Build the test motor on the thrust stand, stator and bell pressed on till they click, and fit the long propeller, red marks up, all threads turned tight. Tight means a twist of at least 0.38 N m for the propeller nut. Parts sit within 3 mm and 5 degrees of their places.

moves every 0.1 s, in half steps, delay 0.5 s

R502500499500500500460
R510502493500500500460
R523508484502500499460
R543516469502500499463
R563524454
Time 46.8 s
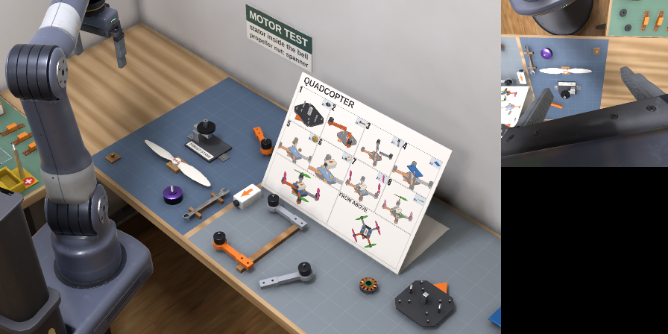C541 R399762649500600500413500549110e389711566

R576530444
R581532440
R582534441
R585534440
R585534440
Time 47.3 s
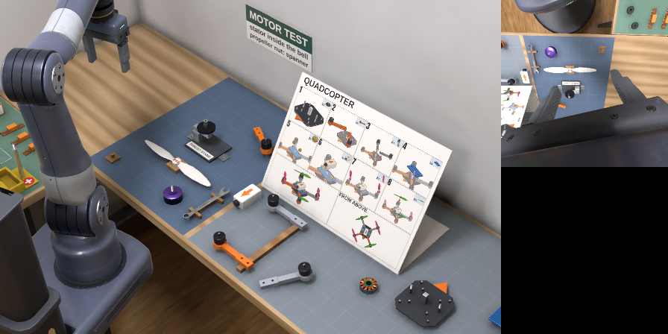C541 R408765643500600500413500548072e387711561

R584536438
R583536441
R583536441
R583536441497500499500
R583536441
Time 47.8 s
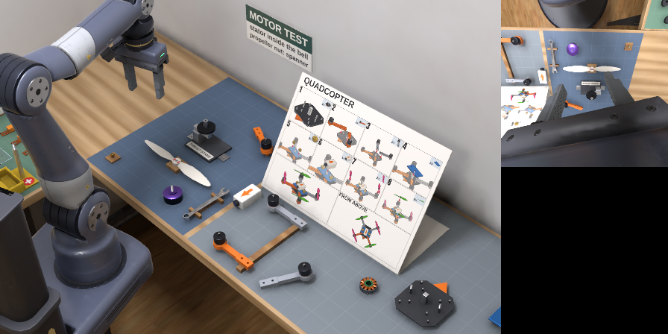C541 R430775627499600501413499549062e381712559

R583538441
R583538441
R585538440
R583538441
R583538441
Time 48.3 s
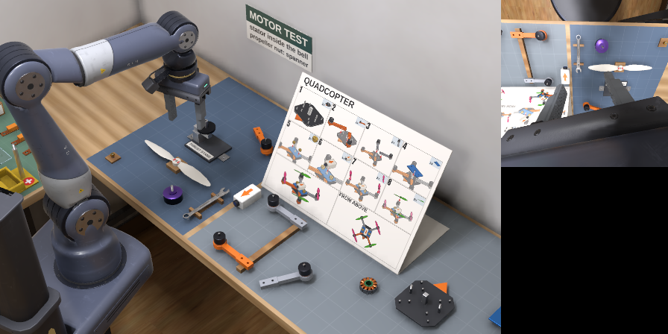C541 R452784611499600501413499549062e383711567

R583538441
R584538442
R582538443
R582538443
R582538441
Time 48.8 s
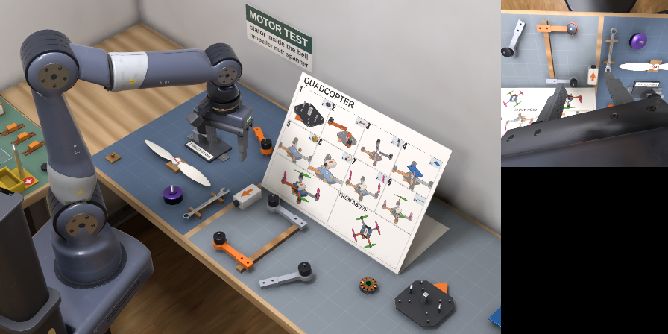C541 R475795596499600501413499549062e397711573

R582538443
R582540443
R582540441
R580540442
R579540445
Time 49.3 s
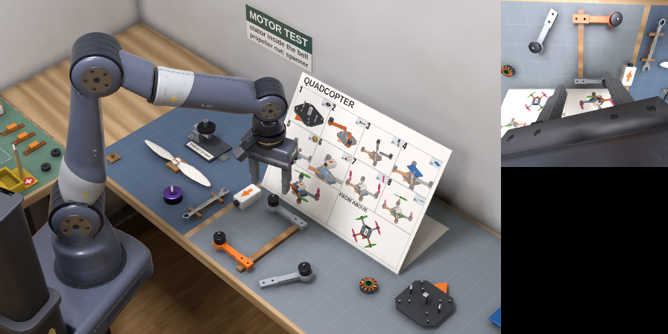C541 R497805580499600501413499549062e419715574

R582542441
R580540442
R580542442
R573544447
R570548451
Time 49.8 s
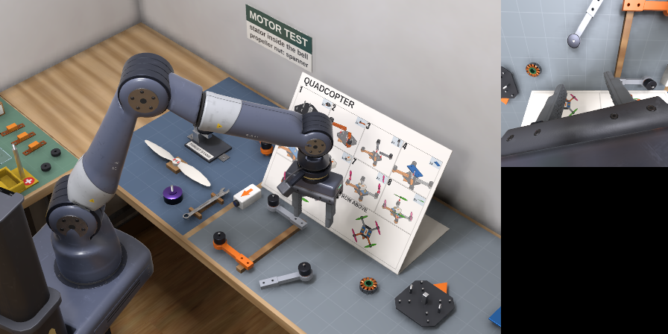C541 R519816564499600501413499549062e441726568

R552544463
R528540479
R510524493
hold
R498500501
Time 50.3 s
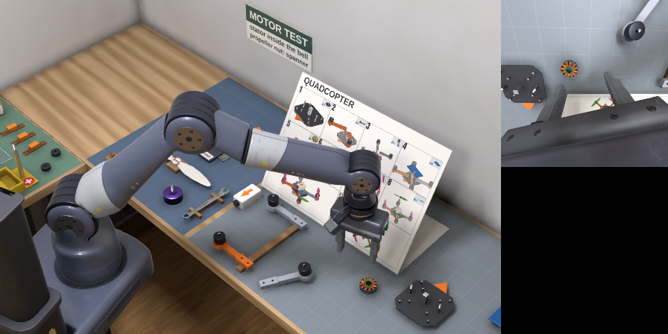C541 R540828549499600501413499549062e461745561

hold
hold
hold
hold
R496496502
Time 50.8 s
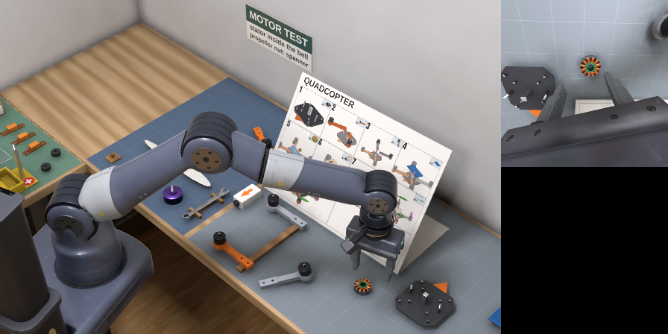C541 R544835547500600501413499549062e465751559

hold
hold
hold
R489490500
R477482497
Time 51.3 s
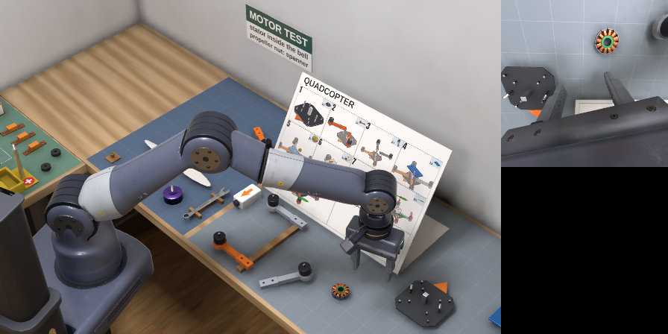C541 R544834547500600501413500549062e464750559

R453482492
R432494488
R434518489
R450540491498500501500
R472550495
R488550498
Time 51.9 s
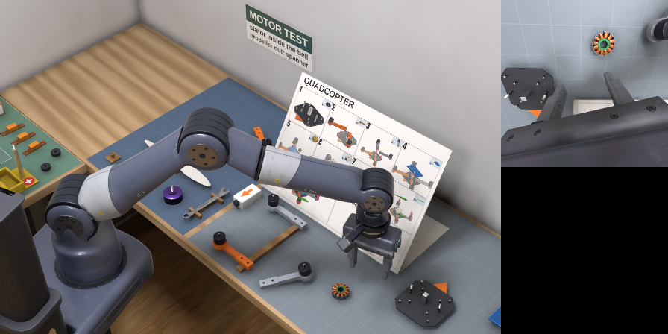C541 R541832546500600501413500549062e460745559

R496542500
R498528501
R498512501
hold
hold
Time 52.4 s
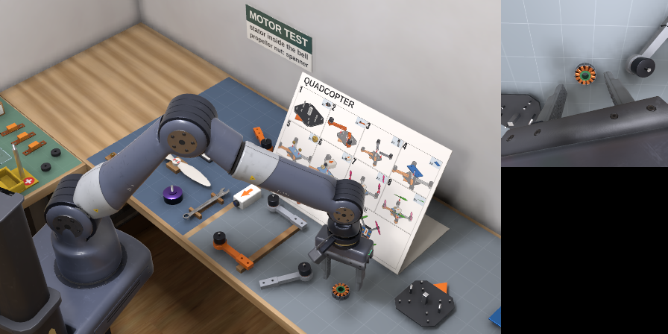C541 R528840544500600500413500549062e456740558

R498498501499500498463
hold
hold
hold
hold
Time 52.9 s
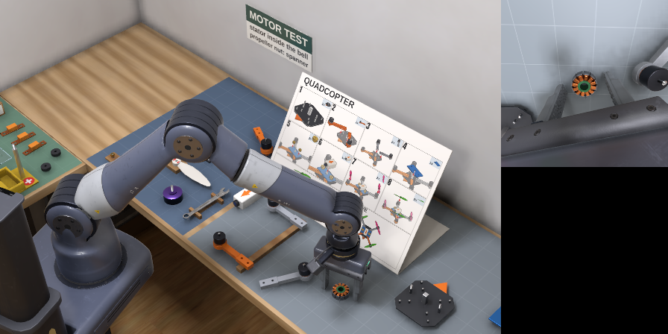C541 R528846543500600500413500549062e458742558

hold
hold
hold
R500496500
R498480501
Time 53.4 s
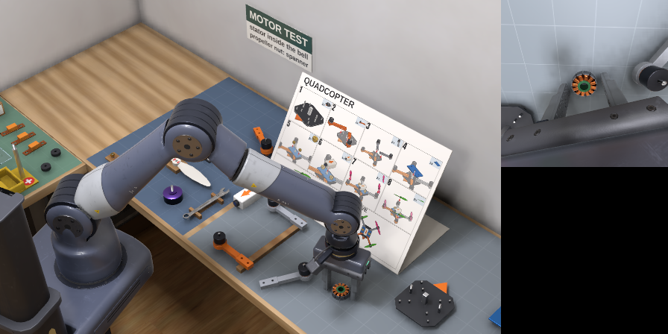C541 R528846544500600499413501549042e457742558

R497460503
R491436515
R481420532
R467426555
R457440573
R450454587
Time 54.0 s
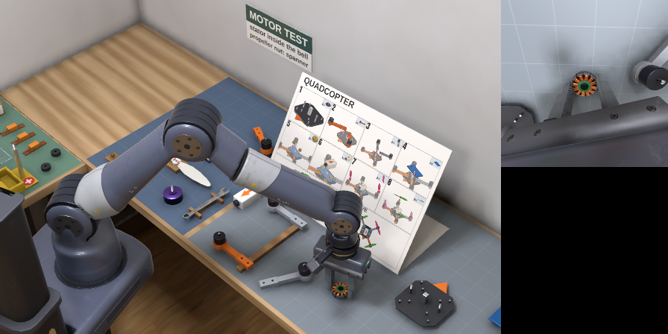C541 R528843544500600499413500549037e456740558

R447466590503500501500
R445474591
R446478593
R445480595
R446482593
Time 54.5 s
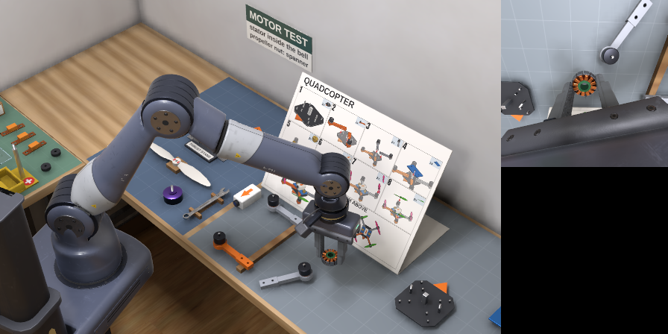C541 R520825557501600499413501549037e443727567

R446484593
R446484593
R445486595
R447486590
R446486593
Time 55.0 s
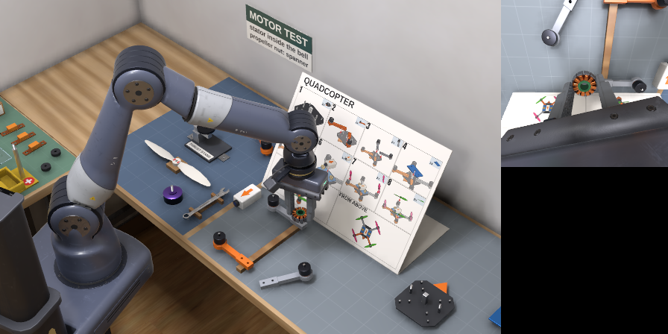C541 R504818584500600500413500549037e430719576

R446488593
R448488592
R446488593
R445488595
R448490592
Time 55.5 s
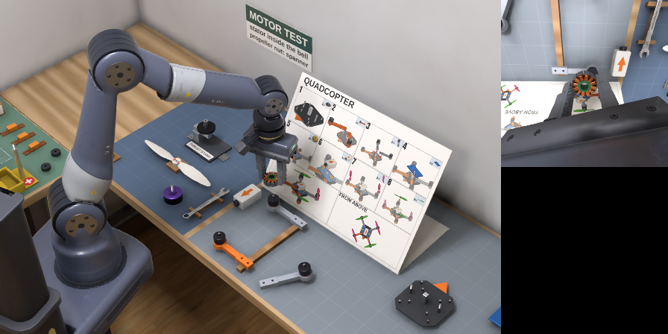C541 R490815607500600500413500549037e419716583

R446490593
R446488593
R448490592
R447490594
R449492589
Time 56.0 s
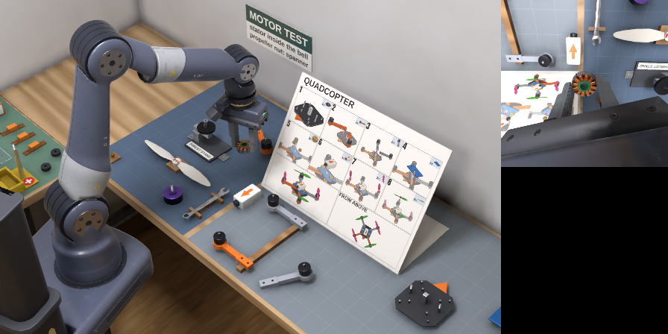C541 R474812635500600499413501549037e414715589

R452494581
R465496561
R478500540
R488500518
hold
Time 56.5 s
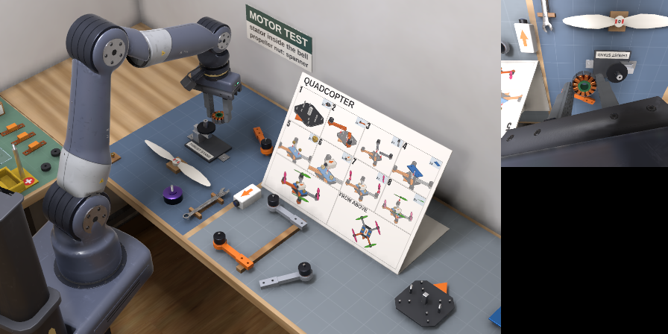C541 R460810658500600499413501549037e411717599

hold
hold
hold
hold
R501500497
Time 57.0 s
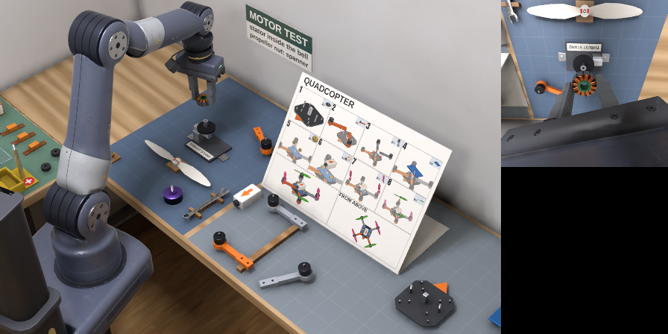C541 R453809670500600499413500549037e411719604

R502500495
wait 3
R498512496
R500528496
R500548496
R500556496
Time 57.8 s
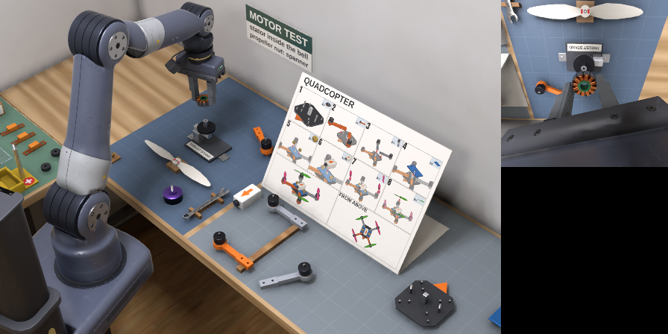C541 R453810669500600500413500549037e411719604

R499546498
R500530500
R499520498
R499514498
R499508498
hold
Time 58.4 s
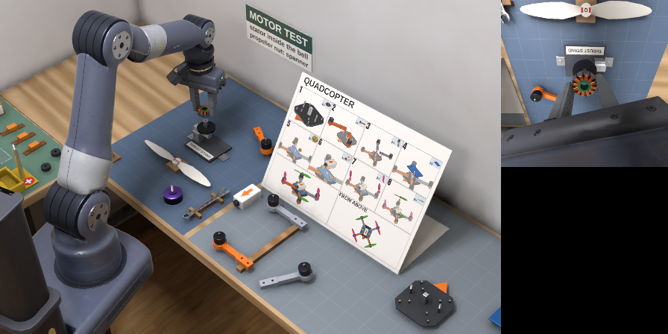C541 R453820669500600499413500549037e413721607

hold
hold
R499504498
R499510498
R501514497
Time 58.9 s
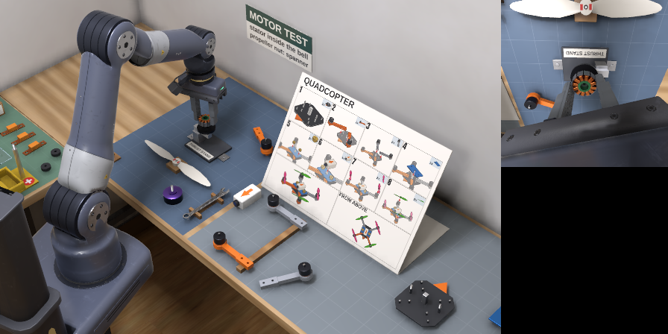C541 R453825669500600500413500549037e414722609

R501514497
hold
hold
R500504500500500500508
hold
hold
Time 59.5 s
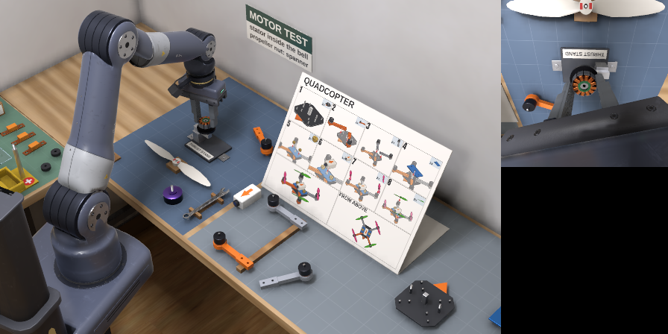C541 R453828669500600500413500549037e415722610

hold
R499496498
R499490498
R499482498
R498480496
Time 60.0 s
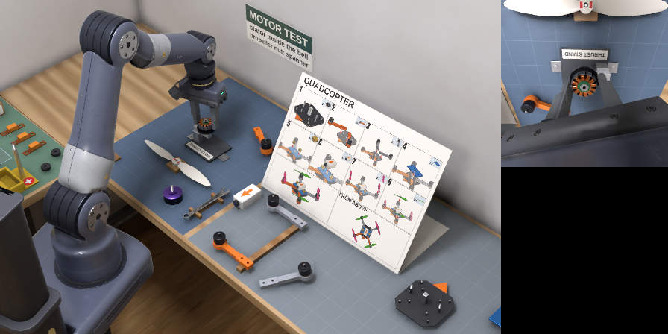C541 R453828669500600500413500549043e415723610

R498480496
R501488497
hold
hold
hold
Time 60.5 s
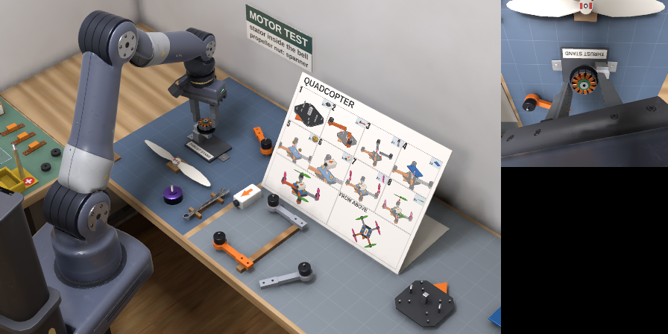C541 R453826669500600500413500549043e414722609

R499498498500500500478
hold
hold
hold
hold
hold
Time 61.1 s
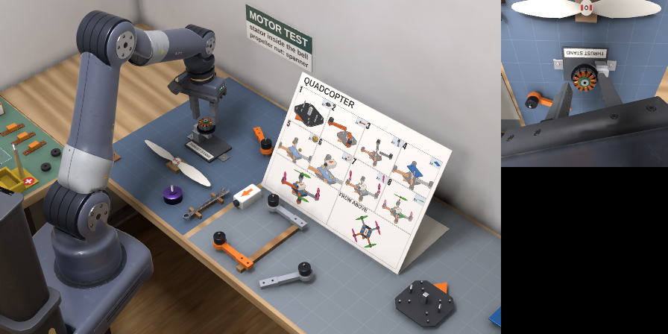C541 R453824669500600500413500549040e414721608

R500504500
R500510500
R499512498
hold
hold
R499516498
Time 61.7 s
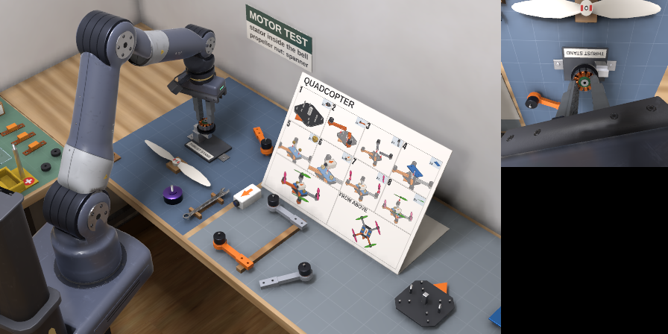C541 R453824669500600500413500549021e414722608

R499526498
R499536498
R501542497
R501544497
hold
R501534497
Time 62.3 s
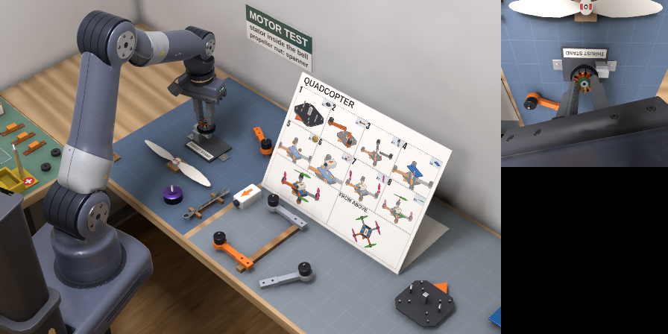C541 R453825669500600500413500549021e414722609

R501522497
R501512497
R501504497
R501502497
hold
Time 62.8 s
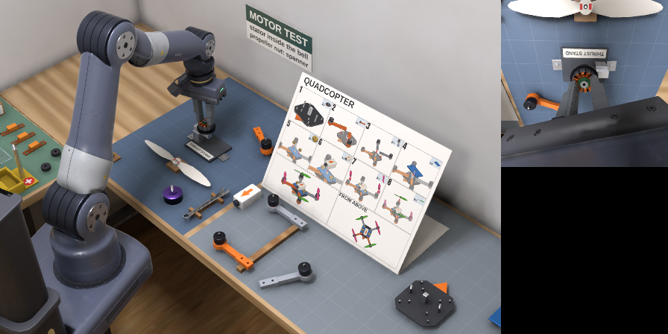C541 R453825669500600500413500549021e414722609

hold
R500486496502500499540
R498472490502500499540
R487468471500500500540
R477478447500500500537
R469492426
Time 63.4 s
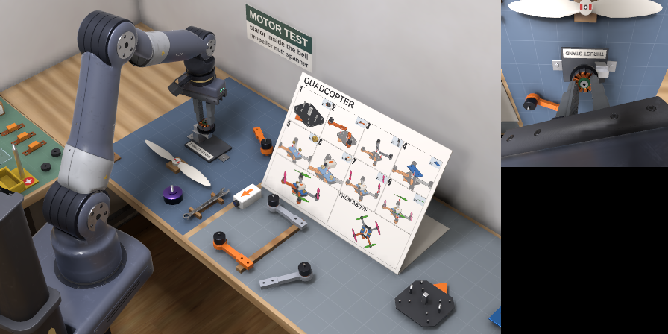C541 R453825669500600500413500549021e414722609

R463506414
R462514410
R462518410
R462522410
R462524412
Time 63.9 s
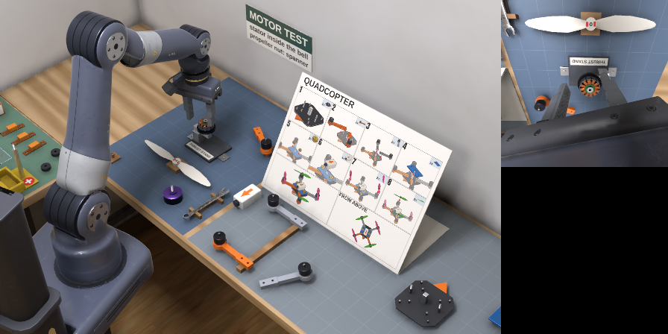C541 R449820658500600501413500549060e409716598

R465524417
R468526425
R478526448
R488524472
R495516489
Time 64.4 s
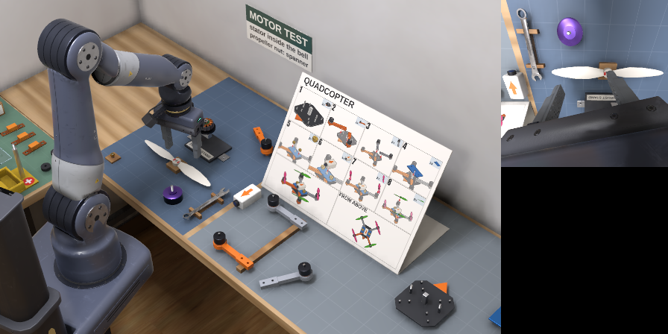C541 R439825634500600501413500549070e399712583

hold
hold
hold
hold
hold
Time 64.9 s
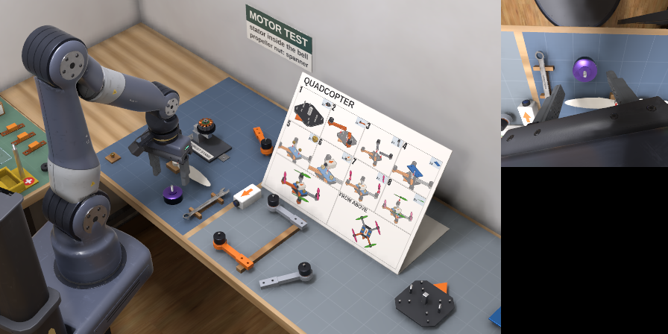C541 R433832622500600501413500549070e396711578

R501500502
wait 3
R500516500
R498534501
R500548500
R499556498
R499546498
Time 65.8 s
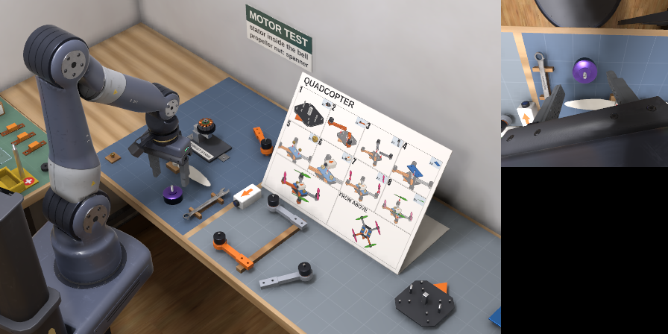C541 R434832622500600501413500549070e396711578

R500528500
R500514500
hold
hold
R499500498500498500465
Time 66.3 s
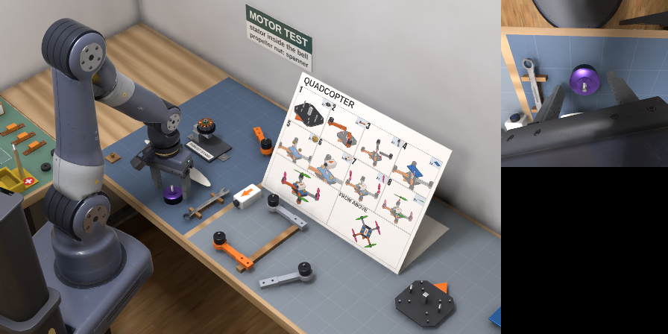C541 R433843622500600500413500549070e404713588

hold
hold
R502498499
hold
hold
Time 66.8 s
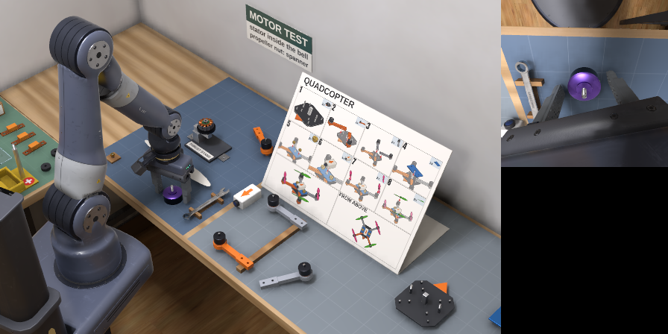C541 R433845622500600500412500548070e406714589

R500496500
R500482500
R501460502
R505434513498490501500
R513416529498476501500
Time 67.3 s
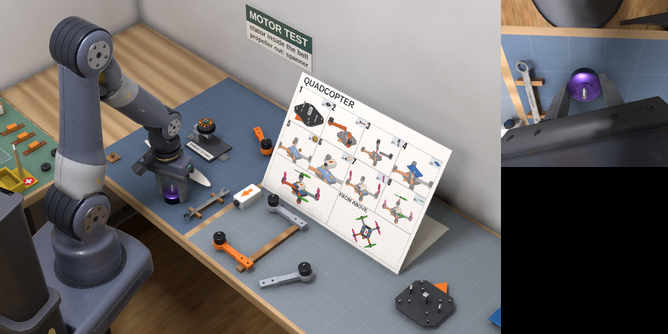C541 R433845622500600500412500548046e406714589

R524424555500458500500
R536440578500440500500
R542458593500428500500
R542468593500426500500
R543472597500424500500
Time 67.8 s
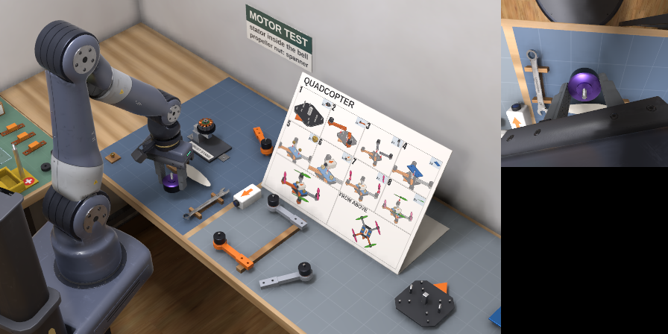C541 R435832625500600500409500540046e398711581

R542478598500424500500
R539484592502430499500
R537488582502436499500
R526500556502454499500
R516512532502472499500
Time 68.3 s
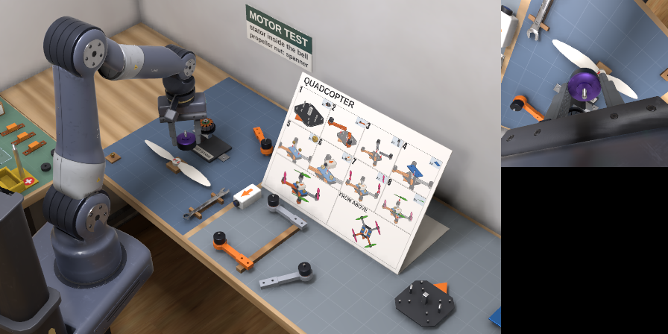C541 R445820650500600499403499476046e405714593

R505510513
R501502502500498500500
hold
hold
hold
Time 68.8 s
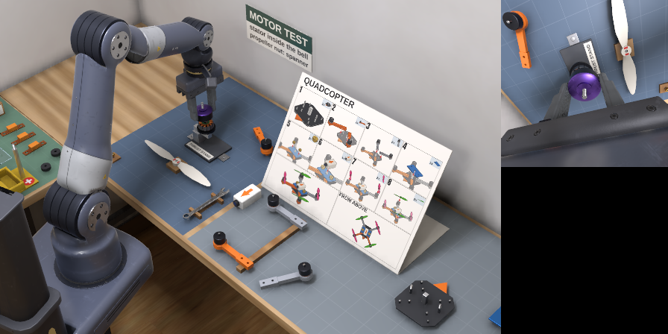C541 R453819669500600500426500433046e412720606

hold
R498498496
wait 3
R501510497
R501520497
R501522497
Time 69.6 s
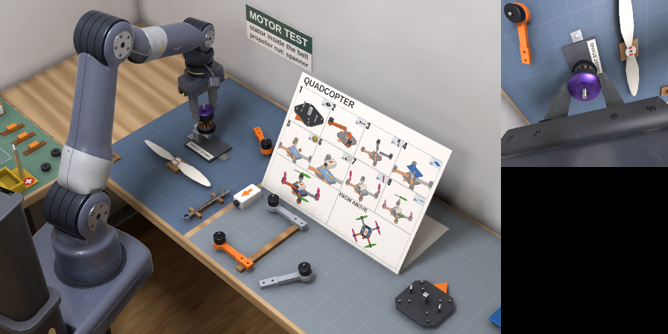C541 R453820669500600500427500432046e413720606

R499518498
R499514498
R499512498
R499508498
R499504498
hold
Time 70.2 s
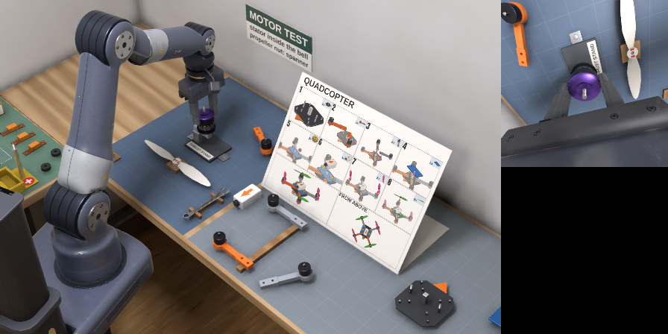C541 R453824669500600500427500432046e414721608

hold
R499506498
R499512498
hold
R499504498
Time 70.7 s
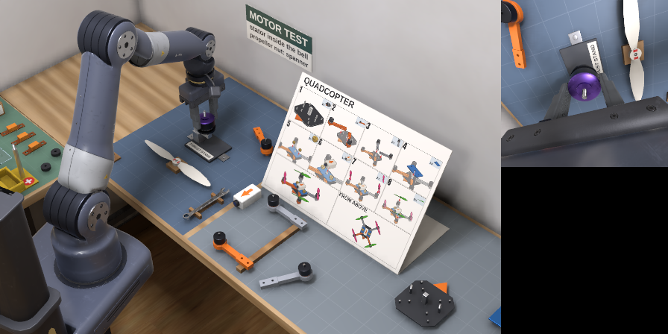C541 R453826669500600500427500432046e414722609

hold
hold
R499504498500500500510
R499504498500500500508
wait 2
R502492499
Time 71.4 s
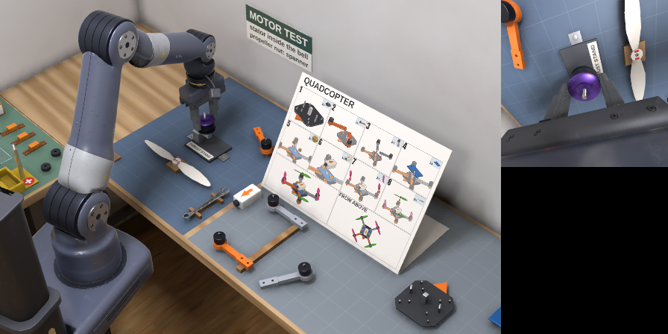C541 R453827669500600500427500432046e415722609

R502482499
R501474497
R500470496
R501478497
R499490498
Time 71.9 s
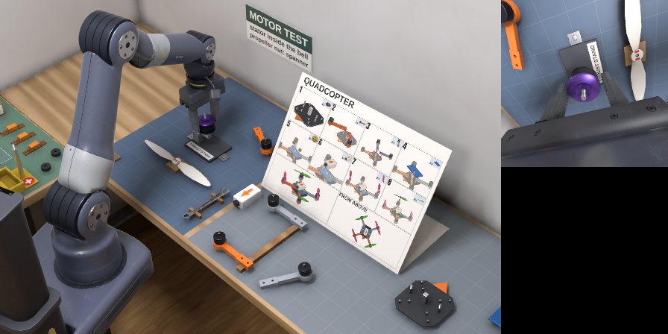C541 R453828669500600500427500432054e415722609

hold
hold
hold
R502498499500500500476
hold
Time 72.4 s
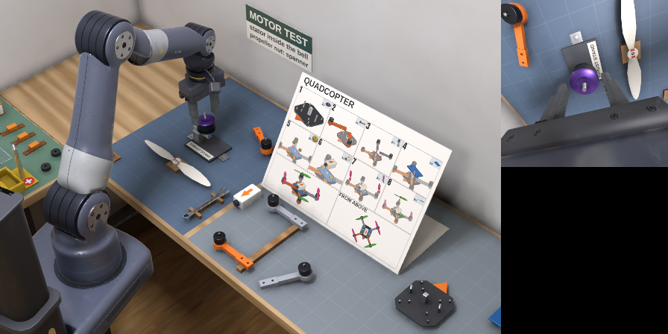C541 R453822668500600500427500432054e413721607

R499500498
hold
hold
hold
R501502497
R501510497
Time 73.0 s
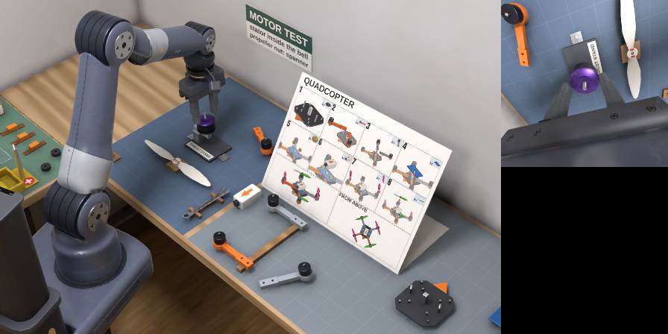C541 R453822668500600500427500432038e413721607

R500512500
hold
hold
R499516498
R499528498
R499536498
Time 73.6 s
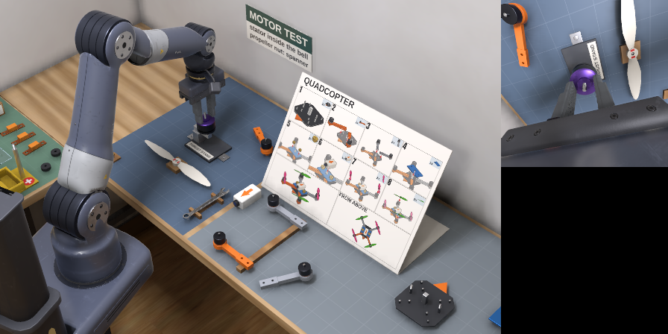C541 R453823668500600500427500432030e414721608

R499542498
R499544498
hold
R499534498
R499522498
R499512498
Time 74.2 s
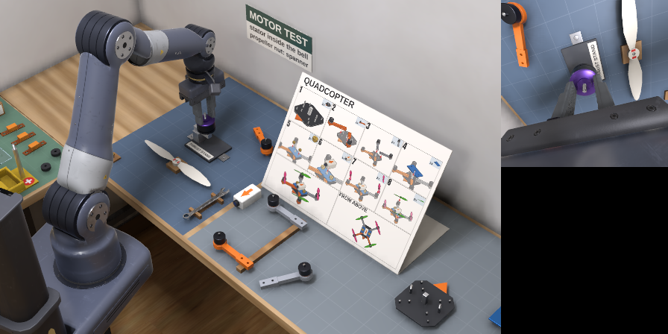C541 R453823668500600500427500432030e414721608

R499504498
hold
R499502498
hold
hold
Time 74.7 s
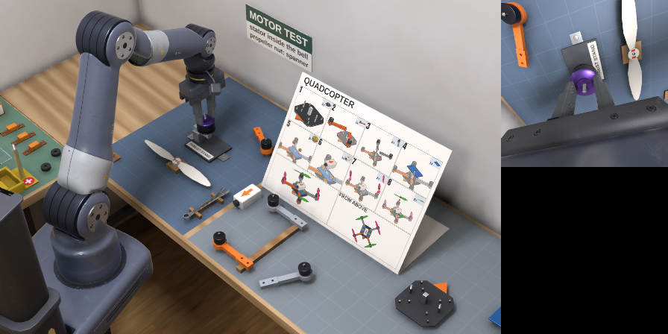C541 R453823668500600500427500432030e414722608

R499488498500500500512
R497472497
R492454492
R482448484
R464466466500498500500
R446496449500496500500
R436520442
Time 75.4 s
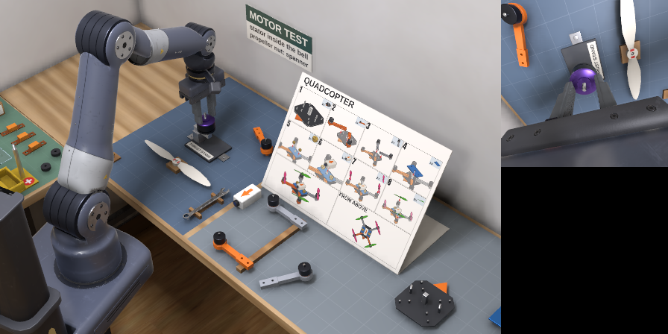C541 R453821668500600500427499432042e413721606

R436536442500498500500
R449552452
R466562467
R482554484
R493538494
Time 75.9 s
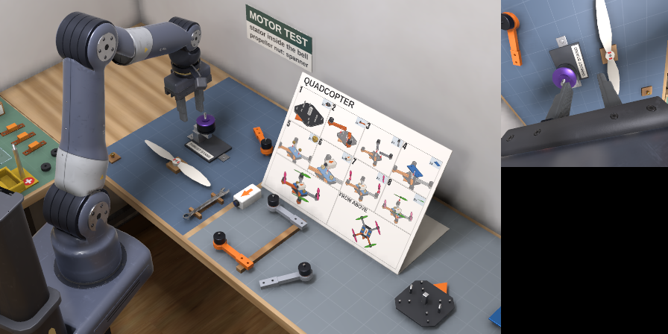C541 R442816658500600500428500431042e405715596

R499520498
hold
hold
hold
hold
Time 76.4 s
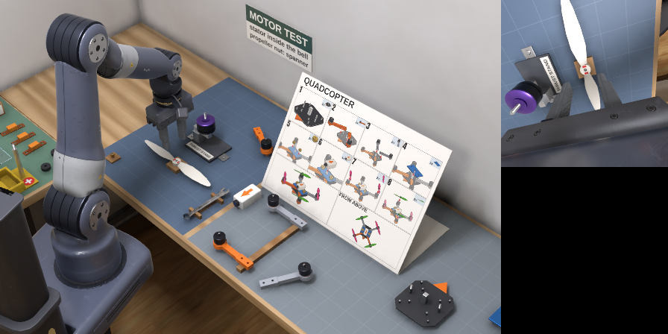C541 R434829651500600500428500430042e403715595

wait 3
R500516500500498500500
R499534498
R499548498500498500500
R501554497
R501546497
R500528500
R499514498
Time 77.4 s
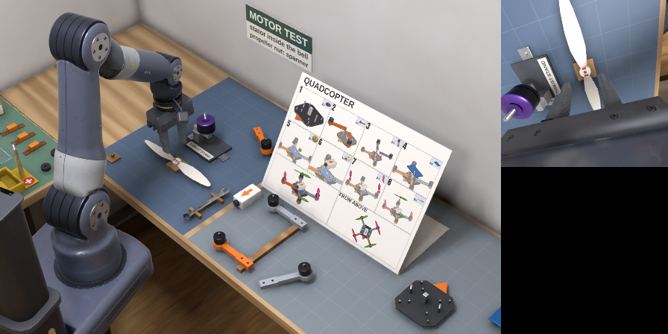C541 R434832651500600500429500430042e405716598

hold
hold
hold
R500498500500500500474
hold
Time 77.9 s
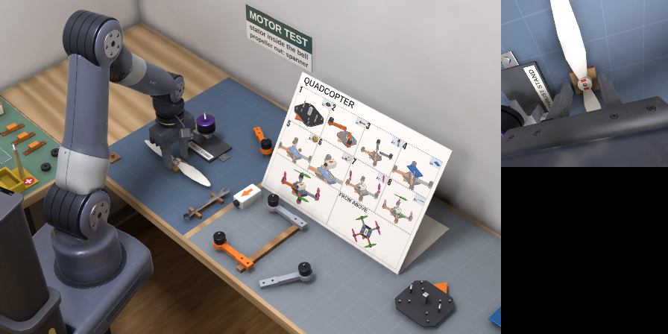C541 R434844651500600500429500429042e409719605

hold
hold
hold
hold
R501494497500500500494
R501484497
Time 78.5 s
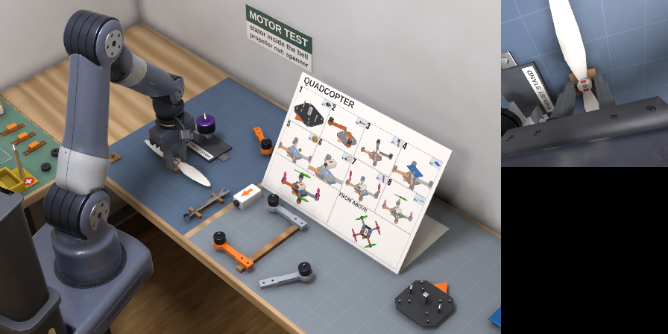C541 R434844651500600500429500429023e408719605

R500470500
R500458500
R507444506
R520426516
R533418527500502500500
R544422538500504500500
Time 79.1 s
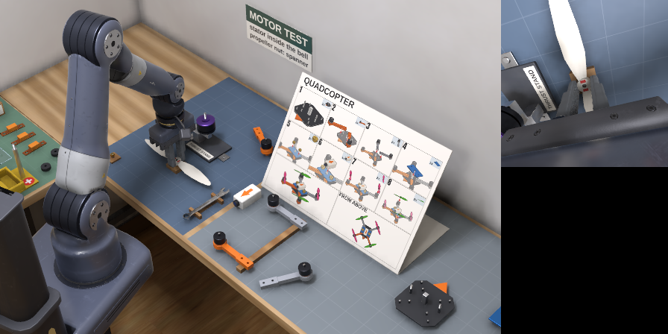C541 R434841651500600500429500429021e407718602

R553428547
R556436550500502500500
R552452545500502500500
R544474538502502499500
R531498526502502499500
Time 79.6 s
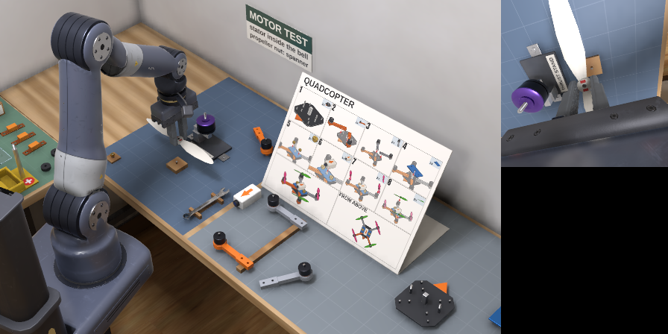C541 R439823655500600500429500430021e405715597

R514520512
R503524501
hold
R499502498
hold
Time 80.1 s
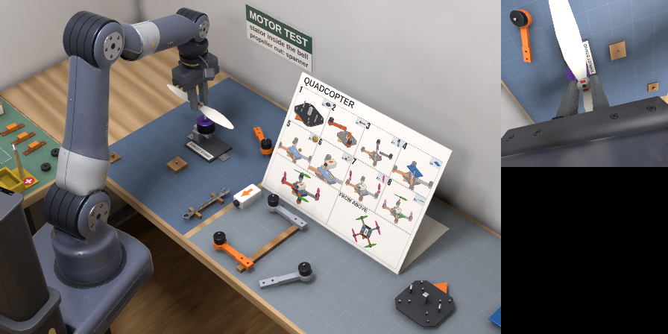C541 R452811668500600500427500432021e411719603

hold
R499510498
R499520498
R499522498
R499518498
hold
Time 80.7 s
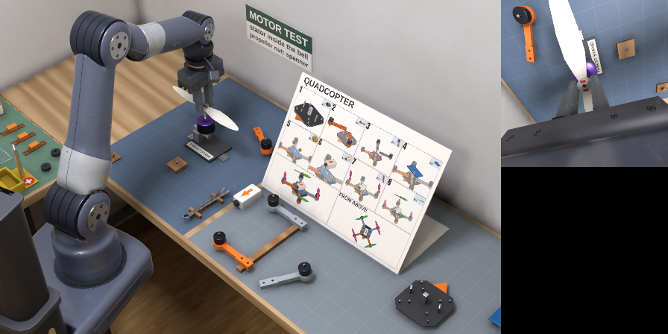C541 R453815669500600500427500432021e412719604

R499502498
hold
hold
R502506499
R502512499
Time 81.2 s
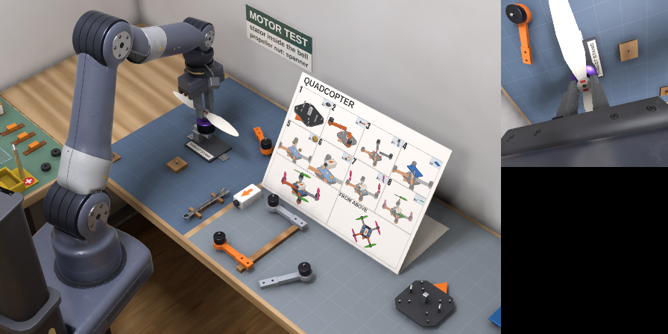C541 R453819669500600500427500432021e413720606

R499516498
R499514498
hold
hold
R502502499500500500510
hold
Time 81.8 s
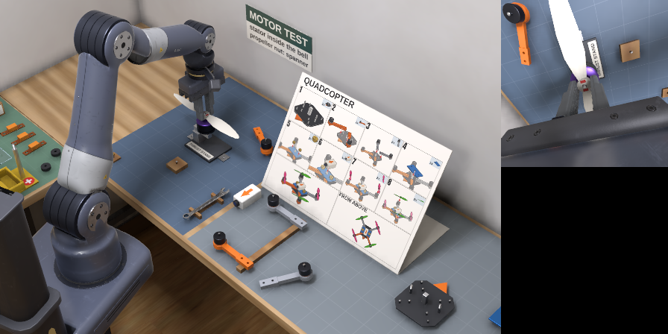C541 R453822669500600500427500432021e413721607

R499502498
hold
R499496498
R500482500
R495466498
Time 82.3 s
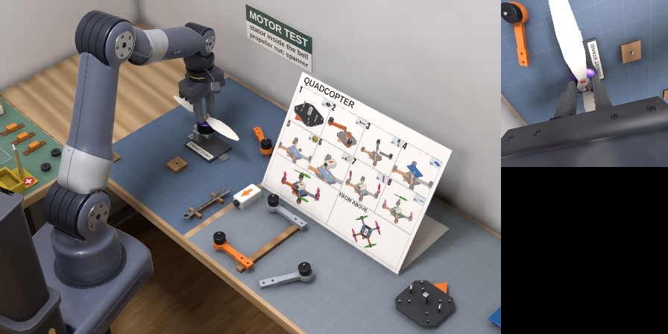C541 R453823669500600500427500432031e414721607

R477456497500494500500
R456458493500486500500
R428478489500476500500
R408502487500470500500
R401518488500468500500
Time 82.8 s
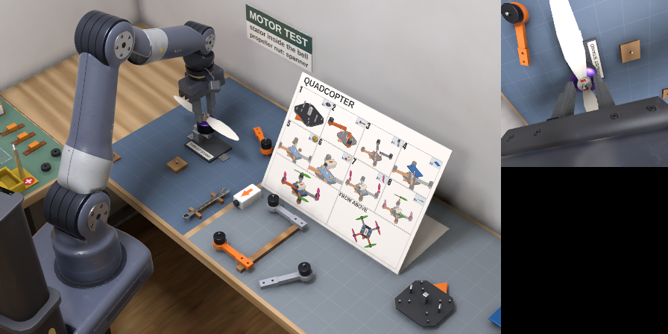C541 R453820669500600500427500432031e412720606

R399524488500466500500
R404526489500468500500
R403528487500468500500
R403530487499470503500
R406530488499470503500
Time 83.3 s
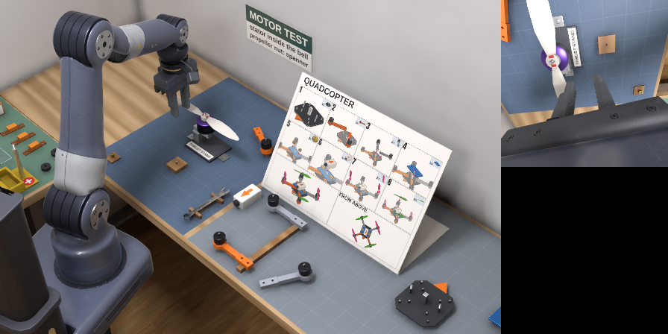C541 R433816666500600500444500417031e402715599

R408530489501470502500
R415530489501472502500
R438524492500480500500
R461518495500488500500
R484510498501494502500
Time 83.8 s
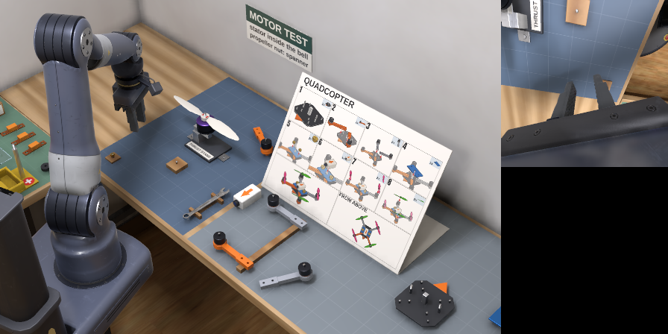C541 R406824663501600499471500404031e394714597

hold
hold
hold
R502500499500480500500
R504506498500462500500
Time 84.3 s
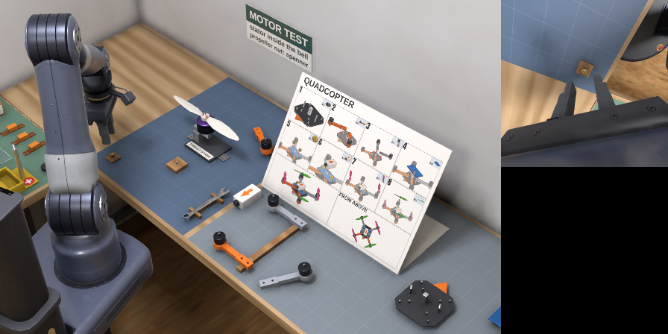C541 R392830661501600500487500401031e390714598

R504526498500460500500
R504544498500464500500
R502548499500478500500
R502544499
R502532499
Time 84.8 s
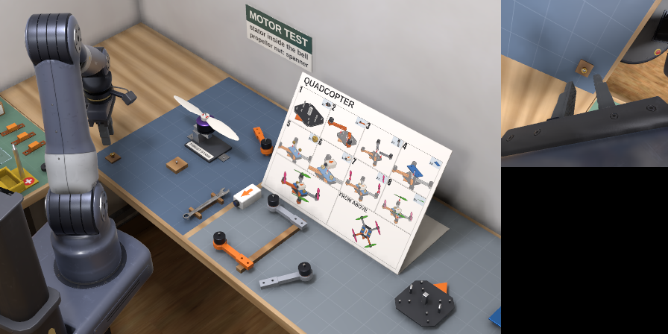C541 R392831661500600500502500400031e391715599

R501522497
R499510498
hold
hold
hold
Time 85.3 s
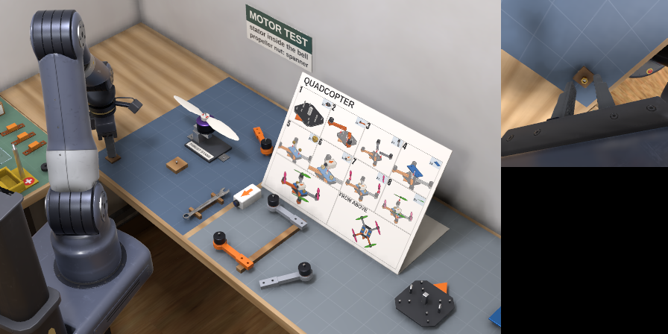C541 R392842661500600500519500402031e391718607

R502498499500500500469
hold
hold
R501500497
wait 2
R502494499
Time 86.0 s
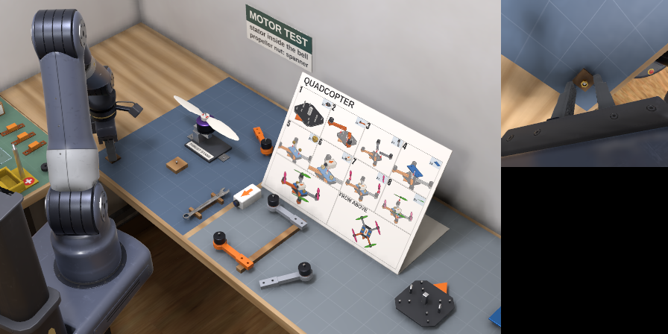C541 R392844661500600500519500402026e391718609

R501484497
R502470499
R502456499
R516444502
R540434502500502500500
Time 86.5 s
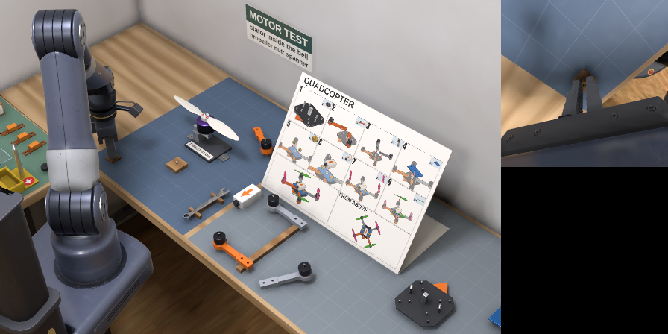C541 R392843661500600500519500402009e391718608

R565436505500504500500
R581446507500506500500
R589458510500508500500
R595466509499508498500
R595470509499506498500
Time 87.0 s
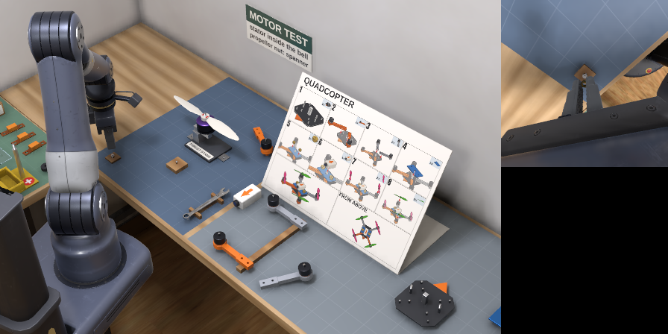C541 R395832661500600500519500402009e392715599

R595472509499506498500
R598472510500508500500
R598474510500508500500
R593476508501506497500
R591478509501506497500
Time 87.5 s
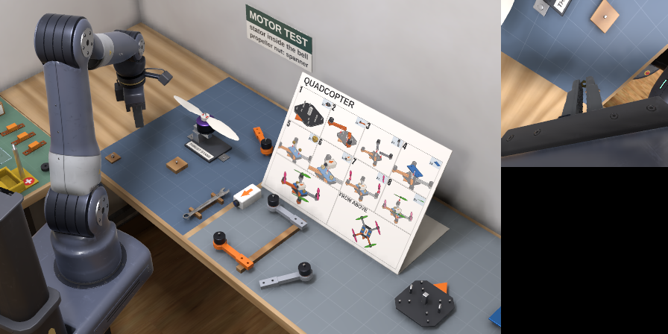C541 R417820664500600500513500401009e398714597

R577482506500506500500
R554492503500504500500
R529498503
R511498500
hold
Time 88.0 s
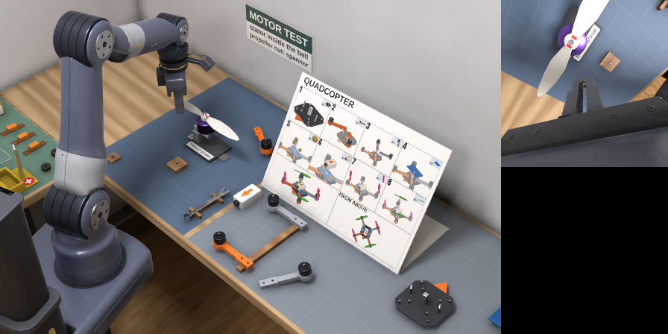C541 R446812668500600500506500400009e407717601

hold
hold
hold
R497512499500502500500
R497526499
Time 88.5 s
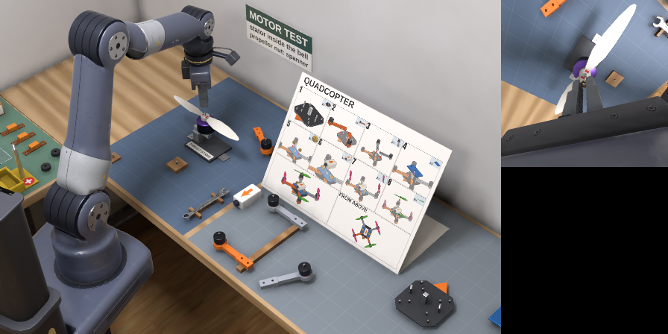C541 R454811669500600500504500400009e411719603

R498530501
R499528498
R499522498
R501516497
hold
hold
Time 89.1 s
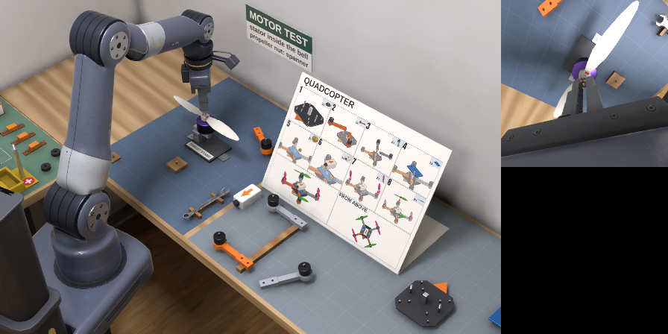C541 R453816669500600500503500400009e412720605

R499504498500546500500
R499504498500592500500
R500504500501608502500
R500504500501610502500
R500504500502610499500
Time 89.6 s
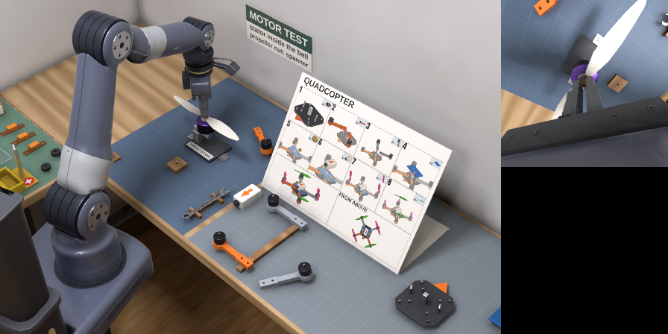C541 R453819669500600500503500400009e412720606

R500504500502612499500
R500504500503614501500
R500504500501612502500
R500504500501614502500
R500504500502610499500
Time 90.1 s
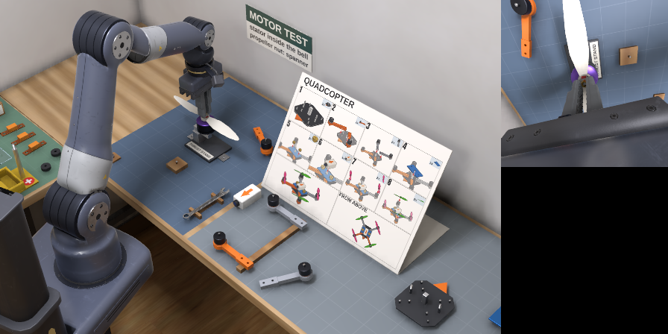C541 R453819669500600500421500438009e412720606

R499504498502612499500
R501504497501610502500
R501504497501614502500
R501504497500612500500
R499504498500612500500
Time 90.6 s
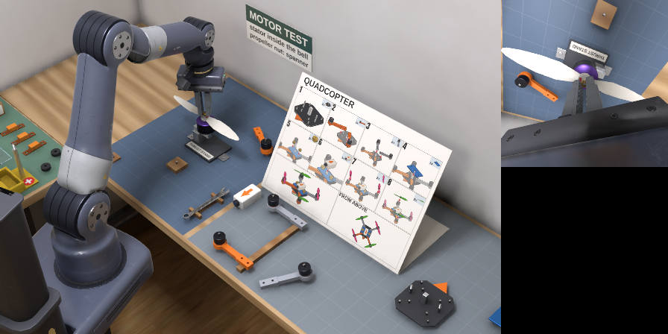C541 R453819669500600500407500538009e413720606

R499504498502612499500
R499504498502612499500
R499504498501614502500
R499504498501612502500
R499504498502612499500
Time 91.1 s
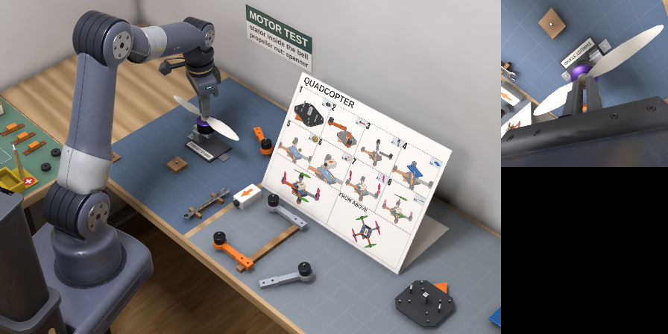C541 R453819669500600500494500600009e413720606

R499504498502610499500
R499504498501612502500
R499504498501612502500
R499504498500604500500
R499504498500568500500
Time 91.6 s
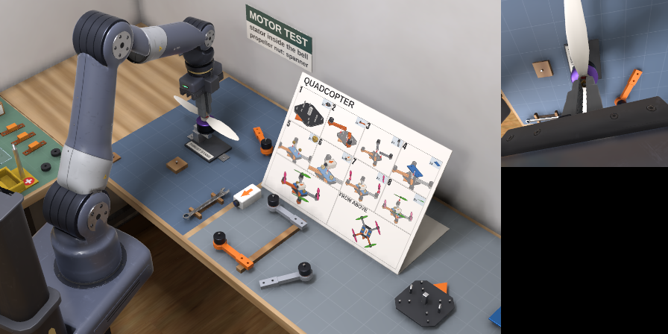C541 R453819669500600500577500564009e412720606

hold
R499502498500504500500
hold
R499502498500500500510
hold
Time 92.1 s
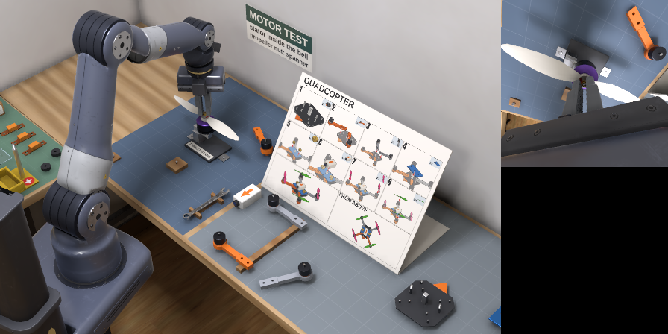C541 R453819669500600500598500479009e413720606

R499502498
hold
R499498498500494500500
R499496498500452500500
R500496500500408500500
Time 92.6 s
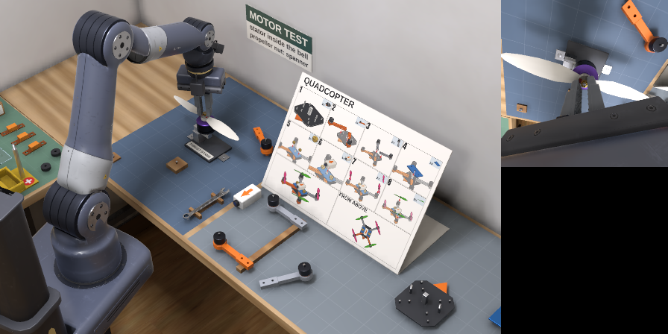C541 R453819669500600500597500478019e413720606

R502496499500390500500
R501498497500384500500
R499498498500382500500
R499500498500382500500
R500500500500382500500
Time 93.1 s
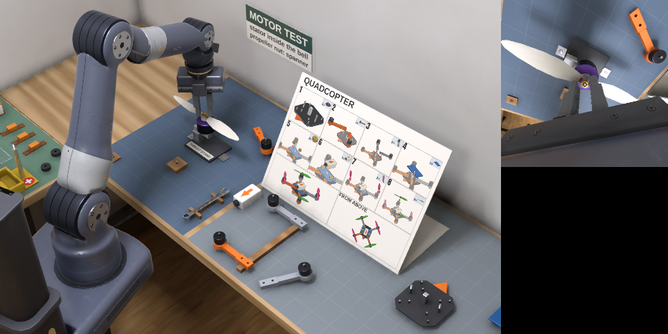C541 R453819669500600500597500523019e412720606

R502500499499382498500
R501498497499386498500
R499498498498386501500
R499500498498386501500
R500500500500384500500
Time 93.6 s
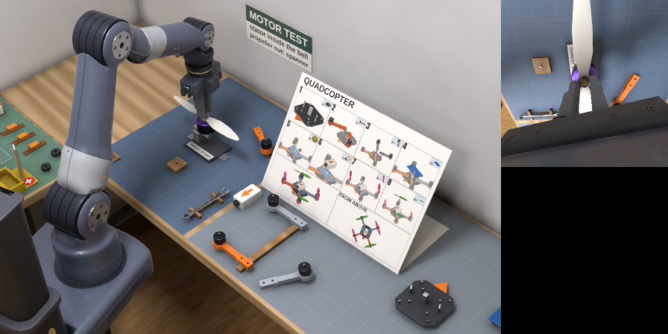C541 R453819669500600500524500597019e413720606

R499498498500384500500
R501498497500384500500
R501500497499384498500
R500500500499382498500
R497498499500382500500
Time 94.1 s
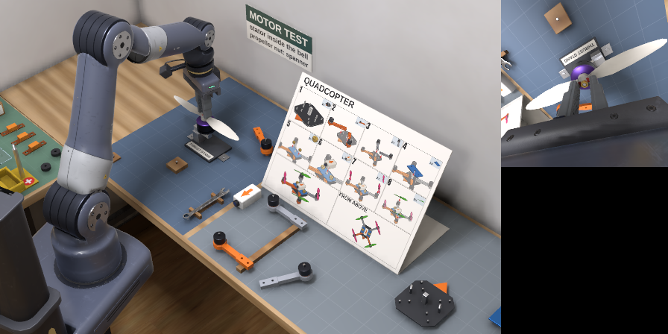C541 R453819669500600500433500575019e413720606

R499498498498384501500
R501500497499386498500
R500500500500384500500
R499498498500384500500
R499500498499386498500
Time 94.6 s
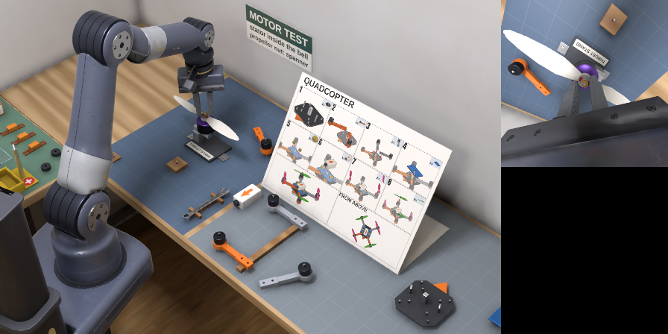C541 R453819669500600500403500474019e412720606

R499498498499384498500
R499498498498390501500
R501498497500432500500
R502500499500476500500
hold
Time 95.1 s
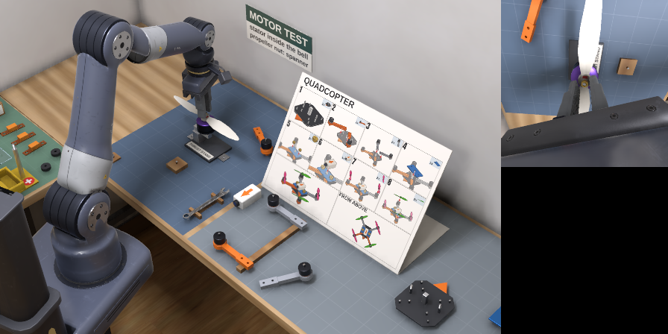C541 R453819669500600500477500403019e412720606

R499500498
R499498498502500499481
hold
hold
hold
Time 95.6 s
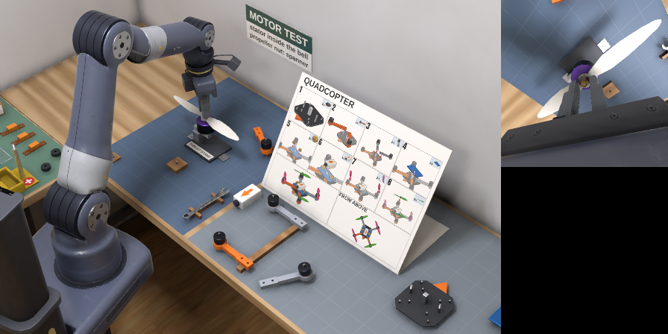C541 R453819669500600500529500404019e413720606

R499500498500508500500
R499500498500550500500
R499500498501592502500
R499500498501610502500
R499500498500618500500
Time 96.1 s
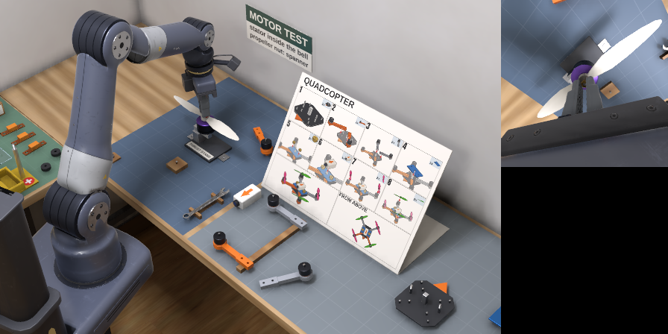C541 R453819669500600500529500404009e412720606

R499500498500618500500
R500500500503616501500
R500500500503616501500
R499500498502614499500
R499500498500616500500
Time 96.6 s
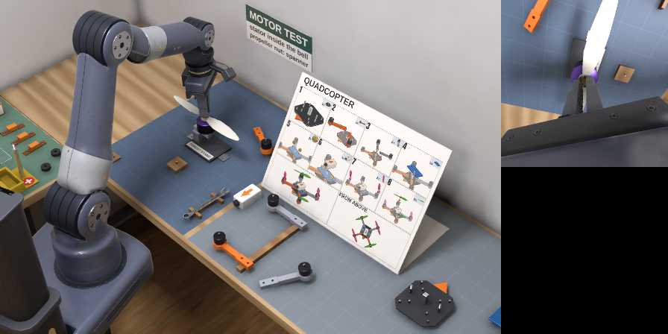C541 R453819669500600500443500418009e412720606

R499500498501614502500
R499500498503618501500
R499500498502616499500
R499500498500618500500
R499500498501616502500
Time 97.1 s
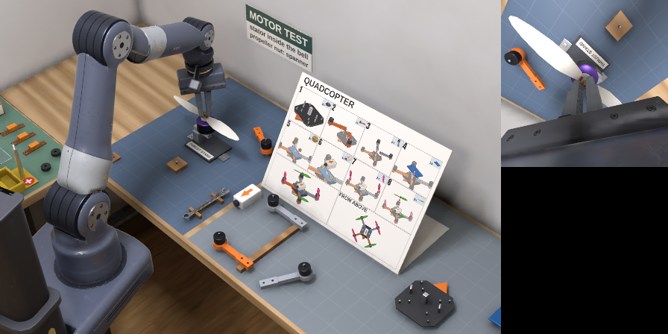C541 R453819669500600500400500500009e412720606

R499500498503614501500
R499500498502614499500
R499500498500616500500
R499500498501616502500
R499500498503616501500
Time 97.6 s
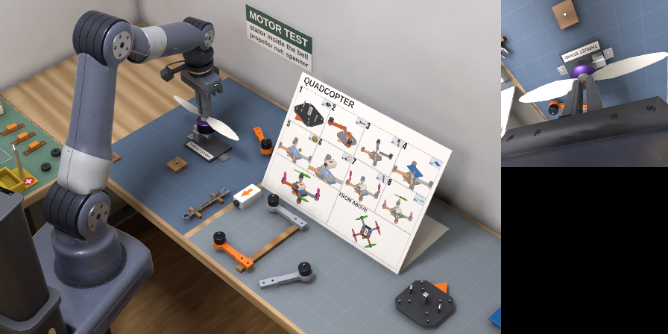C541 R453819669500600500465500594009e413720606

R499500498502618499500
R499500498500616500500
R499500498500616500500
R499500498502618499500
R499500498502608499500
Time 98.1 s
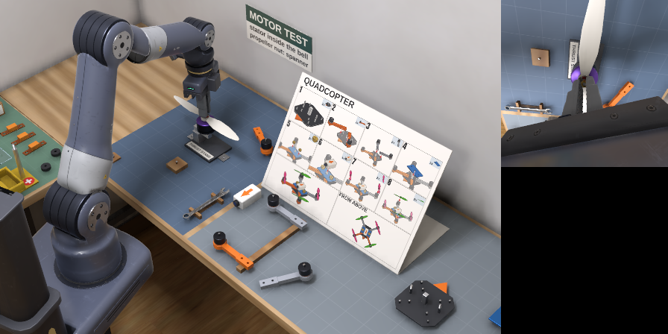C541 R453819669500600500558500581009e413720606

R499500498501566502500
R499500498500526500500
hold
hold
R499500498500498500510
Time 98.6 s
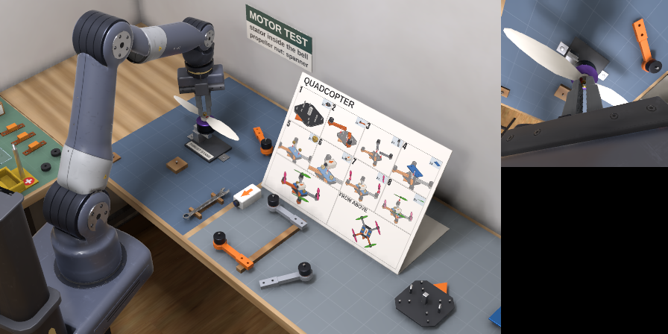C541 R453819669500600500599500488009e412720606

hold
hold
hold
hold
hold
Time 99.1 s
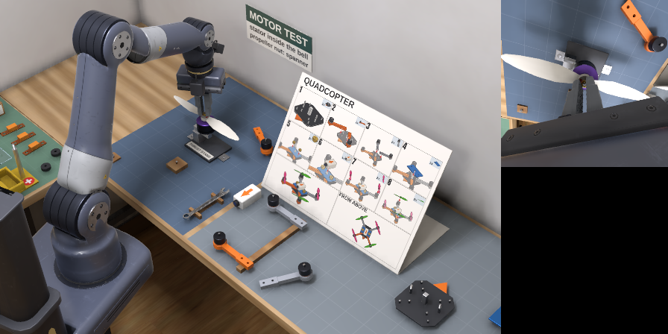C541 R453819669500600500597500477009e412720606

R499498498500492500500
R499498498500452500500
R500498500500408500500
R502500499500390500500
R501500497500386500500
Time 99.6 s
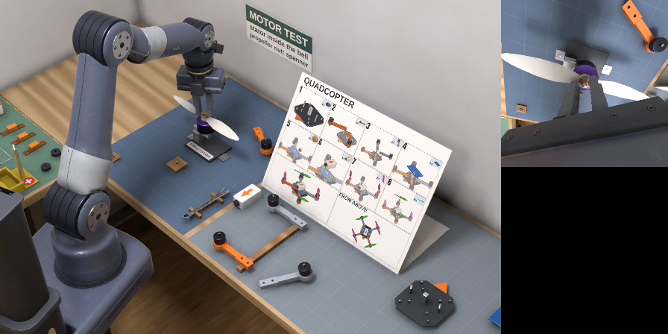C541 R453819669500600500597500478019e412720606

R501498497500386500500
R499498498500382500500
R499498498498384501500
R499500498497386499500
R500500500499382498500
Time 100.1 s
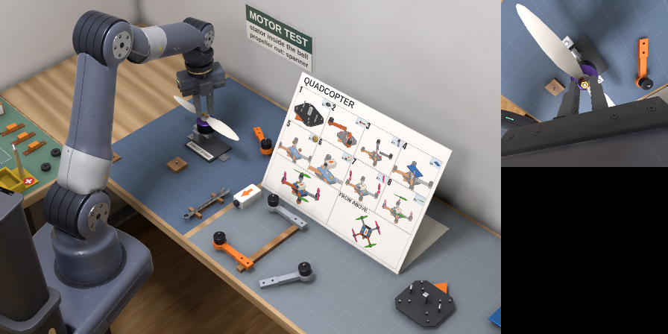C541 R453819669500600500585500553019e413720606

R500498500500384500500
R501498497500384500500
R501500497500384500500
R499500498498384501500
R500498500498384501500
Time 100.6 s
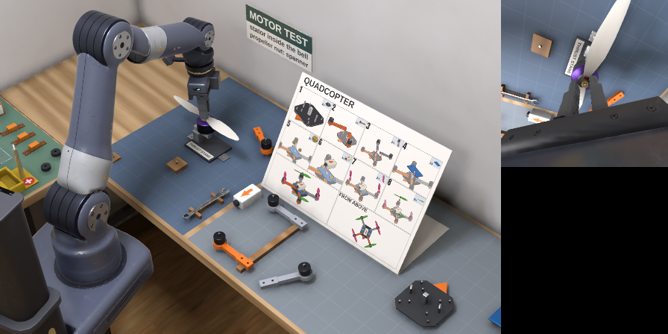C541 R453819669501600500492500600019e412720606

R500498500500382500500
R499498498500384500500
R499500498499384498500
R500500500499386498500
R499498498500384500500
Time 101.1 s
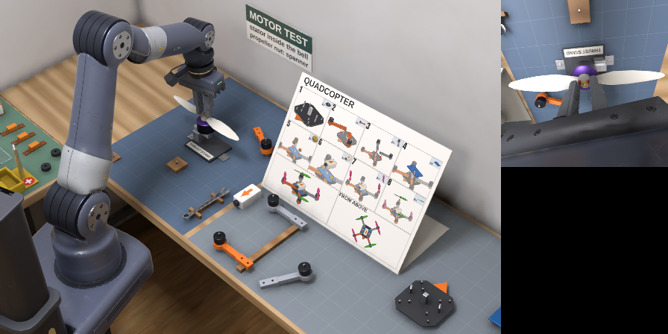C541 R453819669500600500408500539019e413720606

R499498498500384500500
R501500497500382500500
R499500498500384500500
R499498498499384498500
R499498498499390498500
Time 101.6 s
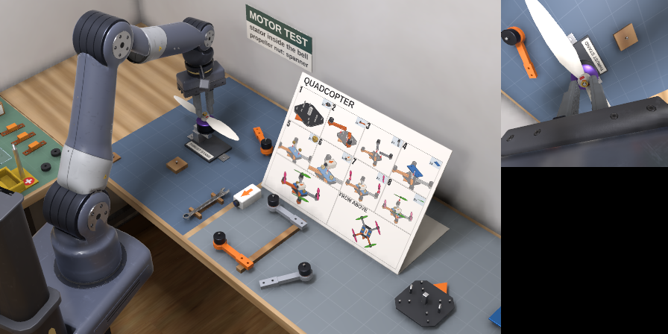C541 R453819669500600500431500428019e413720606

R499500498500430500500
hold
R501498497500498500500
hold
R499498498500500500481
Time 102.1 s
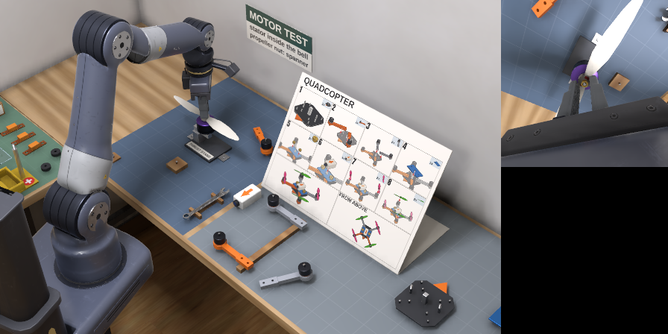C541 R453819669500600500519500402019e412720606

hold
R500500500
hold
R500500500500508500500
R500500500500548500500
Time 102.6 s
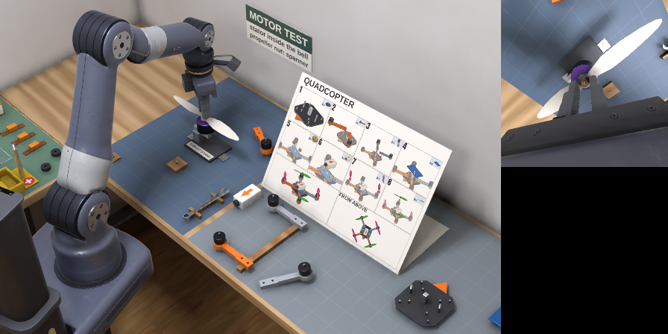C541 R453819669500600500529500404012e412720606

R500500500502592499500
R500500500502612499500
R502500499503616501500
R501500497503616501500
R501500497500616500500
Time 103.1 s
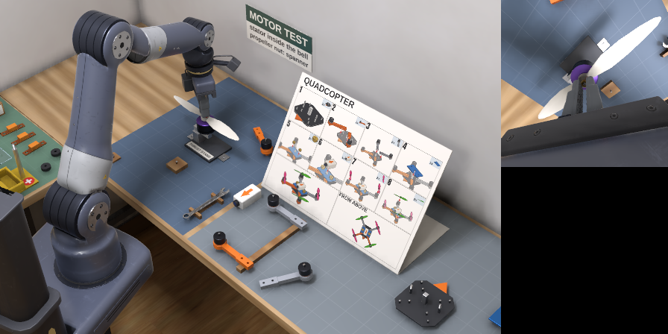C541 R453819669500600500505500400009e413720606

R501500497500616500500
R499500498502618499500
R499500498502616499500
R501500497501618502500
R501500497501614502500
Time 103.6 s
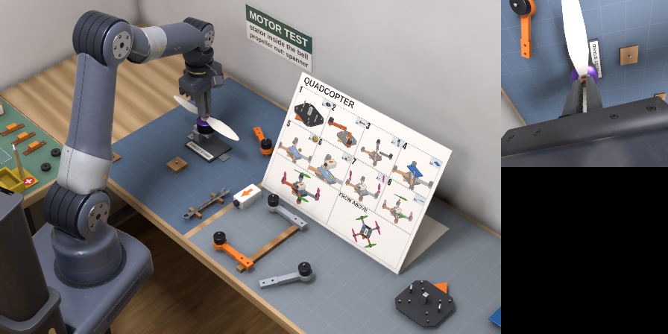C541 R453819669500600500420500440009e413720606

R499500498502616499500
R499500498502618499500
R499500498500616500500
R499500498501618502500
R499500498501618502500
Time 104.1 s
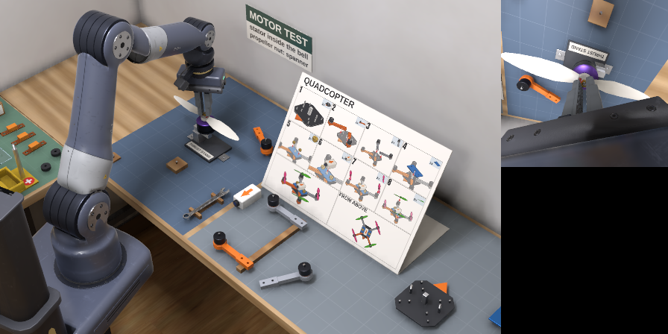C541 R453819669500600500410500543009e413720606

R499500498500616500500
R499500498500616500500
R499500498502616499500
R499500498502618499500
R497500499503614501500
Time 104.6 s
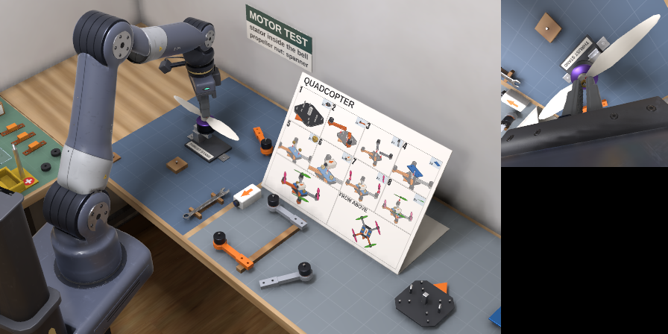C541 R453819669500600500508500600009e413720606

R497500499503616501500
R497500499502618499500
R499500498500608500500
R500500500501566502500
hold
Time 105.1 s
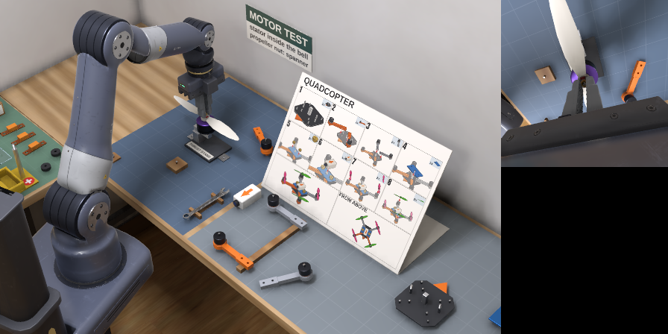C541 R453819668500600500592500539009e413720606

R500500500502504499500
hold
hold
R500500500500500500510
hold
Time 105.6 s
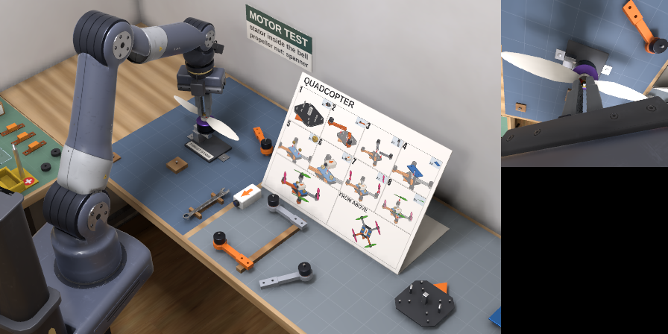C541 R453819668500600500597500478009e413720606

hold
R499498498
R499498498500492500500
R499498498500452500500
R499500498500408500500
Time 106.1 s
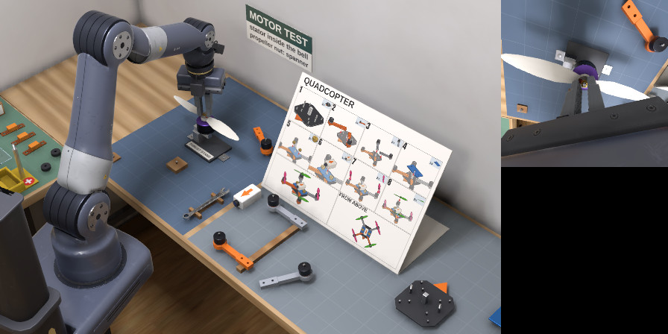C541 R453820669500600500597500477019e413720606

R501500497500388500500
R501498497500382500500
R499498498500382500500
R499498498499386498500
R499500498499384498500
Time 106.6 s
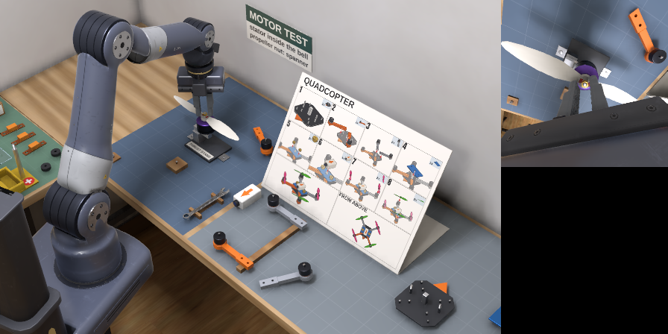C541 R453819669500600500599500512019e413720606

R501500497500384500500
R502500499498384501500
R500498500498386501500
R499498498500384500500
R499498498500384500500
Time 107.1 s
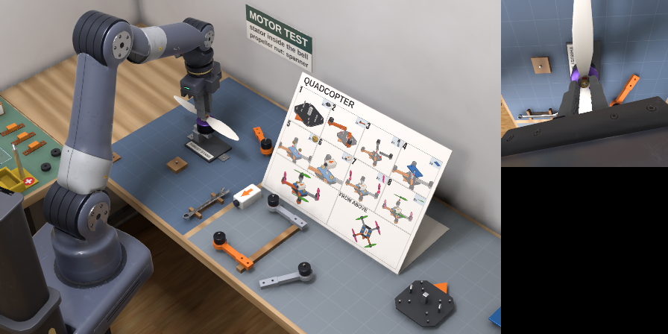C541 R453819669501600500524500597019e412720606

R499500498500382500500
R500500500500384500500
R501498497499384498500
R499498498499384498500
R499500498500384500500
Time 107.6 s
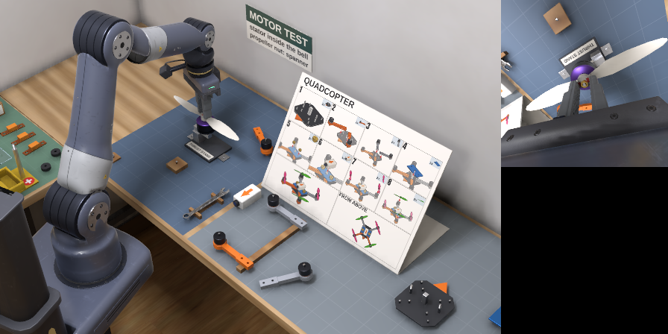C541 R453819669500600500433500574019e413720606

R500500500498386501500
R499500498497384499500
R499498498499384498500
R499498498500382500500
R501498497500382500500
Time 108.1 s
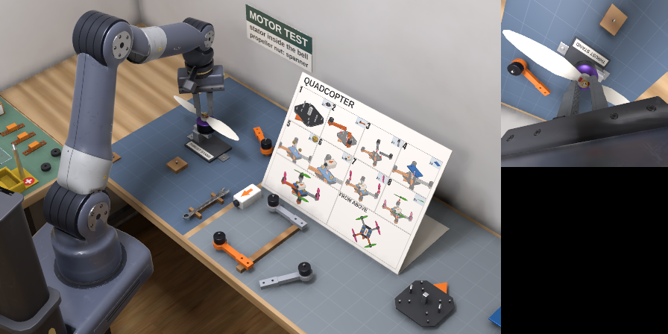C541 R453819669500600500403500475019e413720606

R502500499500386500500
R499500498500392500500
R499500498500434500500
R499498498500476500500
hold
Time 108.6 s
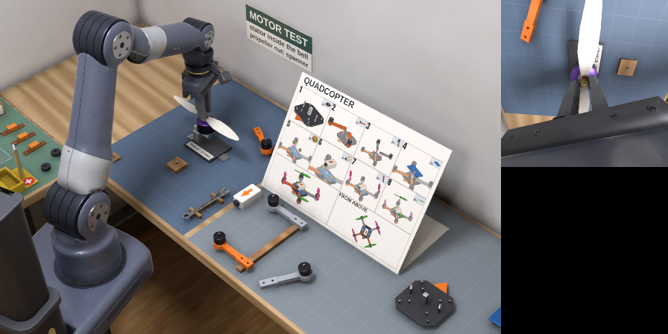C541 R453819669500600500478500403019e413720606

hold
R499498498500500500481
hold
hold
hold
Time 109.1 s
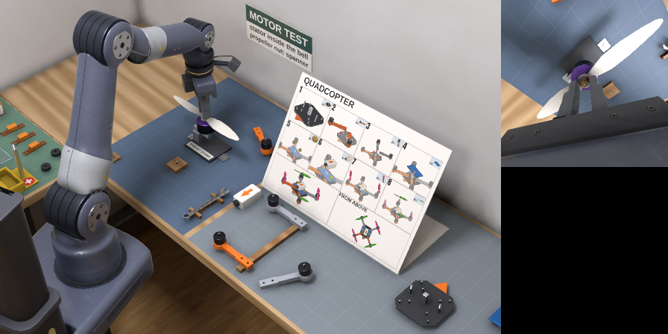C541 R453819669500600500529500404019e413720606

R500500500500508500500
R500500500500548500500
R500500500502592499500
R502500499502612499500
R502500499502616499500
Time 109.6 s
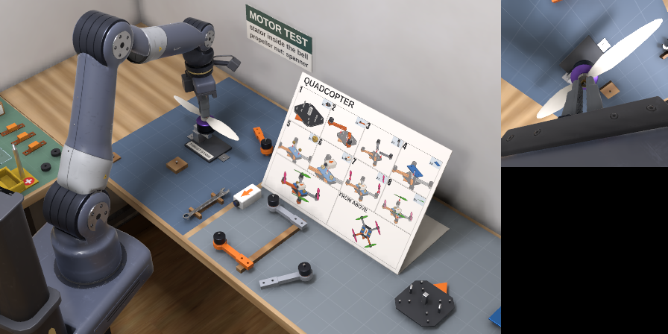C541 R453819669500600500529500404009e413720606

R502500499500616500500
R501500497500614500500
R501500497502616499500
R501500497502618499500
R501500497503616501500
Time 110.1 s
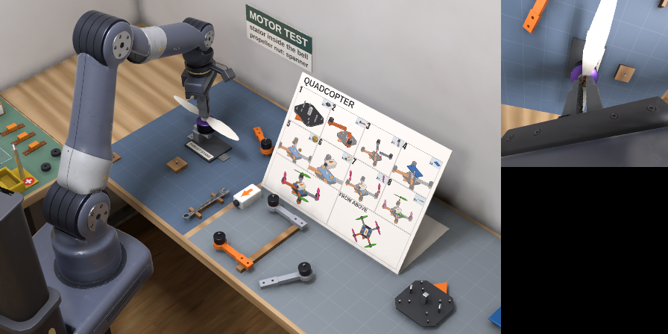C541 R453819669500600500452500412009e413720606

R501500497503616501500
R499500498500616500500
R499500498500616500500
R498500496500616500500
R498500496501614502500
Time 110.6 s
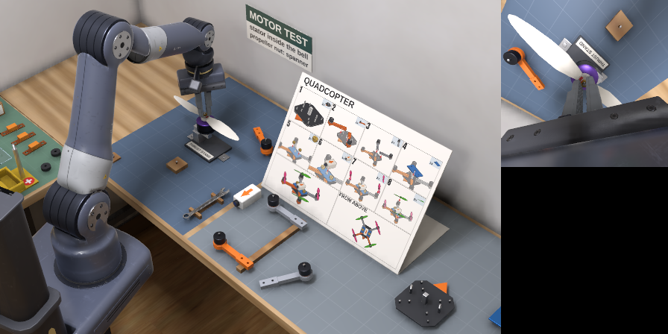C541 R453819669500600500400500502009e413720606

R498500496503616501500
R499500498502616499500
R499500498500616500500
R499500498501616502500
R497500499503616501500
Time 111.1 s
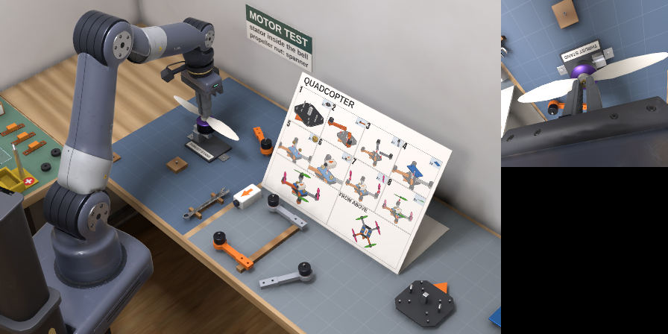C541 R453819669500600500455500589009e413720606

R497500499502616499500
R497500499502616499500
R497500499503616501500
R497500499503616501500
R498500501503610501500
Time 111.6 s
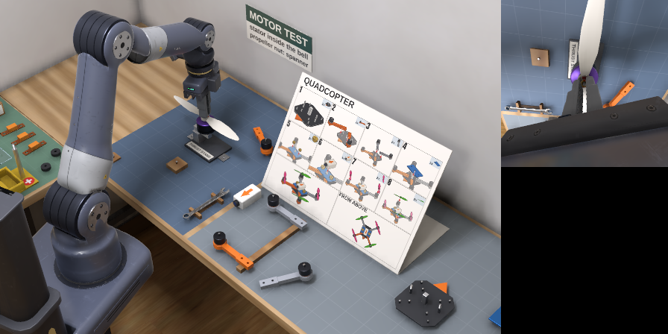C541 R453820669500600500559500581009e413720606

R500500500500566500500
R500500500500522500500
hold
hold
R500500500500500500510
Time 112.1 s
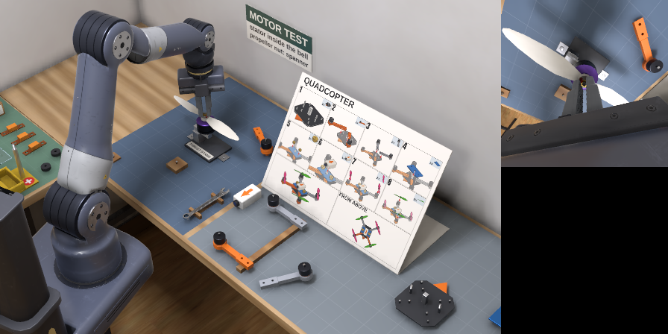C541 R453820668500600500599500487009e413720606

hold
hold
hold
R499498498502474499500
R499498498500428500500
R499498498500396500500
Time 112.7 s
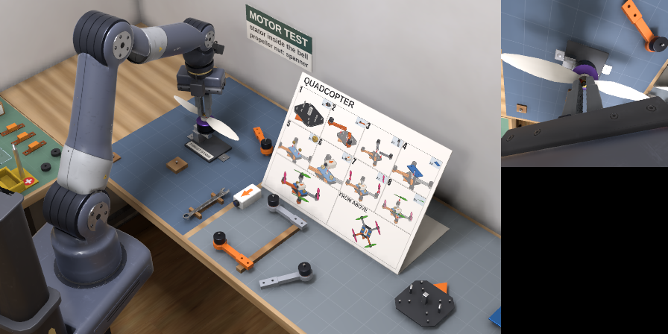C541 R453820669500600499597500477015e413721606

R501500497500384500500
R501500497500384500500
R499500498500384500500
R499498498499386498500
R499498498499386498500
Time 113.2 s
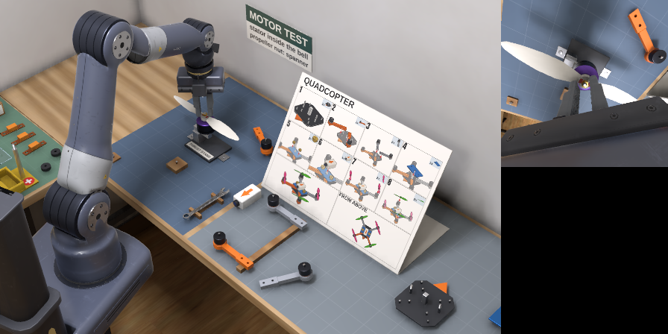C541 R453820669500600500599500513019e413720606

R499498498498386501500
R502500499498386501500
R502500499500384500500
R499498498500382500500
R499498498499384498500
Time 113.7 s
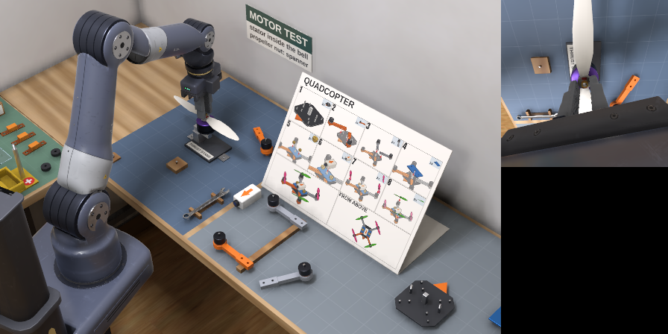C541 R453820669501600500534500594019e412720606

R500500500499384498500
R499500498498384501500
R499498498498382501500
R501498497500384500500
R500498500500384500500
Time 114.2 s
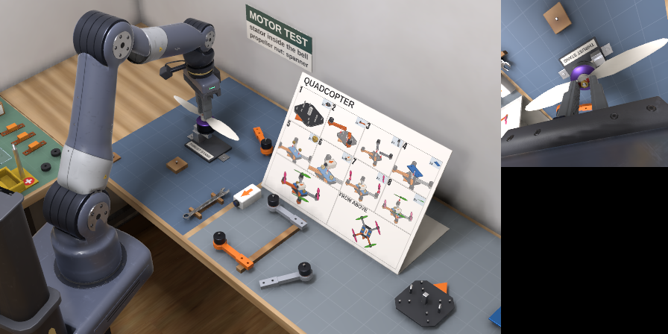C541 R453820669500600500433500574019e413720606

R500500500500384500500
R499500498499384498500
R499498498499384498500
R499498498500384500500
R499500498500384500500
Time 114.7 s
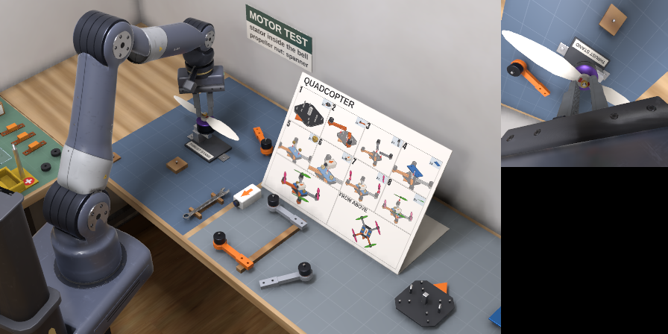C541 R453820669500600500403500475019e413720606

R499500498500386500500
R499498498500410500500
R501498497500456500500
hold
hold
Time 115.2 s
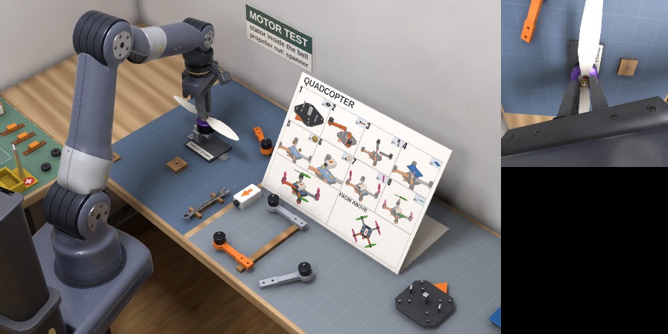C541 R453820669500600500478500402019e413720606

hold
R499500498500500500481
hold
hold
hold
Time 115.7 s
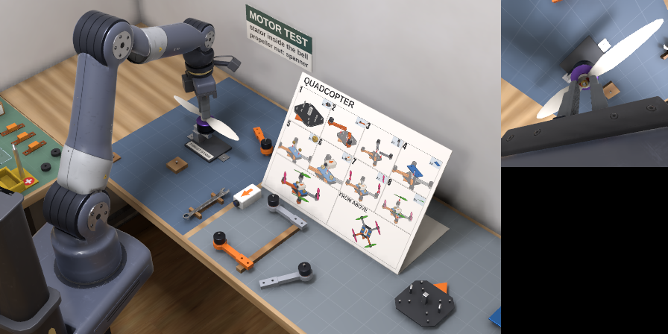C541 R453820669500600500529500404019e413720606

R500498500500526500500
R500498500500572500500
R500498500502604499500
R500498500502616499500
R500498500500616500500
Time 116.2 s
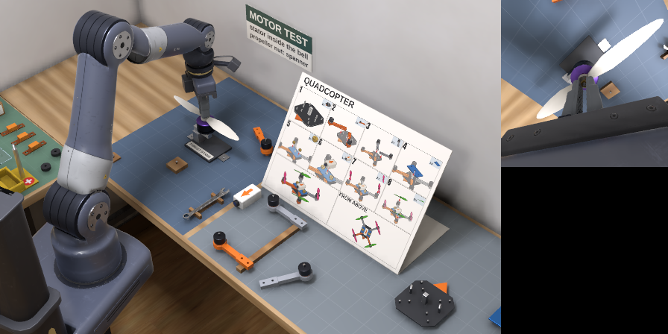C541 R453820669500600500529500404009e413720606

R501498497500616500500
R501498497502618499500
R501500497502616499500
R501498497503614501500
R499498498503616501500
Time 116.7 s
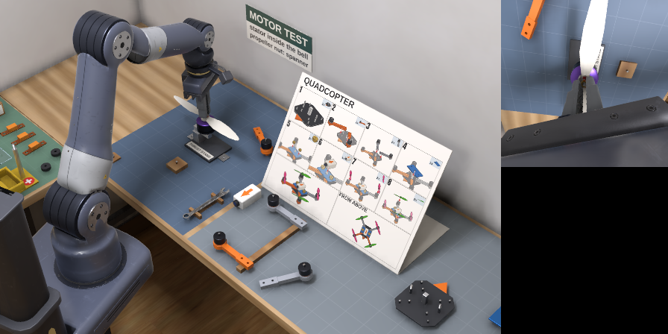C541 R453820669500600500444500417009e413720606

R499498498500616500500
R499498498500616500500
R499498498502616499500
R499500498503618501500
R499500498501618502500
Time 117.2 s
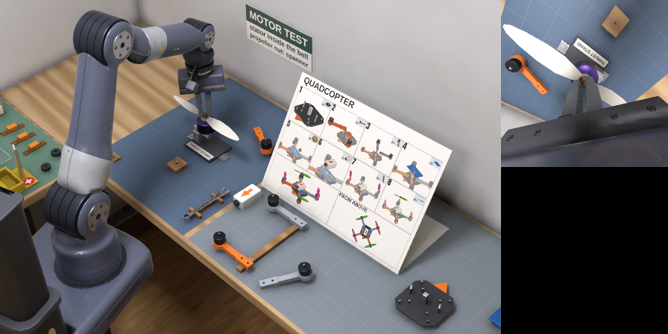C541 R453820669500600500401500512009e413720606

R499498498500616500500
R499498498502614499500
R499498498502616499500
R499498498501616502500
R499500498501616502500
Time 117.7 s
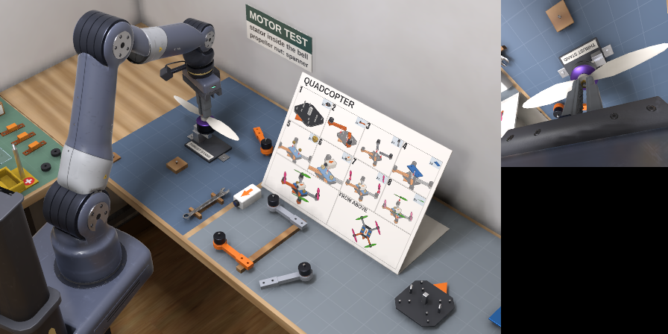C541 R453820669500600500465500594009e413720606

R499498498502618499500
R499498498502616499500
R499498498502616499500
R497498499502616499500
R499498498502590499500
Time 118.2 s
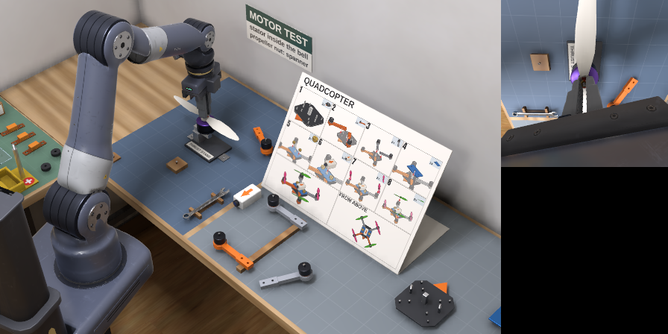C541 R453820669500600500567500574009e413720606

R499498498501542502500
R499498498500512500500
hold
hold
R499498498500500500510
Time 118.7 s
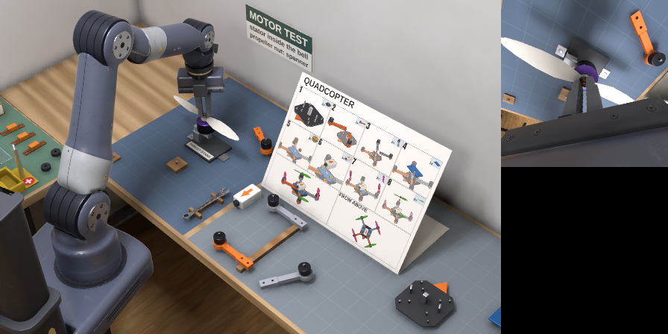C541 R453820668500600500598500483009e413720606

hold
hold
R500500500
R500500500500474500500
R499500498500428500500
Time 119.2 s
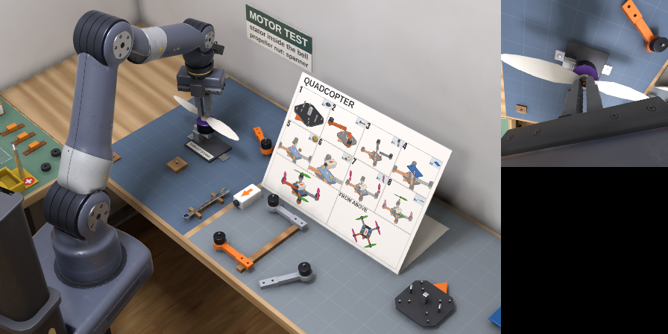C541 R453820668500600500597500477013e413720606

R499498498500394500500
R501498497500386500500
R501498497500386500500
R499500498500386500500
R499500498500386500500
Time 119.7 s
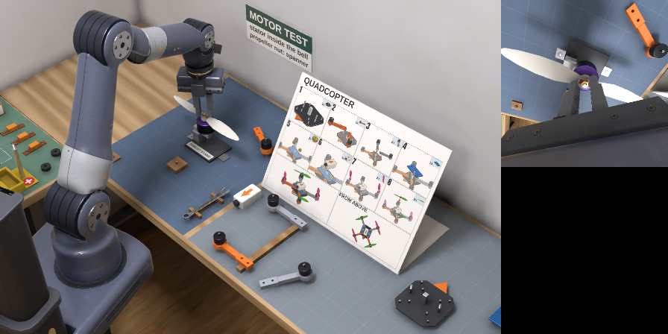C541 R453820669500600500600500502019e413720606

R502500499500386500500
R502498499499382498500
R499498498499384498500
R499498498498382501500
R499500498498382501500
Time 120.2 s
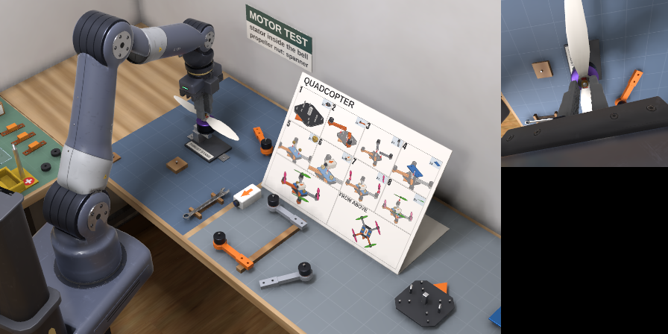C541 R453820669500600500546500589019e413720606

R500500500500382500500
R499498498499386498500
R501498497499384498500
R499500498500382500500
R500500500498386501500
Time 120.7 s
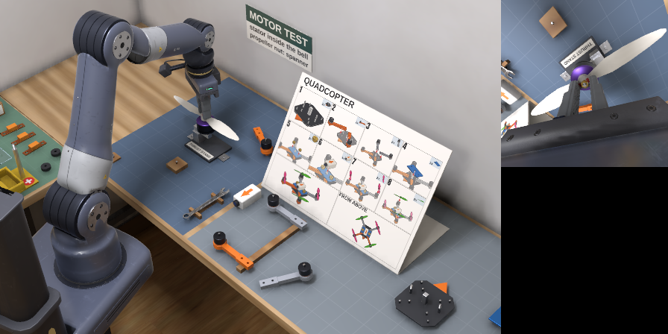C541 R453820669500600500433500574019e413720606

R500498500497386499500
R499498498500384500500
R499498498500382500500
R501500497500384500500
R499500498500382500500
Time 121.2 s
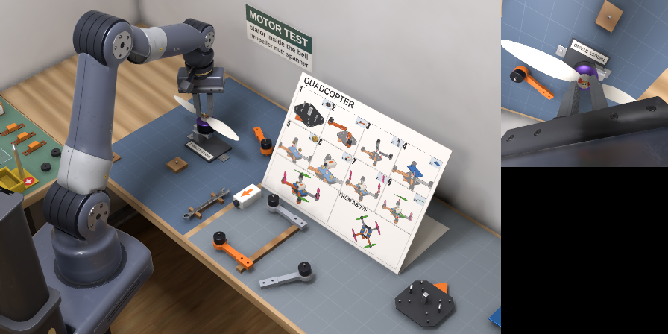C541 R453820669500600500401500486019e413720606

R499498498500384500500
R499498498499386498500
R499500498499412498500
R499500498500454500500
hold
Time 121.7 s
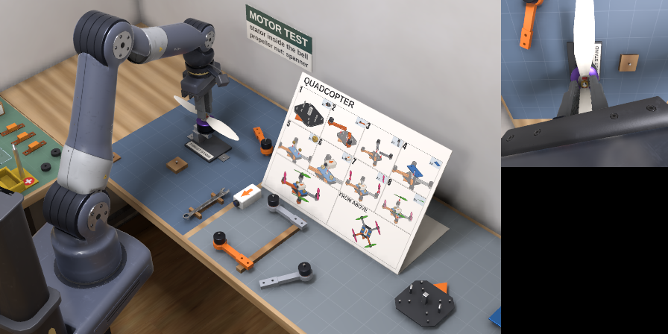C541 R453820669500600500468500405019e413720606

hold
hold
R500498500500500500481
hold
hold
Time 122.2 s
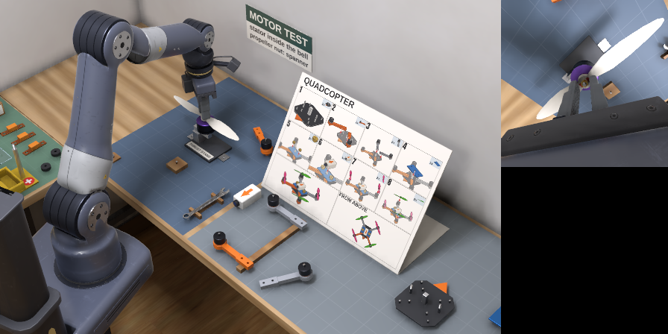C541 R453820669500600500529500404019e413720606

hold
R500500500500526500500
R500500500502574499500
R500500500502606499500
R500500500502614499500
R499500498501614502500
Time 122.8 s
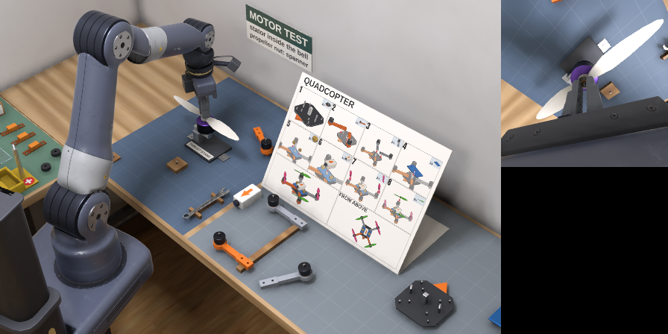C541 R453820669500600500529500404009e413720606

R499500498503618501500
R499500498502614499500
R499500498500614500500
R499500498501614502500
R499500498503618501500
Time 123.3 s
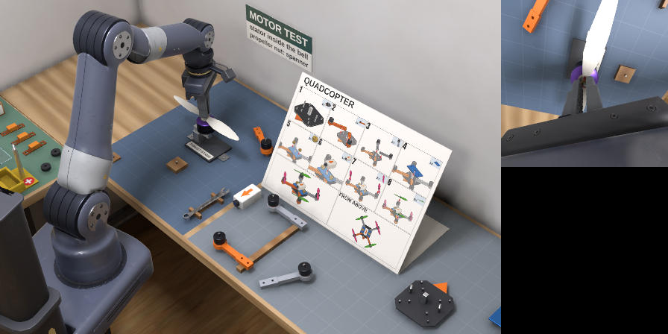C541 R453820669500600500452500412009e413720606

R499500498502616499500
R499500498500618500500
R499500498501614502500
R499500498503614501500
R499500498502616499500
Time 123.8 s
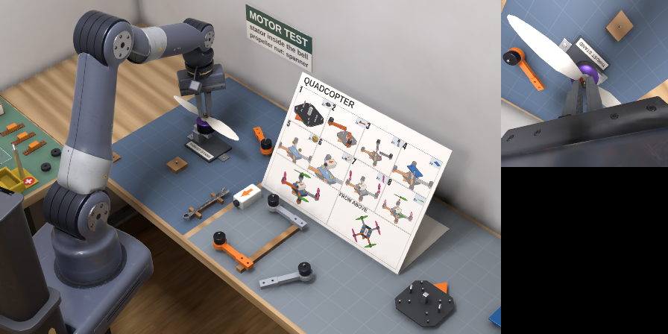C541 R453820669500600500400500501009e413720606

R499500498500616500500
R499500498501618502500
R499500498503616501500
R499500498502616499500
R499500498500616500500
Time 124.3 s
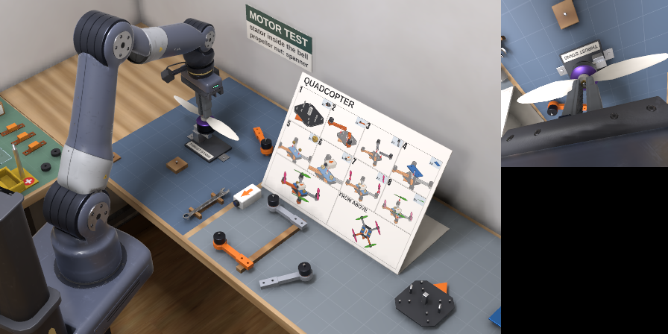C541 R453820669500600500464500593009e413720606

R499500498500616500500
R499500498502616499500
R499500498502616499500
R499500498503616501500
R499500498502590499500
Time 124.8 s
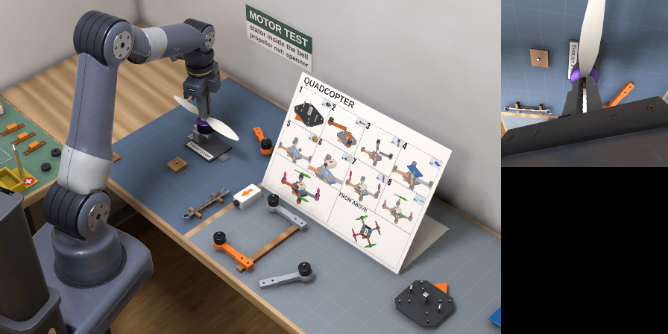C541 R453820669500600500558500581009e413720606

R499500498500542500500
hold
hold
R499500498500502500527
hold
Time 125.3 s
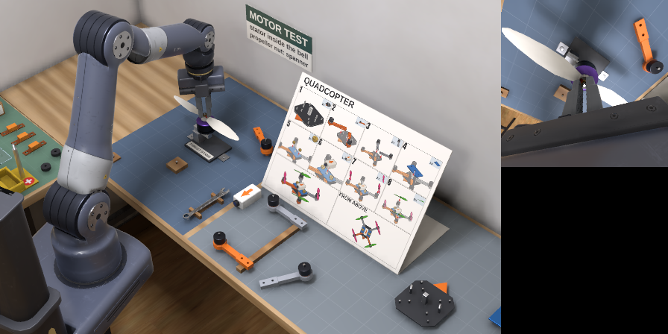C541 R453820669500600500599500488009e413720606

hold
hold
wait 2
R500498500
hold
R499496498
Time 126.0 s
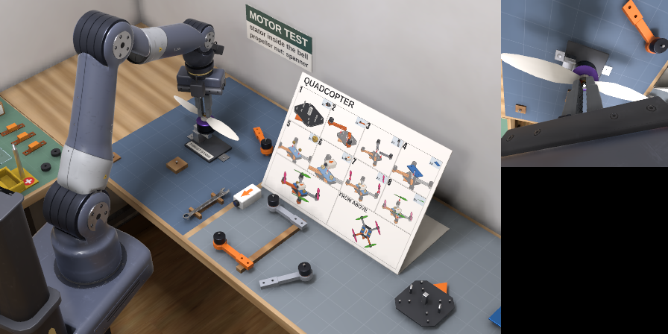C541 R453820669500600500598500478009e413720606

R500484496500498500500
R501470491500490500500
R501470471500464500500
R500480450500436500500
R500494435500420500500
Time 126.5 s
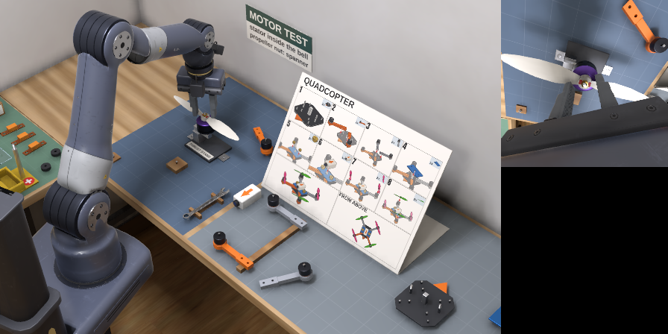C541 R453820669500600500597500478036e413720606

R500506428500410500500
R500514428500406500500
R499516426497404499500
R499518426497404499500
R501520426500402500500
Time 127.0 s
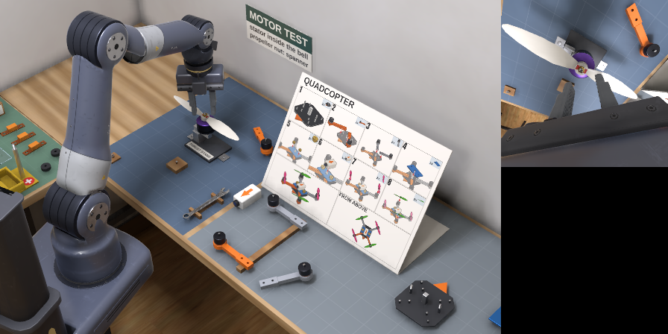C541 R453815661500600500599500512036e409717598

R501522426500402500500
R501522426497402499500
R500522428497404499500
R500524428498404501500
R501524430498408501500
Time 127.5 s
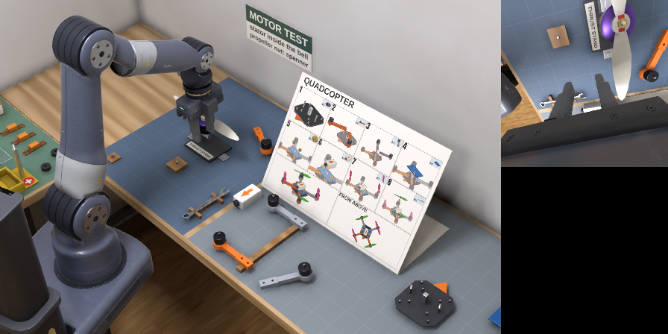C541 R453819641500600500554500584036e406713588

R500526435497414499500
R499528452499438498500
R500524474500464500500
R502514488498482501500
R501504497
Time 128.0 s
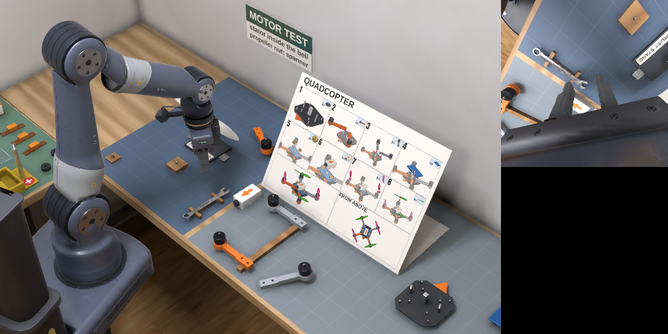C541 R454825622500600500467500594036e403712581

hold
hold
R500516500500502500500
R499534498500504500500
R502548499
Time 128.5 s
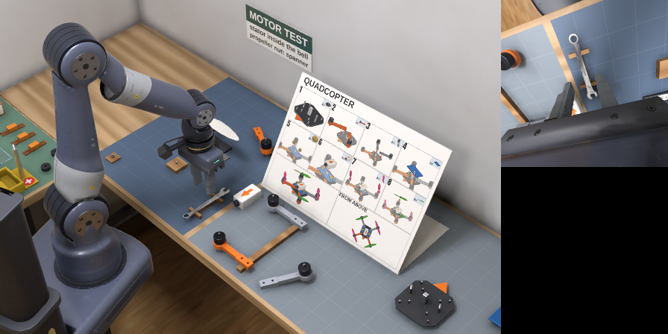C541 R454831613500600500432500573036e404712581

R502554499
R500546500
R499530498
R499514498
hold
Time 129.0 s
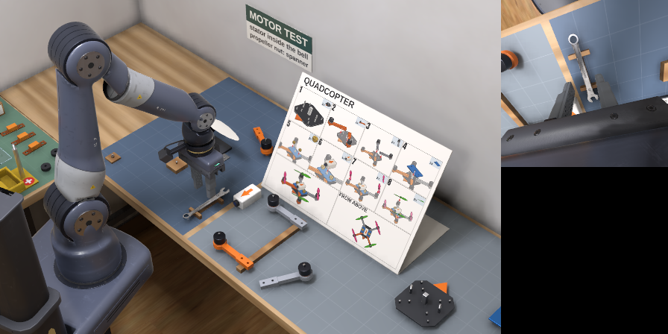C541 R454836613500600500433500574036e409713584

hold
R500498500502500499464
hold
R500500500500500500500
hold
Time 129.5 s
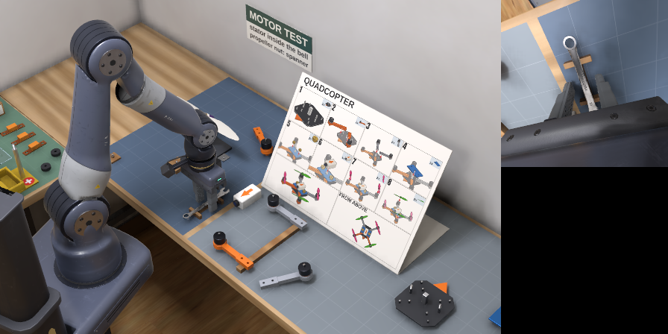C541 R454845613500600500433500574036e415715588

hold
hold
R499498498
R500486500
R500472500
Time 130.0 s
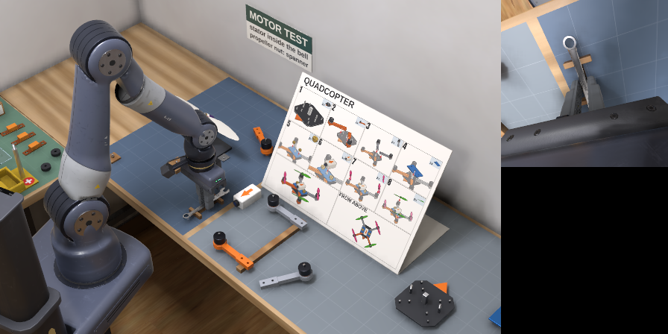C541 R454845613500600500433500574010e415715587

R498448505500498500500
R497428514500494500500
R492422538500486500500
R489426561500478500500
R486432580500474500500
R485440587501470502500
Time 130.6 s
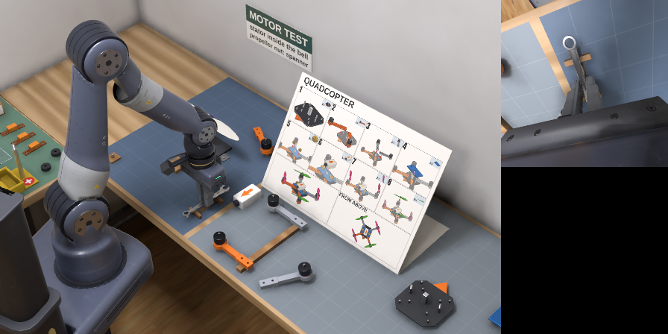C541 R454840613500600500433500574009e410713584

R485448593501468502500
R485456593501468502500
R487472582500472500500
R489490566500478500500
R494512542502486499500
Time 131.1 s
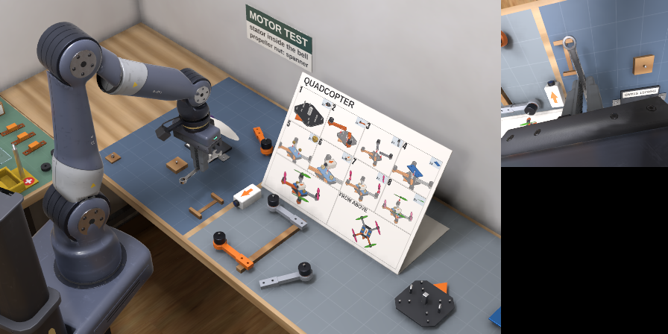C541 R451821628501600500421501561009e401712582

R498526516503494501500
R501520502
R502506499500500500500
hold
R499498498
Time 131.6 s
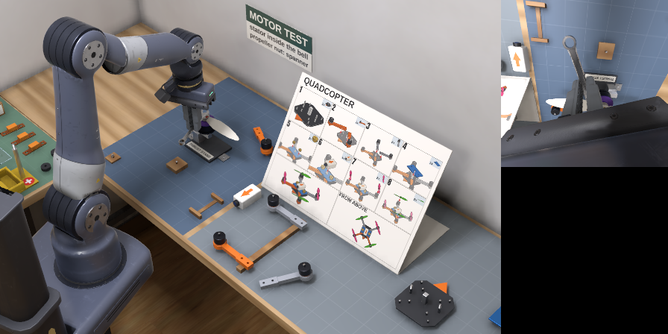C541 R447813650500600499408501539009e404713591

hold
hold
R499508498
R499516498
R502520499
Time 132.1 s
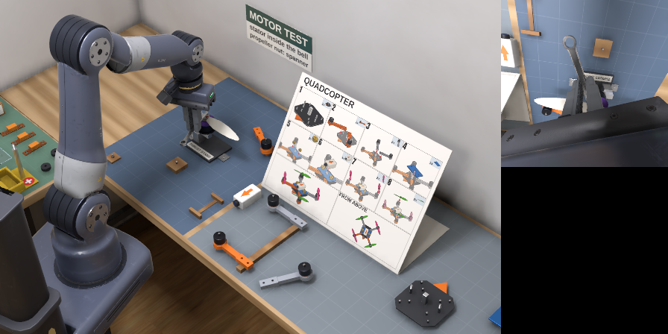C541 R447817651500600500407500538009e405714592

R502516499
R501510502
R500504504
R501500506
R501500506
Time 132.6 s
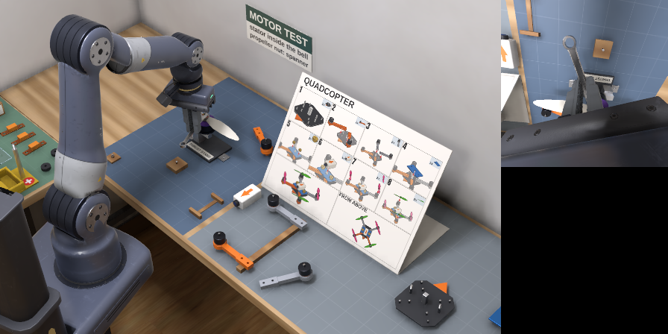C541 R447819650500600500407500538009e406714593

hold
R502500504
R501498502
R501498502
hold
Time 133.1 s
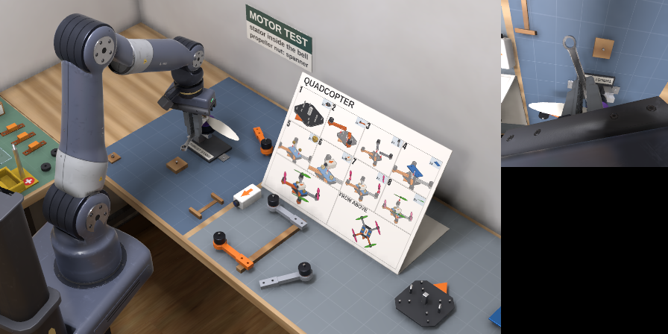C541 R447821651500600500407500538009e407715595

hold
R499500503
R498500505500502500500
R499498507500504500500
R498498510500504500500
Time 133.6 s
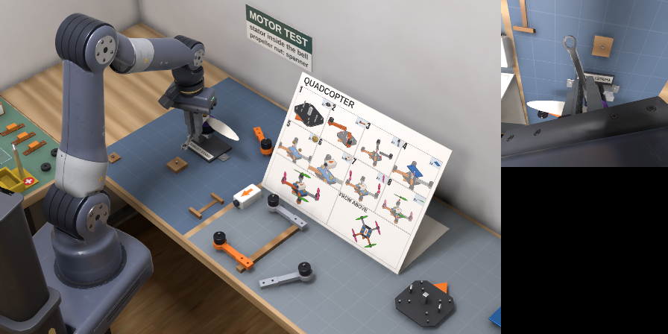C541 R448821653500600500407500538009e407715595

R498500510502506499500
R498500510502508499500
R494500502501508502500
R494498502501510502500
R493498503502514499500
R489500505502520499500
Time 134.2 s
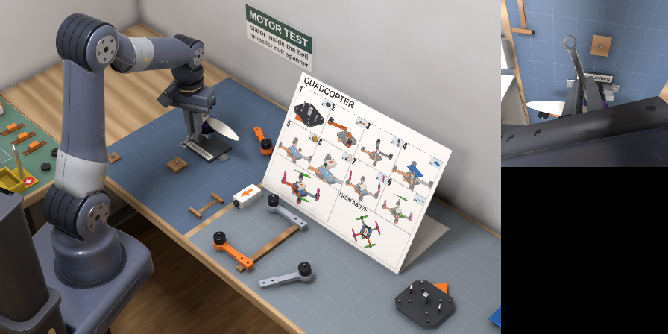C541 R447821654500600500409500541009e407715596

R488500507502526499500
R486498508500528500500
R486498508500528500500
R487500510503528501500
R489500509503526501500
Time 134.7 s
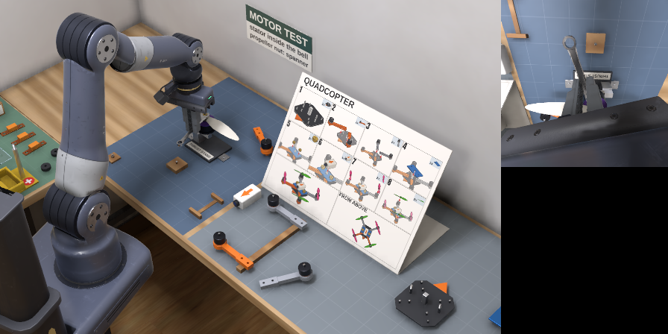C541 R446821655500600500414500551009e407715596

R491500508501522502500
R492500508501518502500
R492500506501514502500
R493500505501512502500
hold
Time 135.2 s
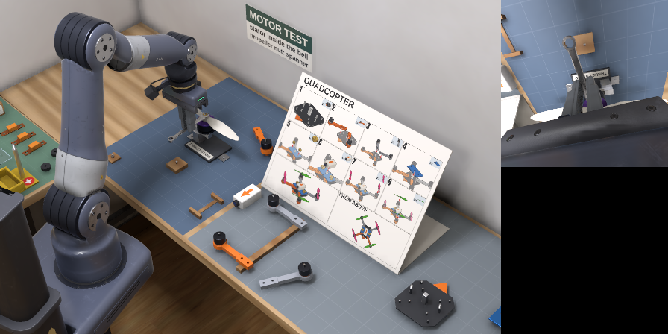C541 R443821657501600500428500570009e406715597

hold
R496500502503500501500
R499500498503494501500
R498500496501492502500
R500498496501492502500
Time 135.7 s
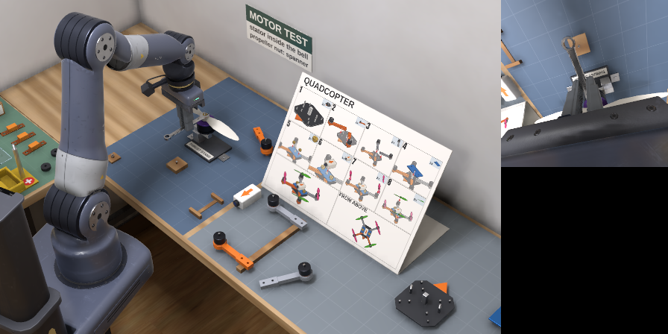C541 R442821658501600499435501576009e406716598

R500490496
R498478496500496500500
R499462494
R504456483500500500500
R511474459500502500500
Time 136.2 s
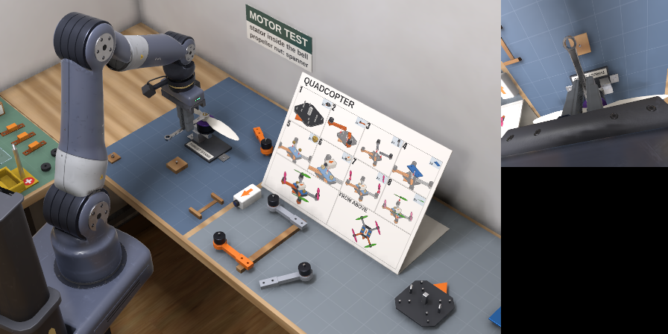C541 R442821657500600500431500572009e406715597

R517498434
R521516417500502500500
R523530410498504501500
R522538408
R524542407499502498500
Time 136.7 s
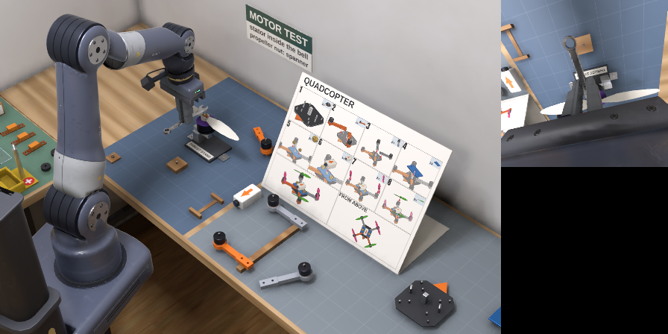C541 R443813653500600500430500571009e403713591

R521546413499502498500
R519552418
R518564429500502500500
R515572444
R508566468497502499500
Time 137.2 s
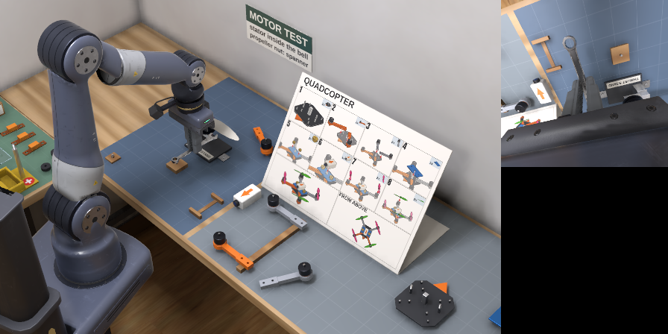C541 R450821629500600501431499573009e401712582

R502554488
R500538500
R500524500
R500510500
hold
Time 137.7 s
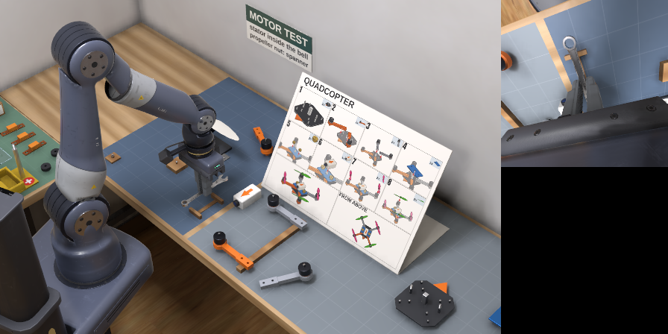C541 R454839613500600500433500574009e410713584

hold
R500500500500500500531
hold
hold
hold
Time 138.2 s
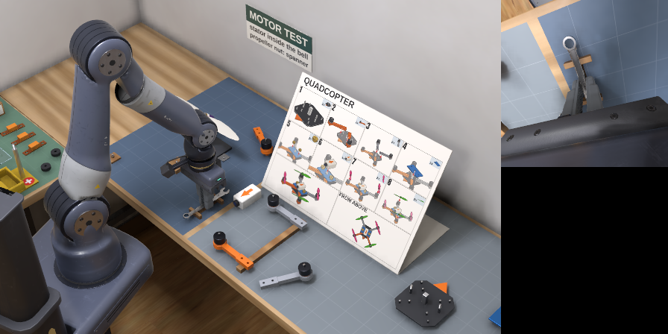C541 R454844613500600500433500574009e415715587

hold
hold
R499488498
R499470498
R499444498
R500418500
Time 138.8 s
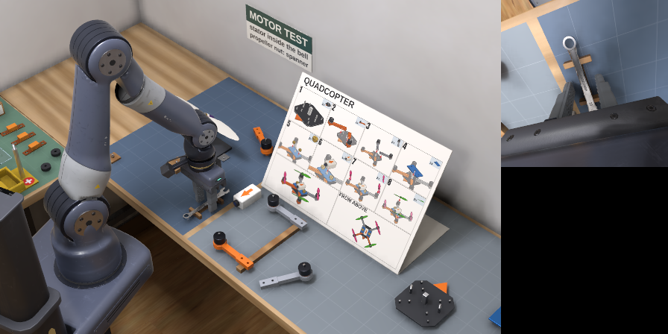C541 R454845613500600500433500574040e415715588

R500398500
R499394498
R499408498
R500436500
R502462499
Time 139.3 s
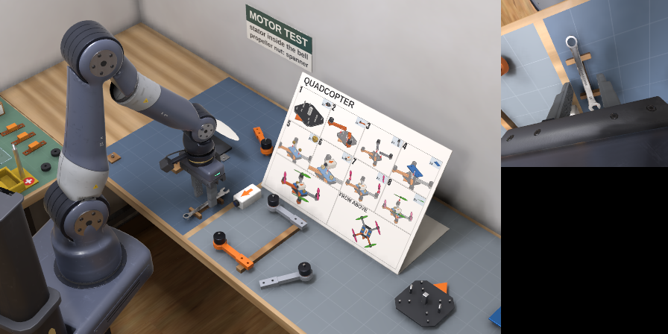C541 R454836613500600500433500574040e405712581

hold
R500498500
hold
R500500500
hold
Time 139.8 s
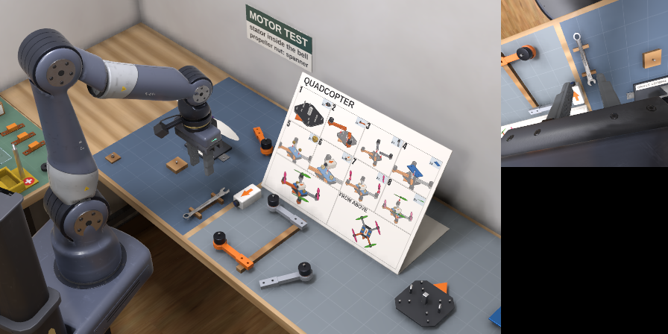C541 R454813613500600500433500574040e393710573

hold
hold
hold
hold
hold
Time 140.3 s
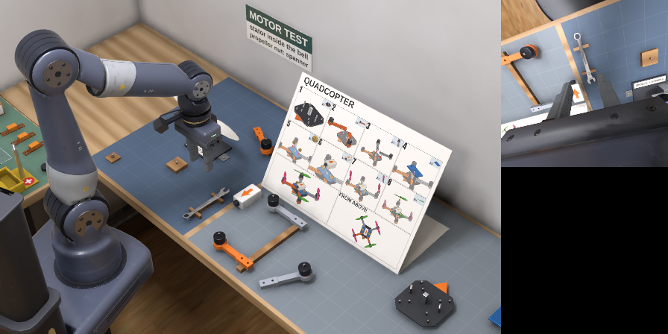C541 R454812613500600500433500574040e393710573

hold
hold
hold
hold
hold
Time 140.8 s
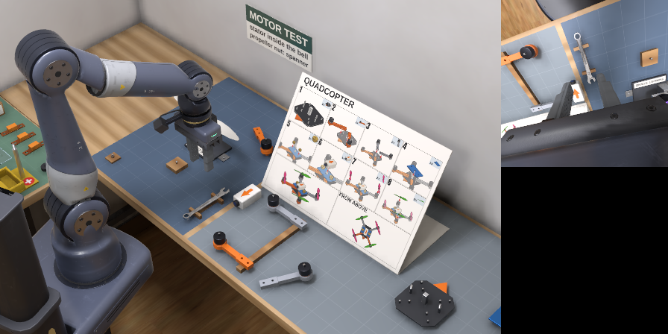C541 R454812613500600500433500574040e393710573

done
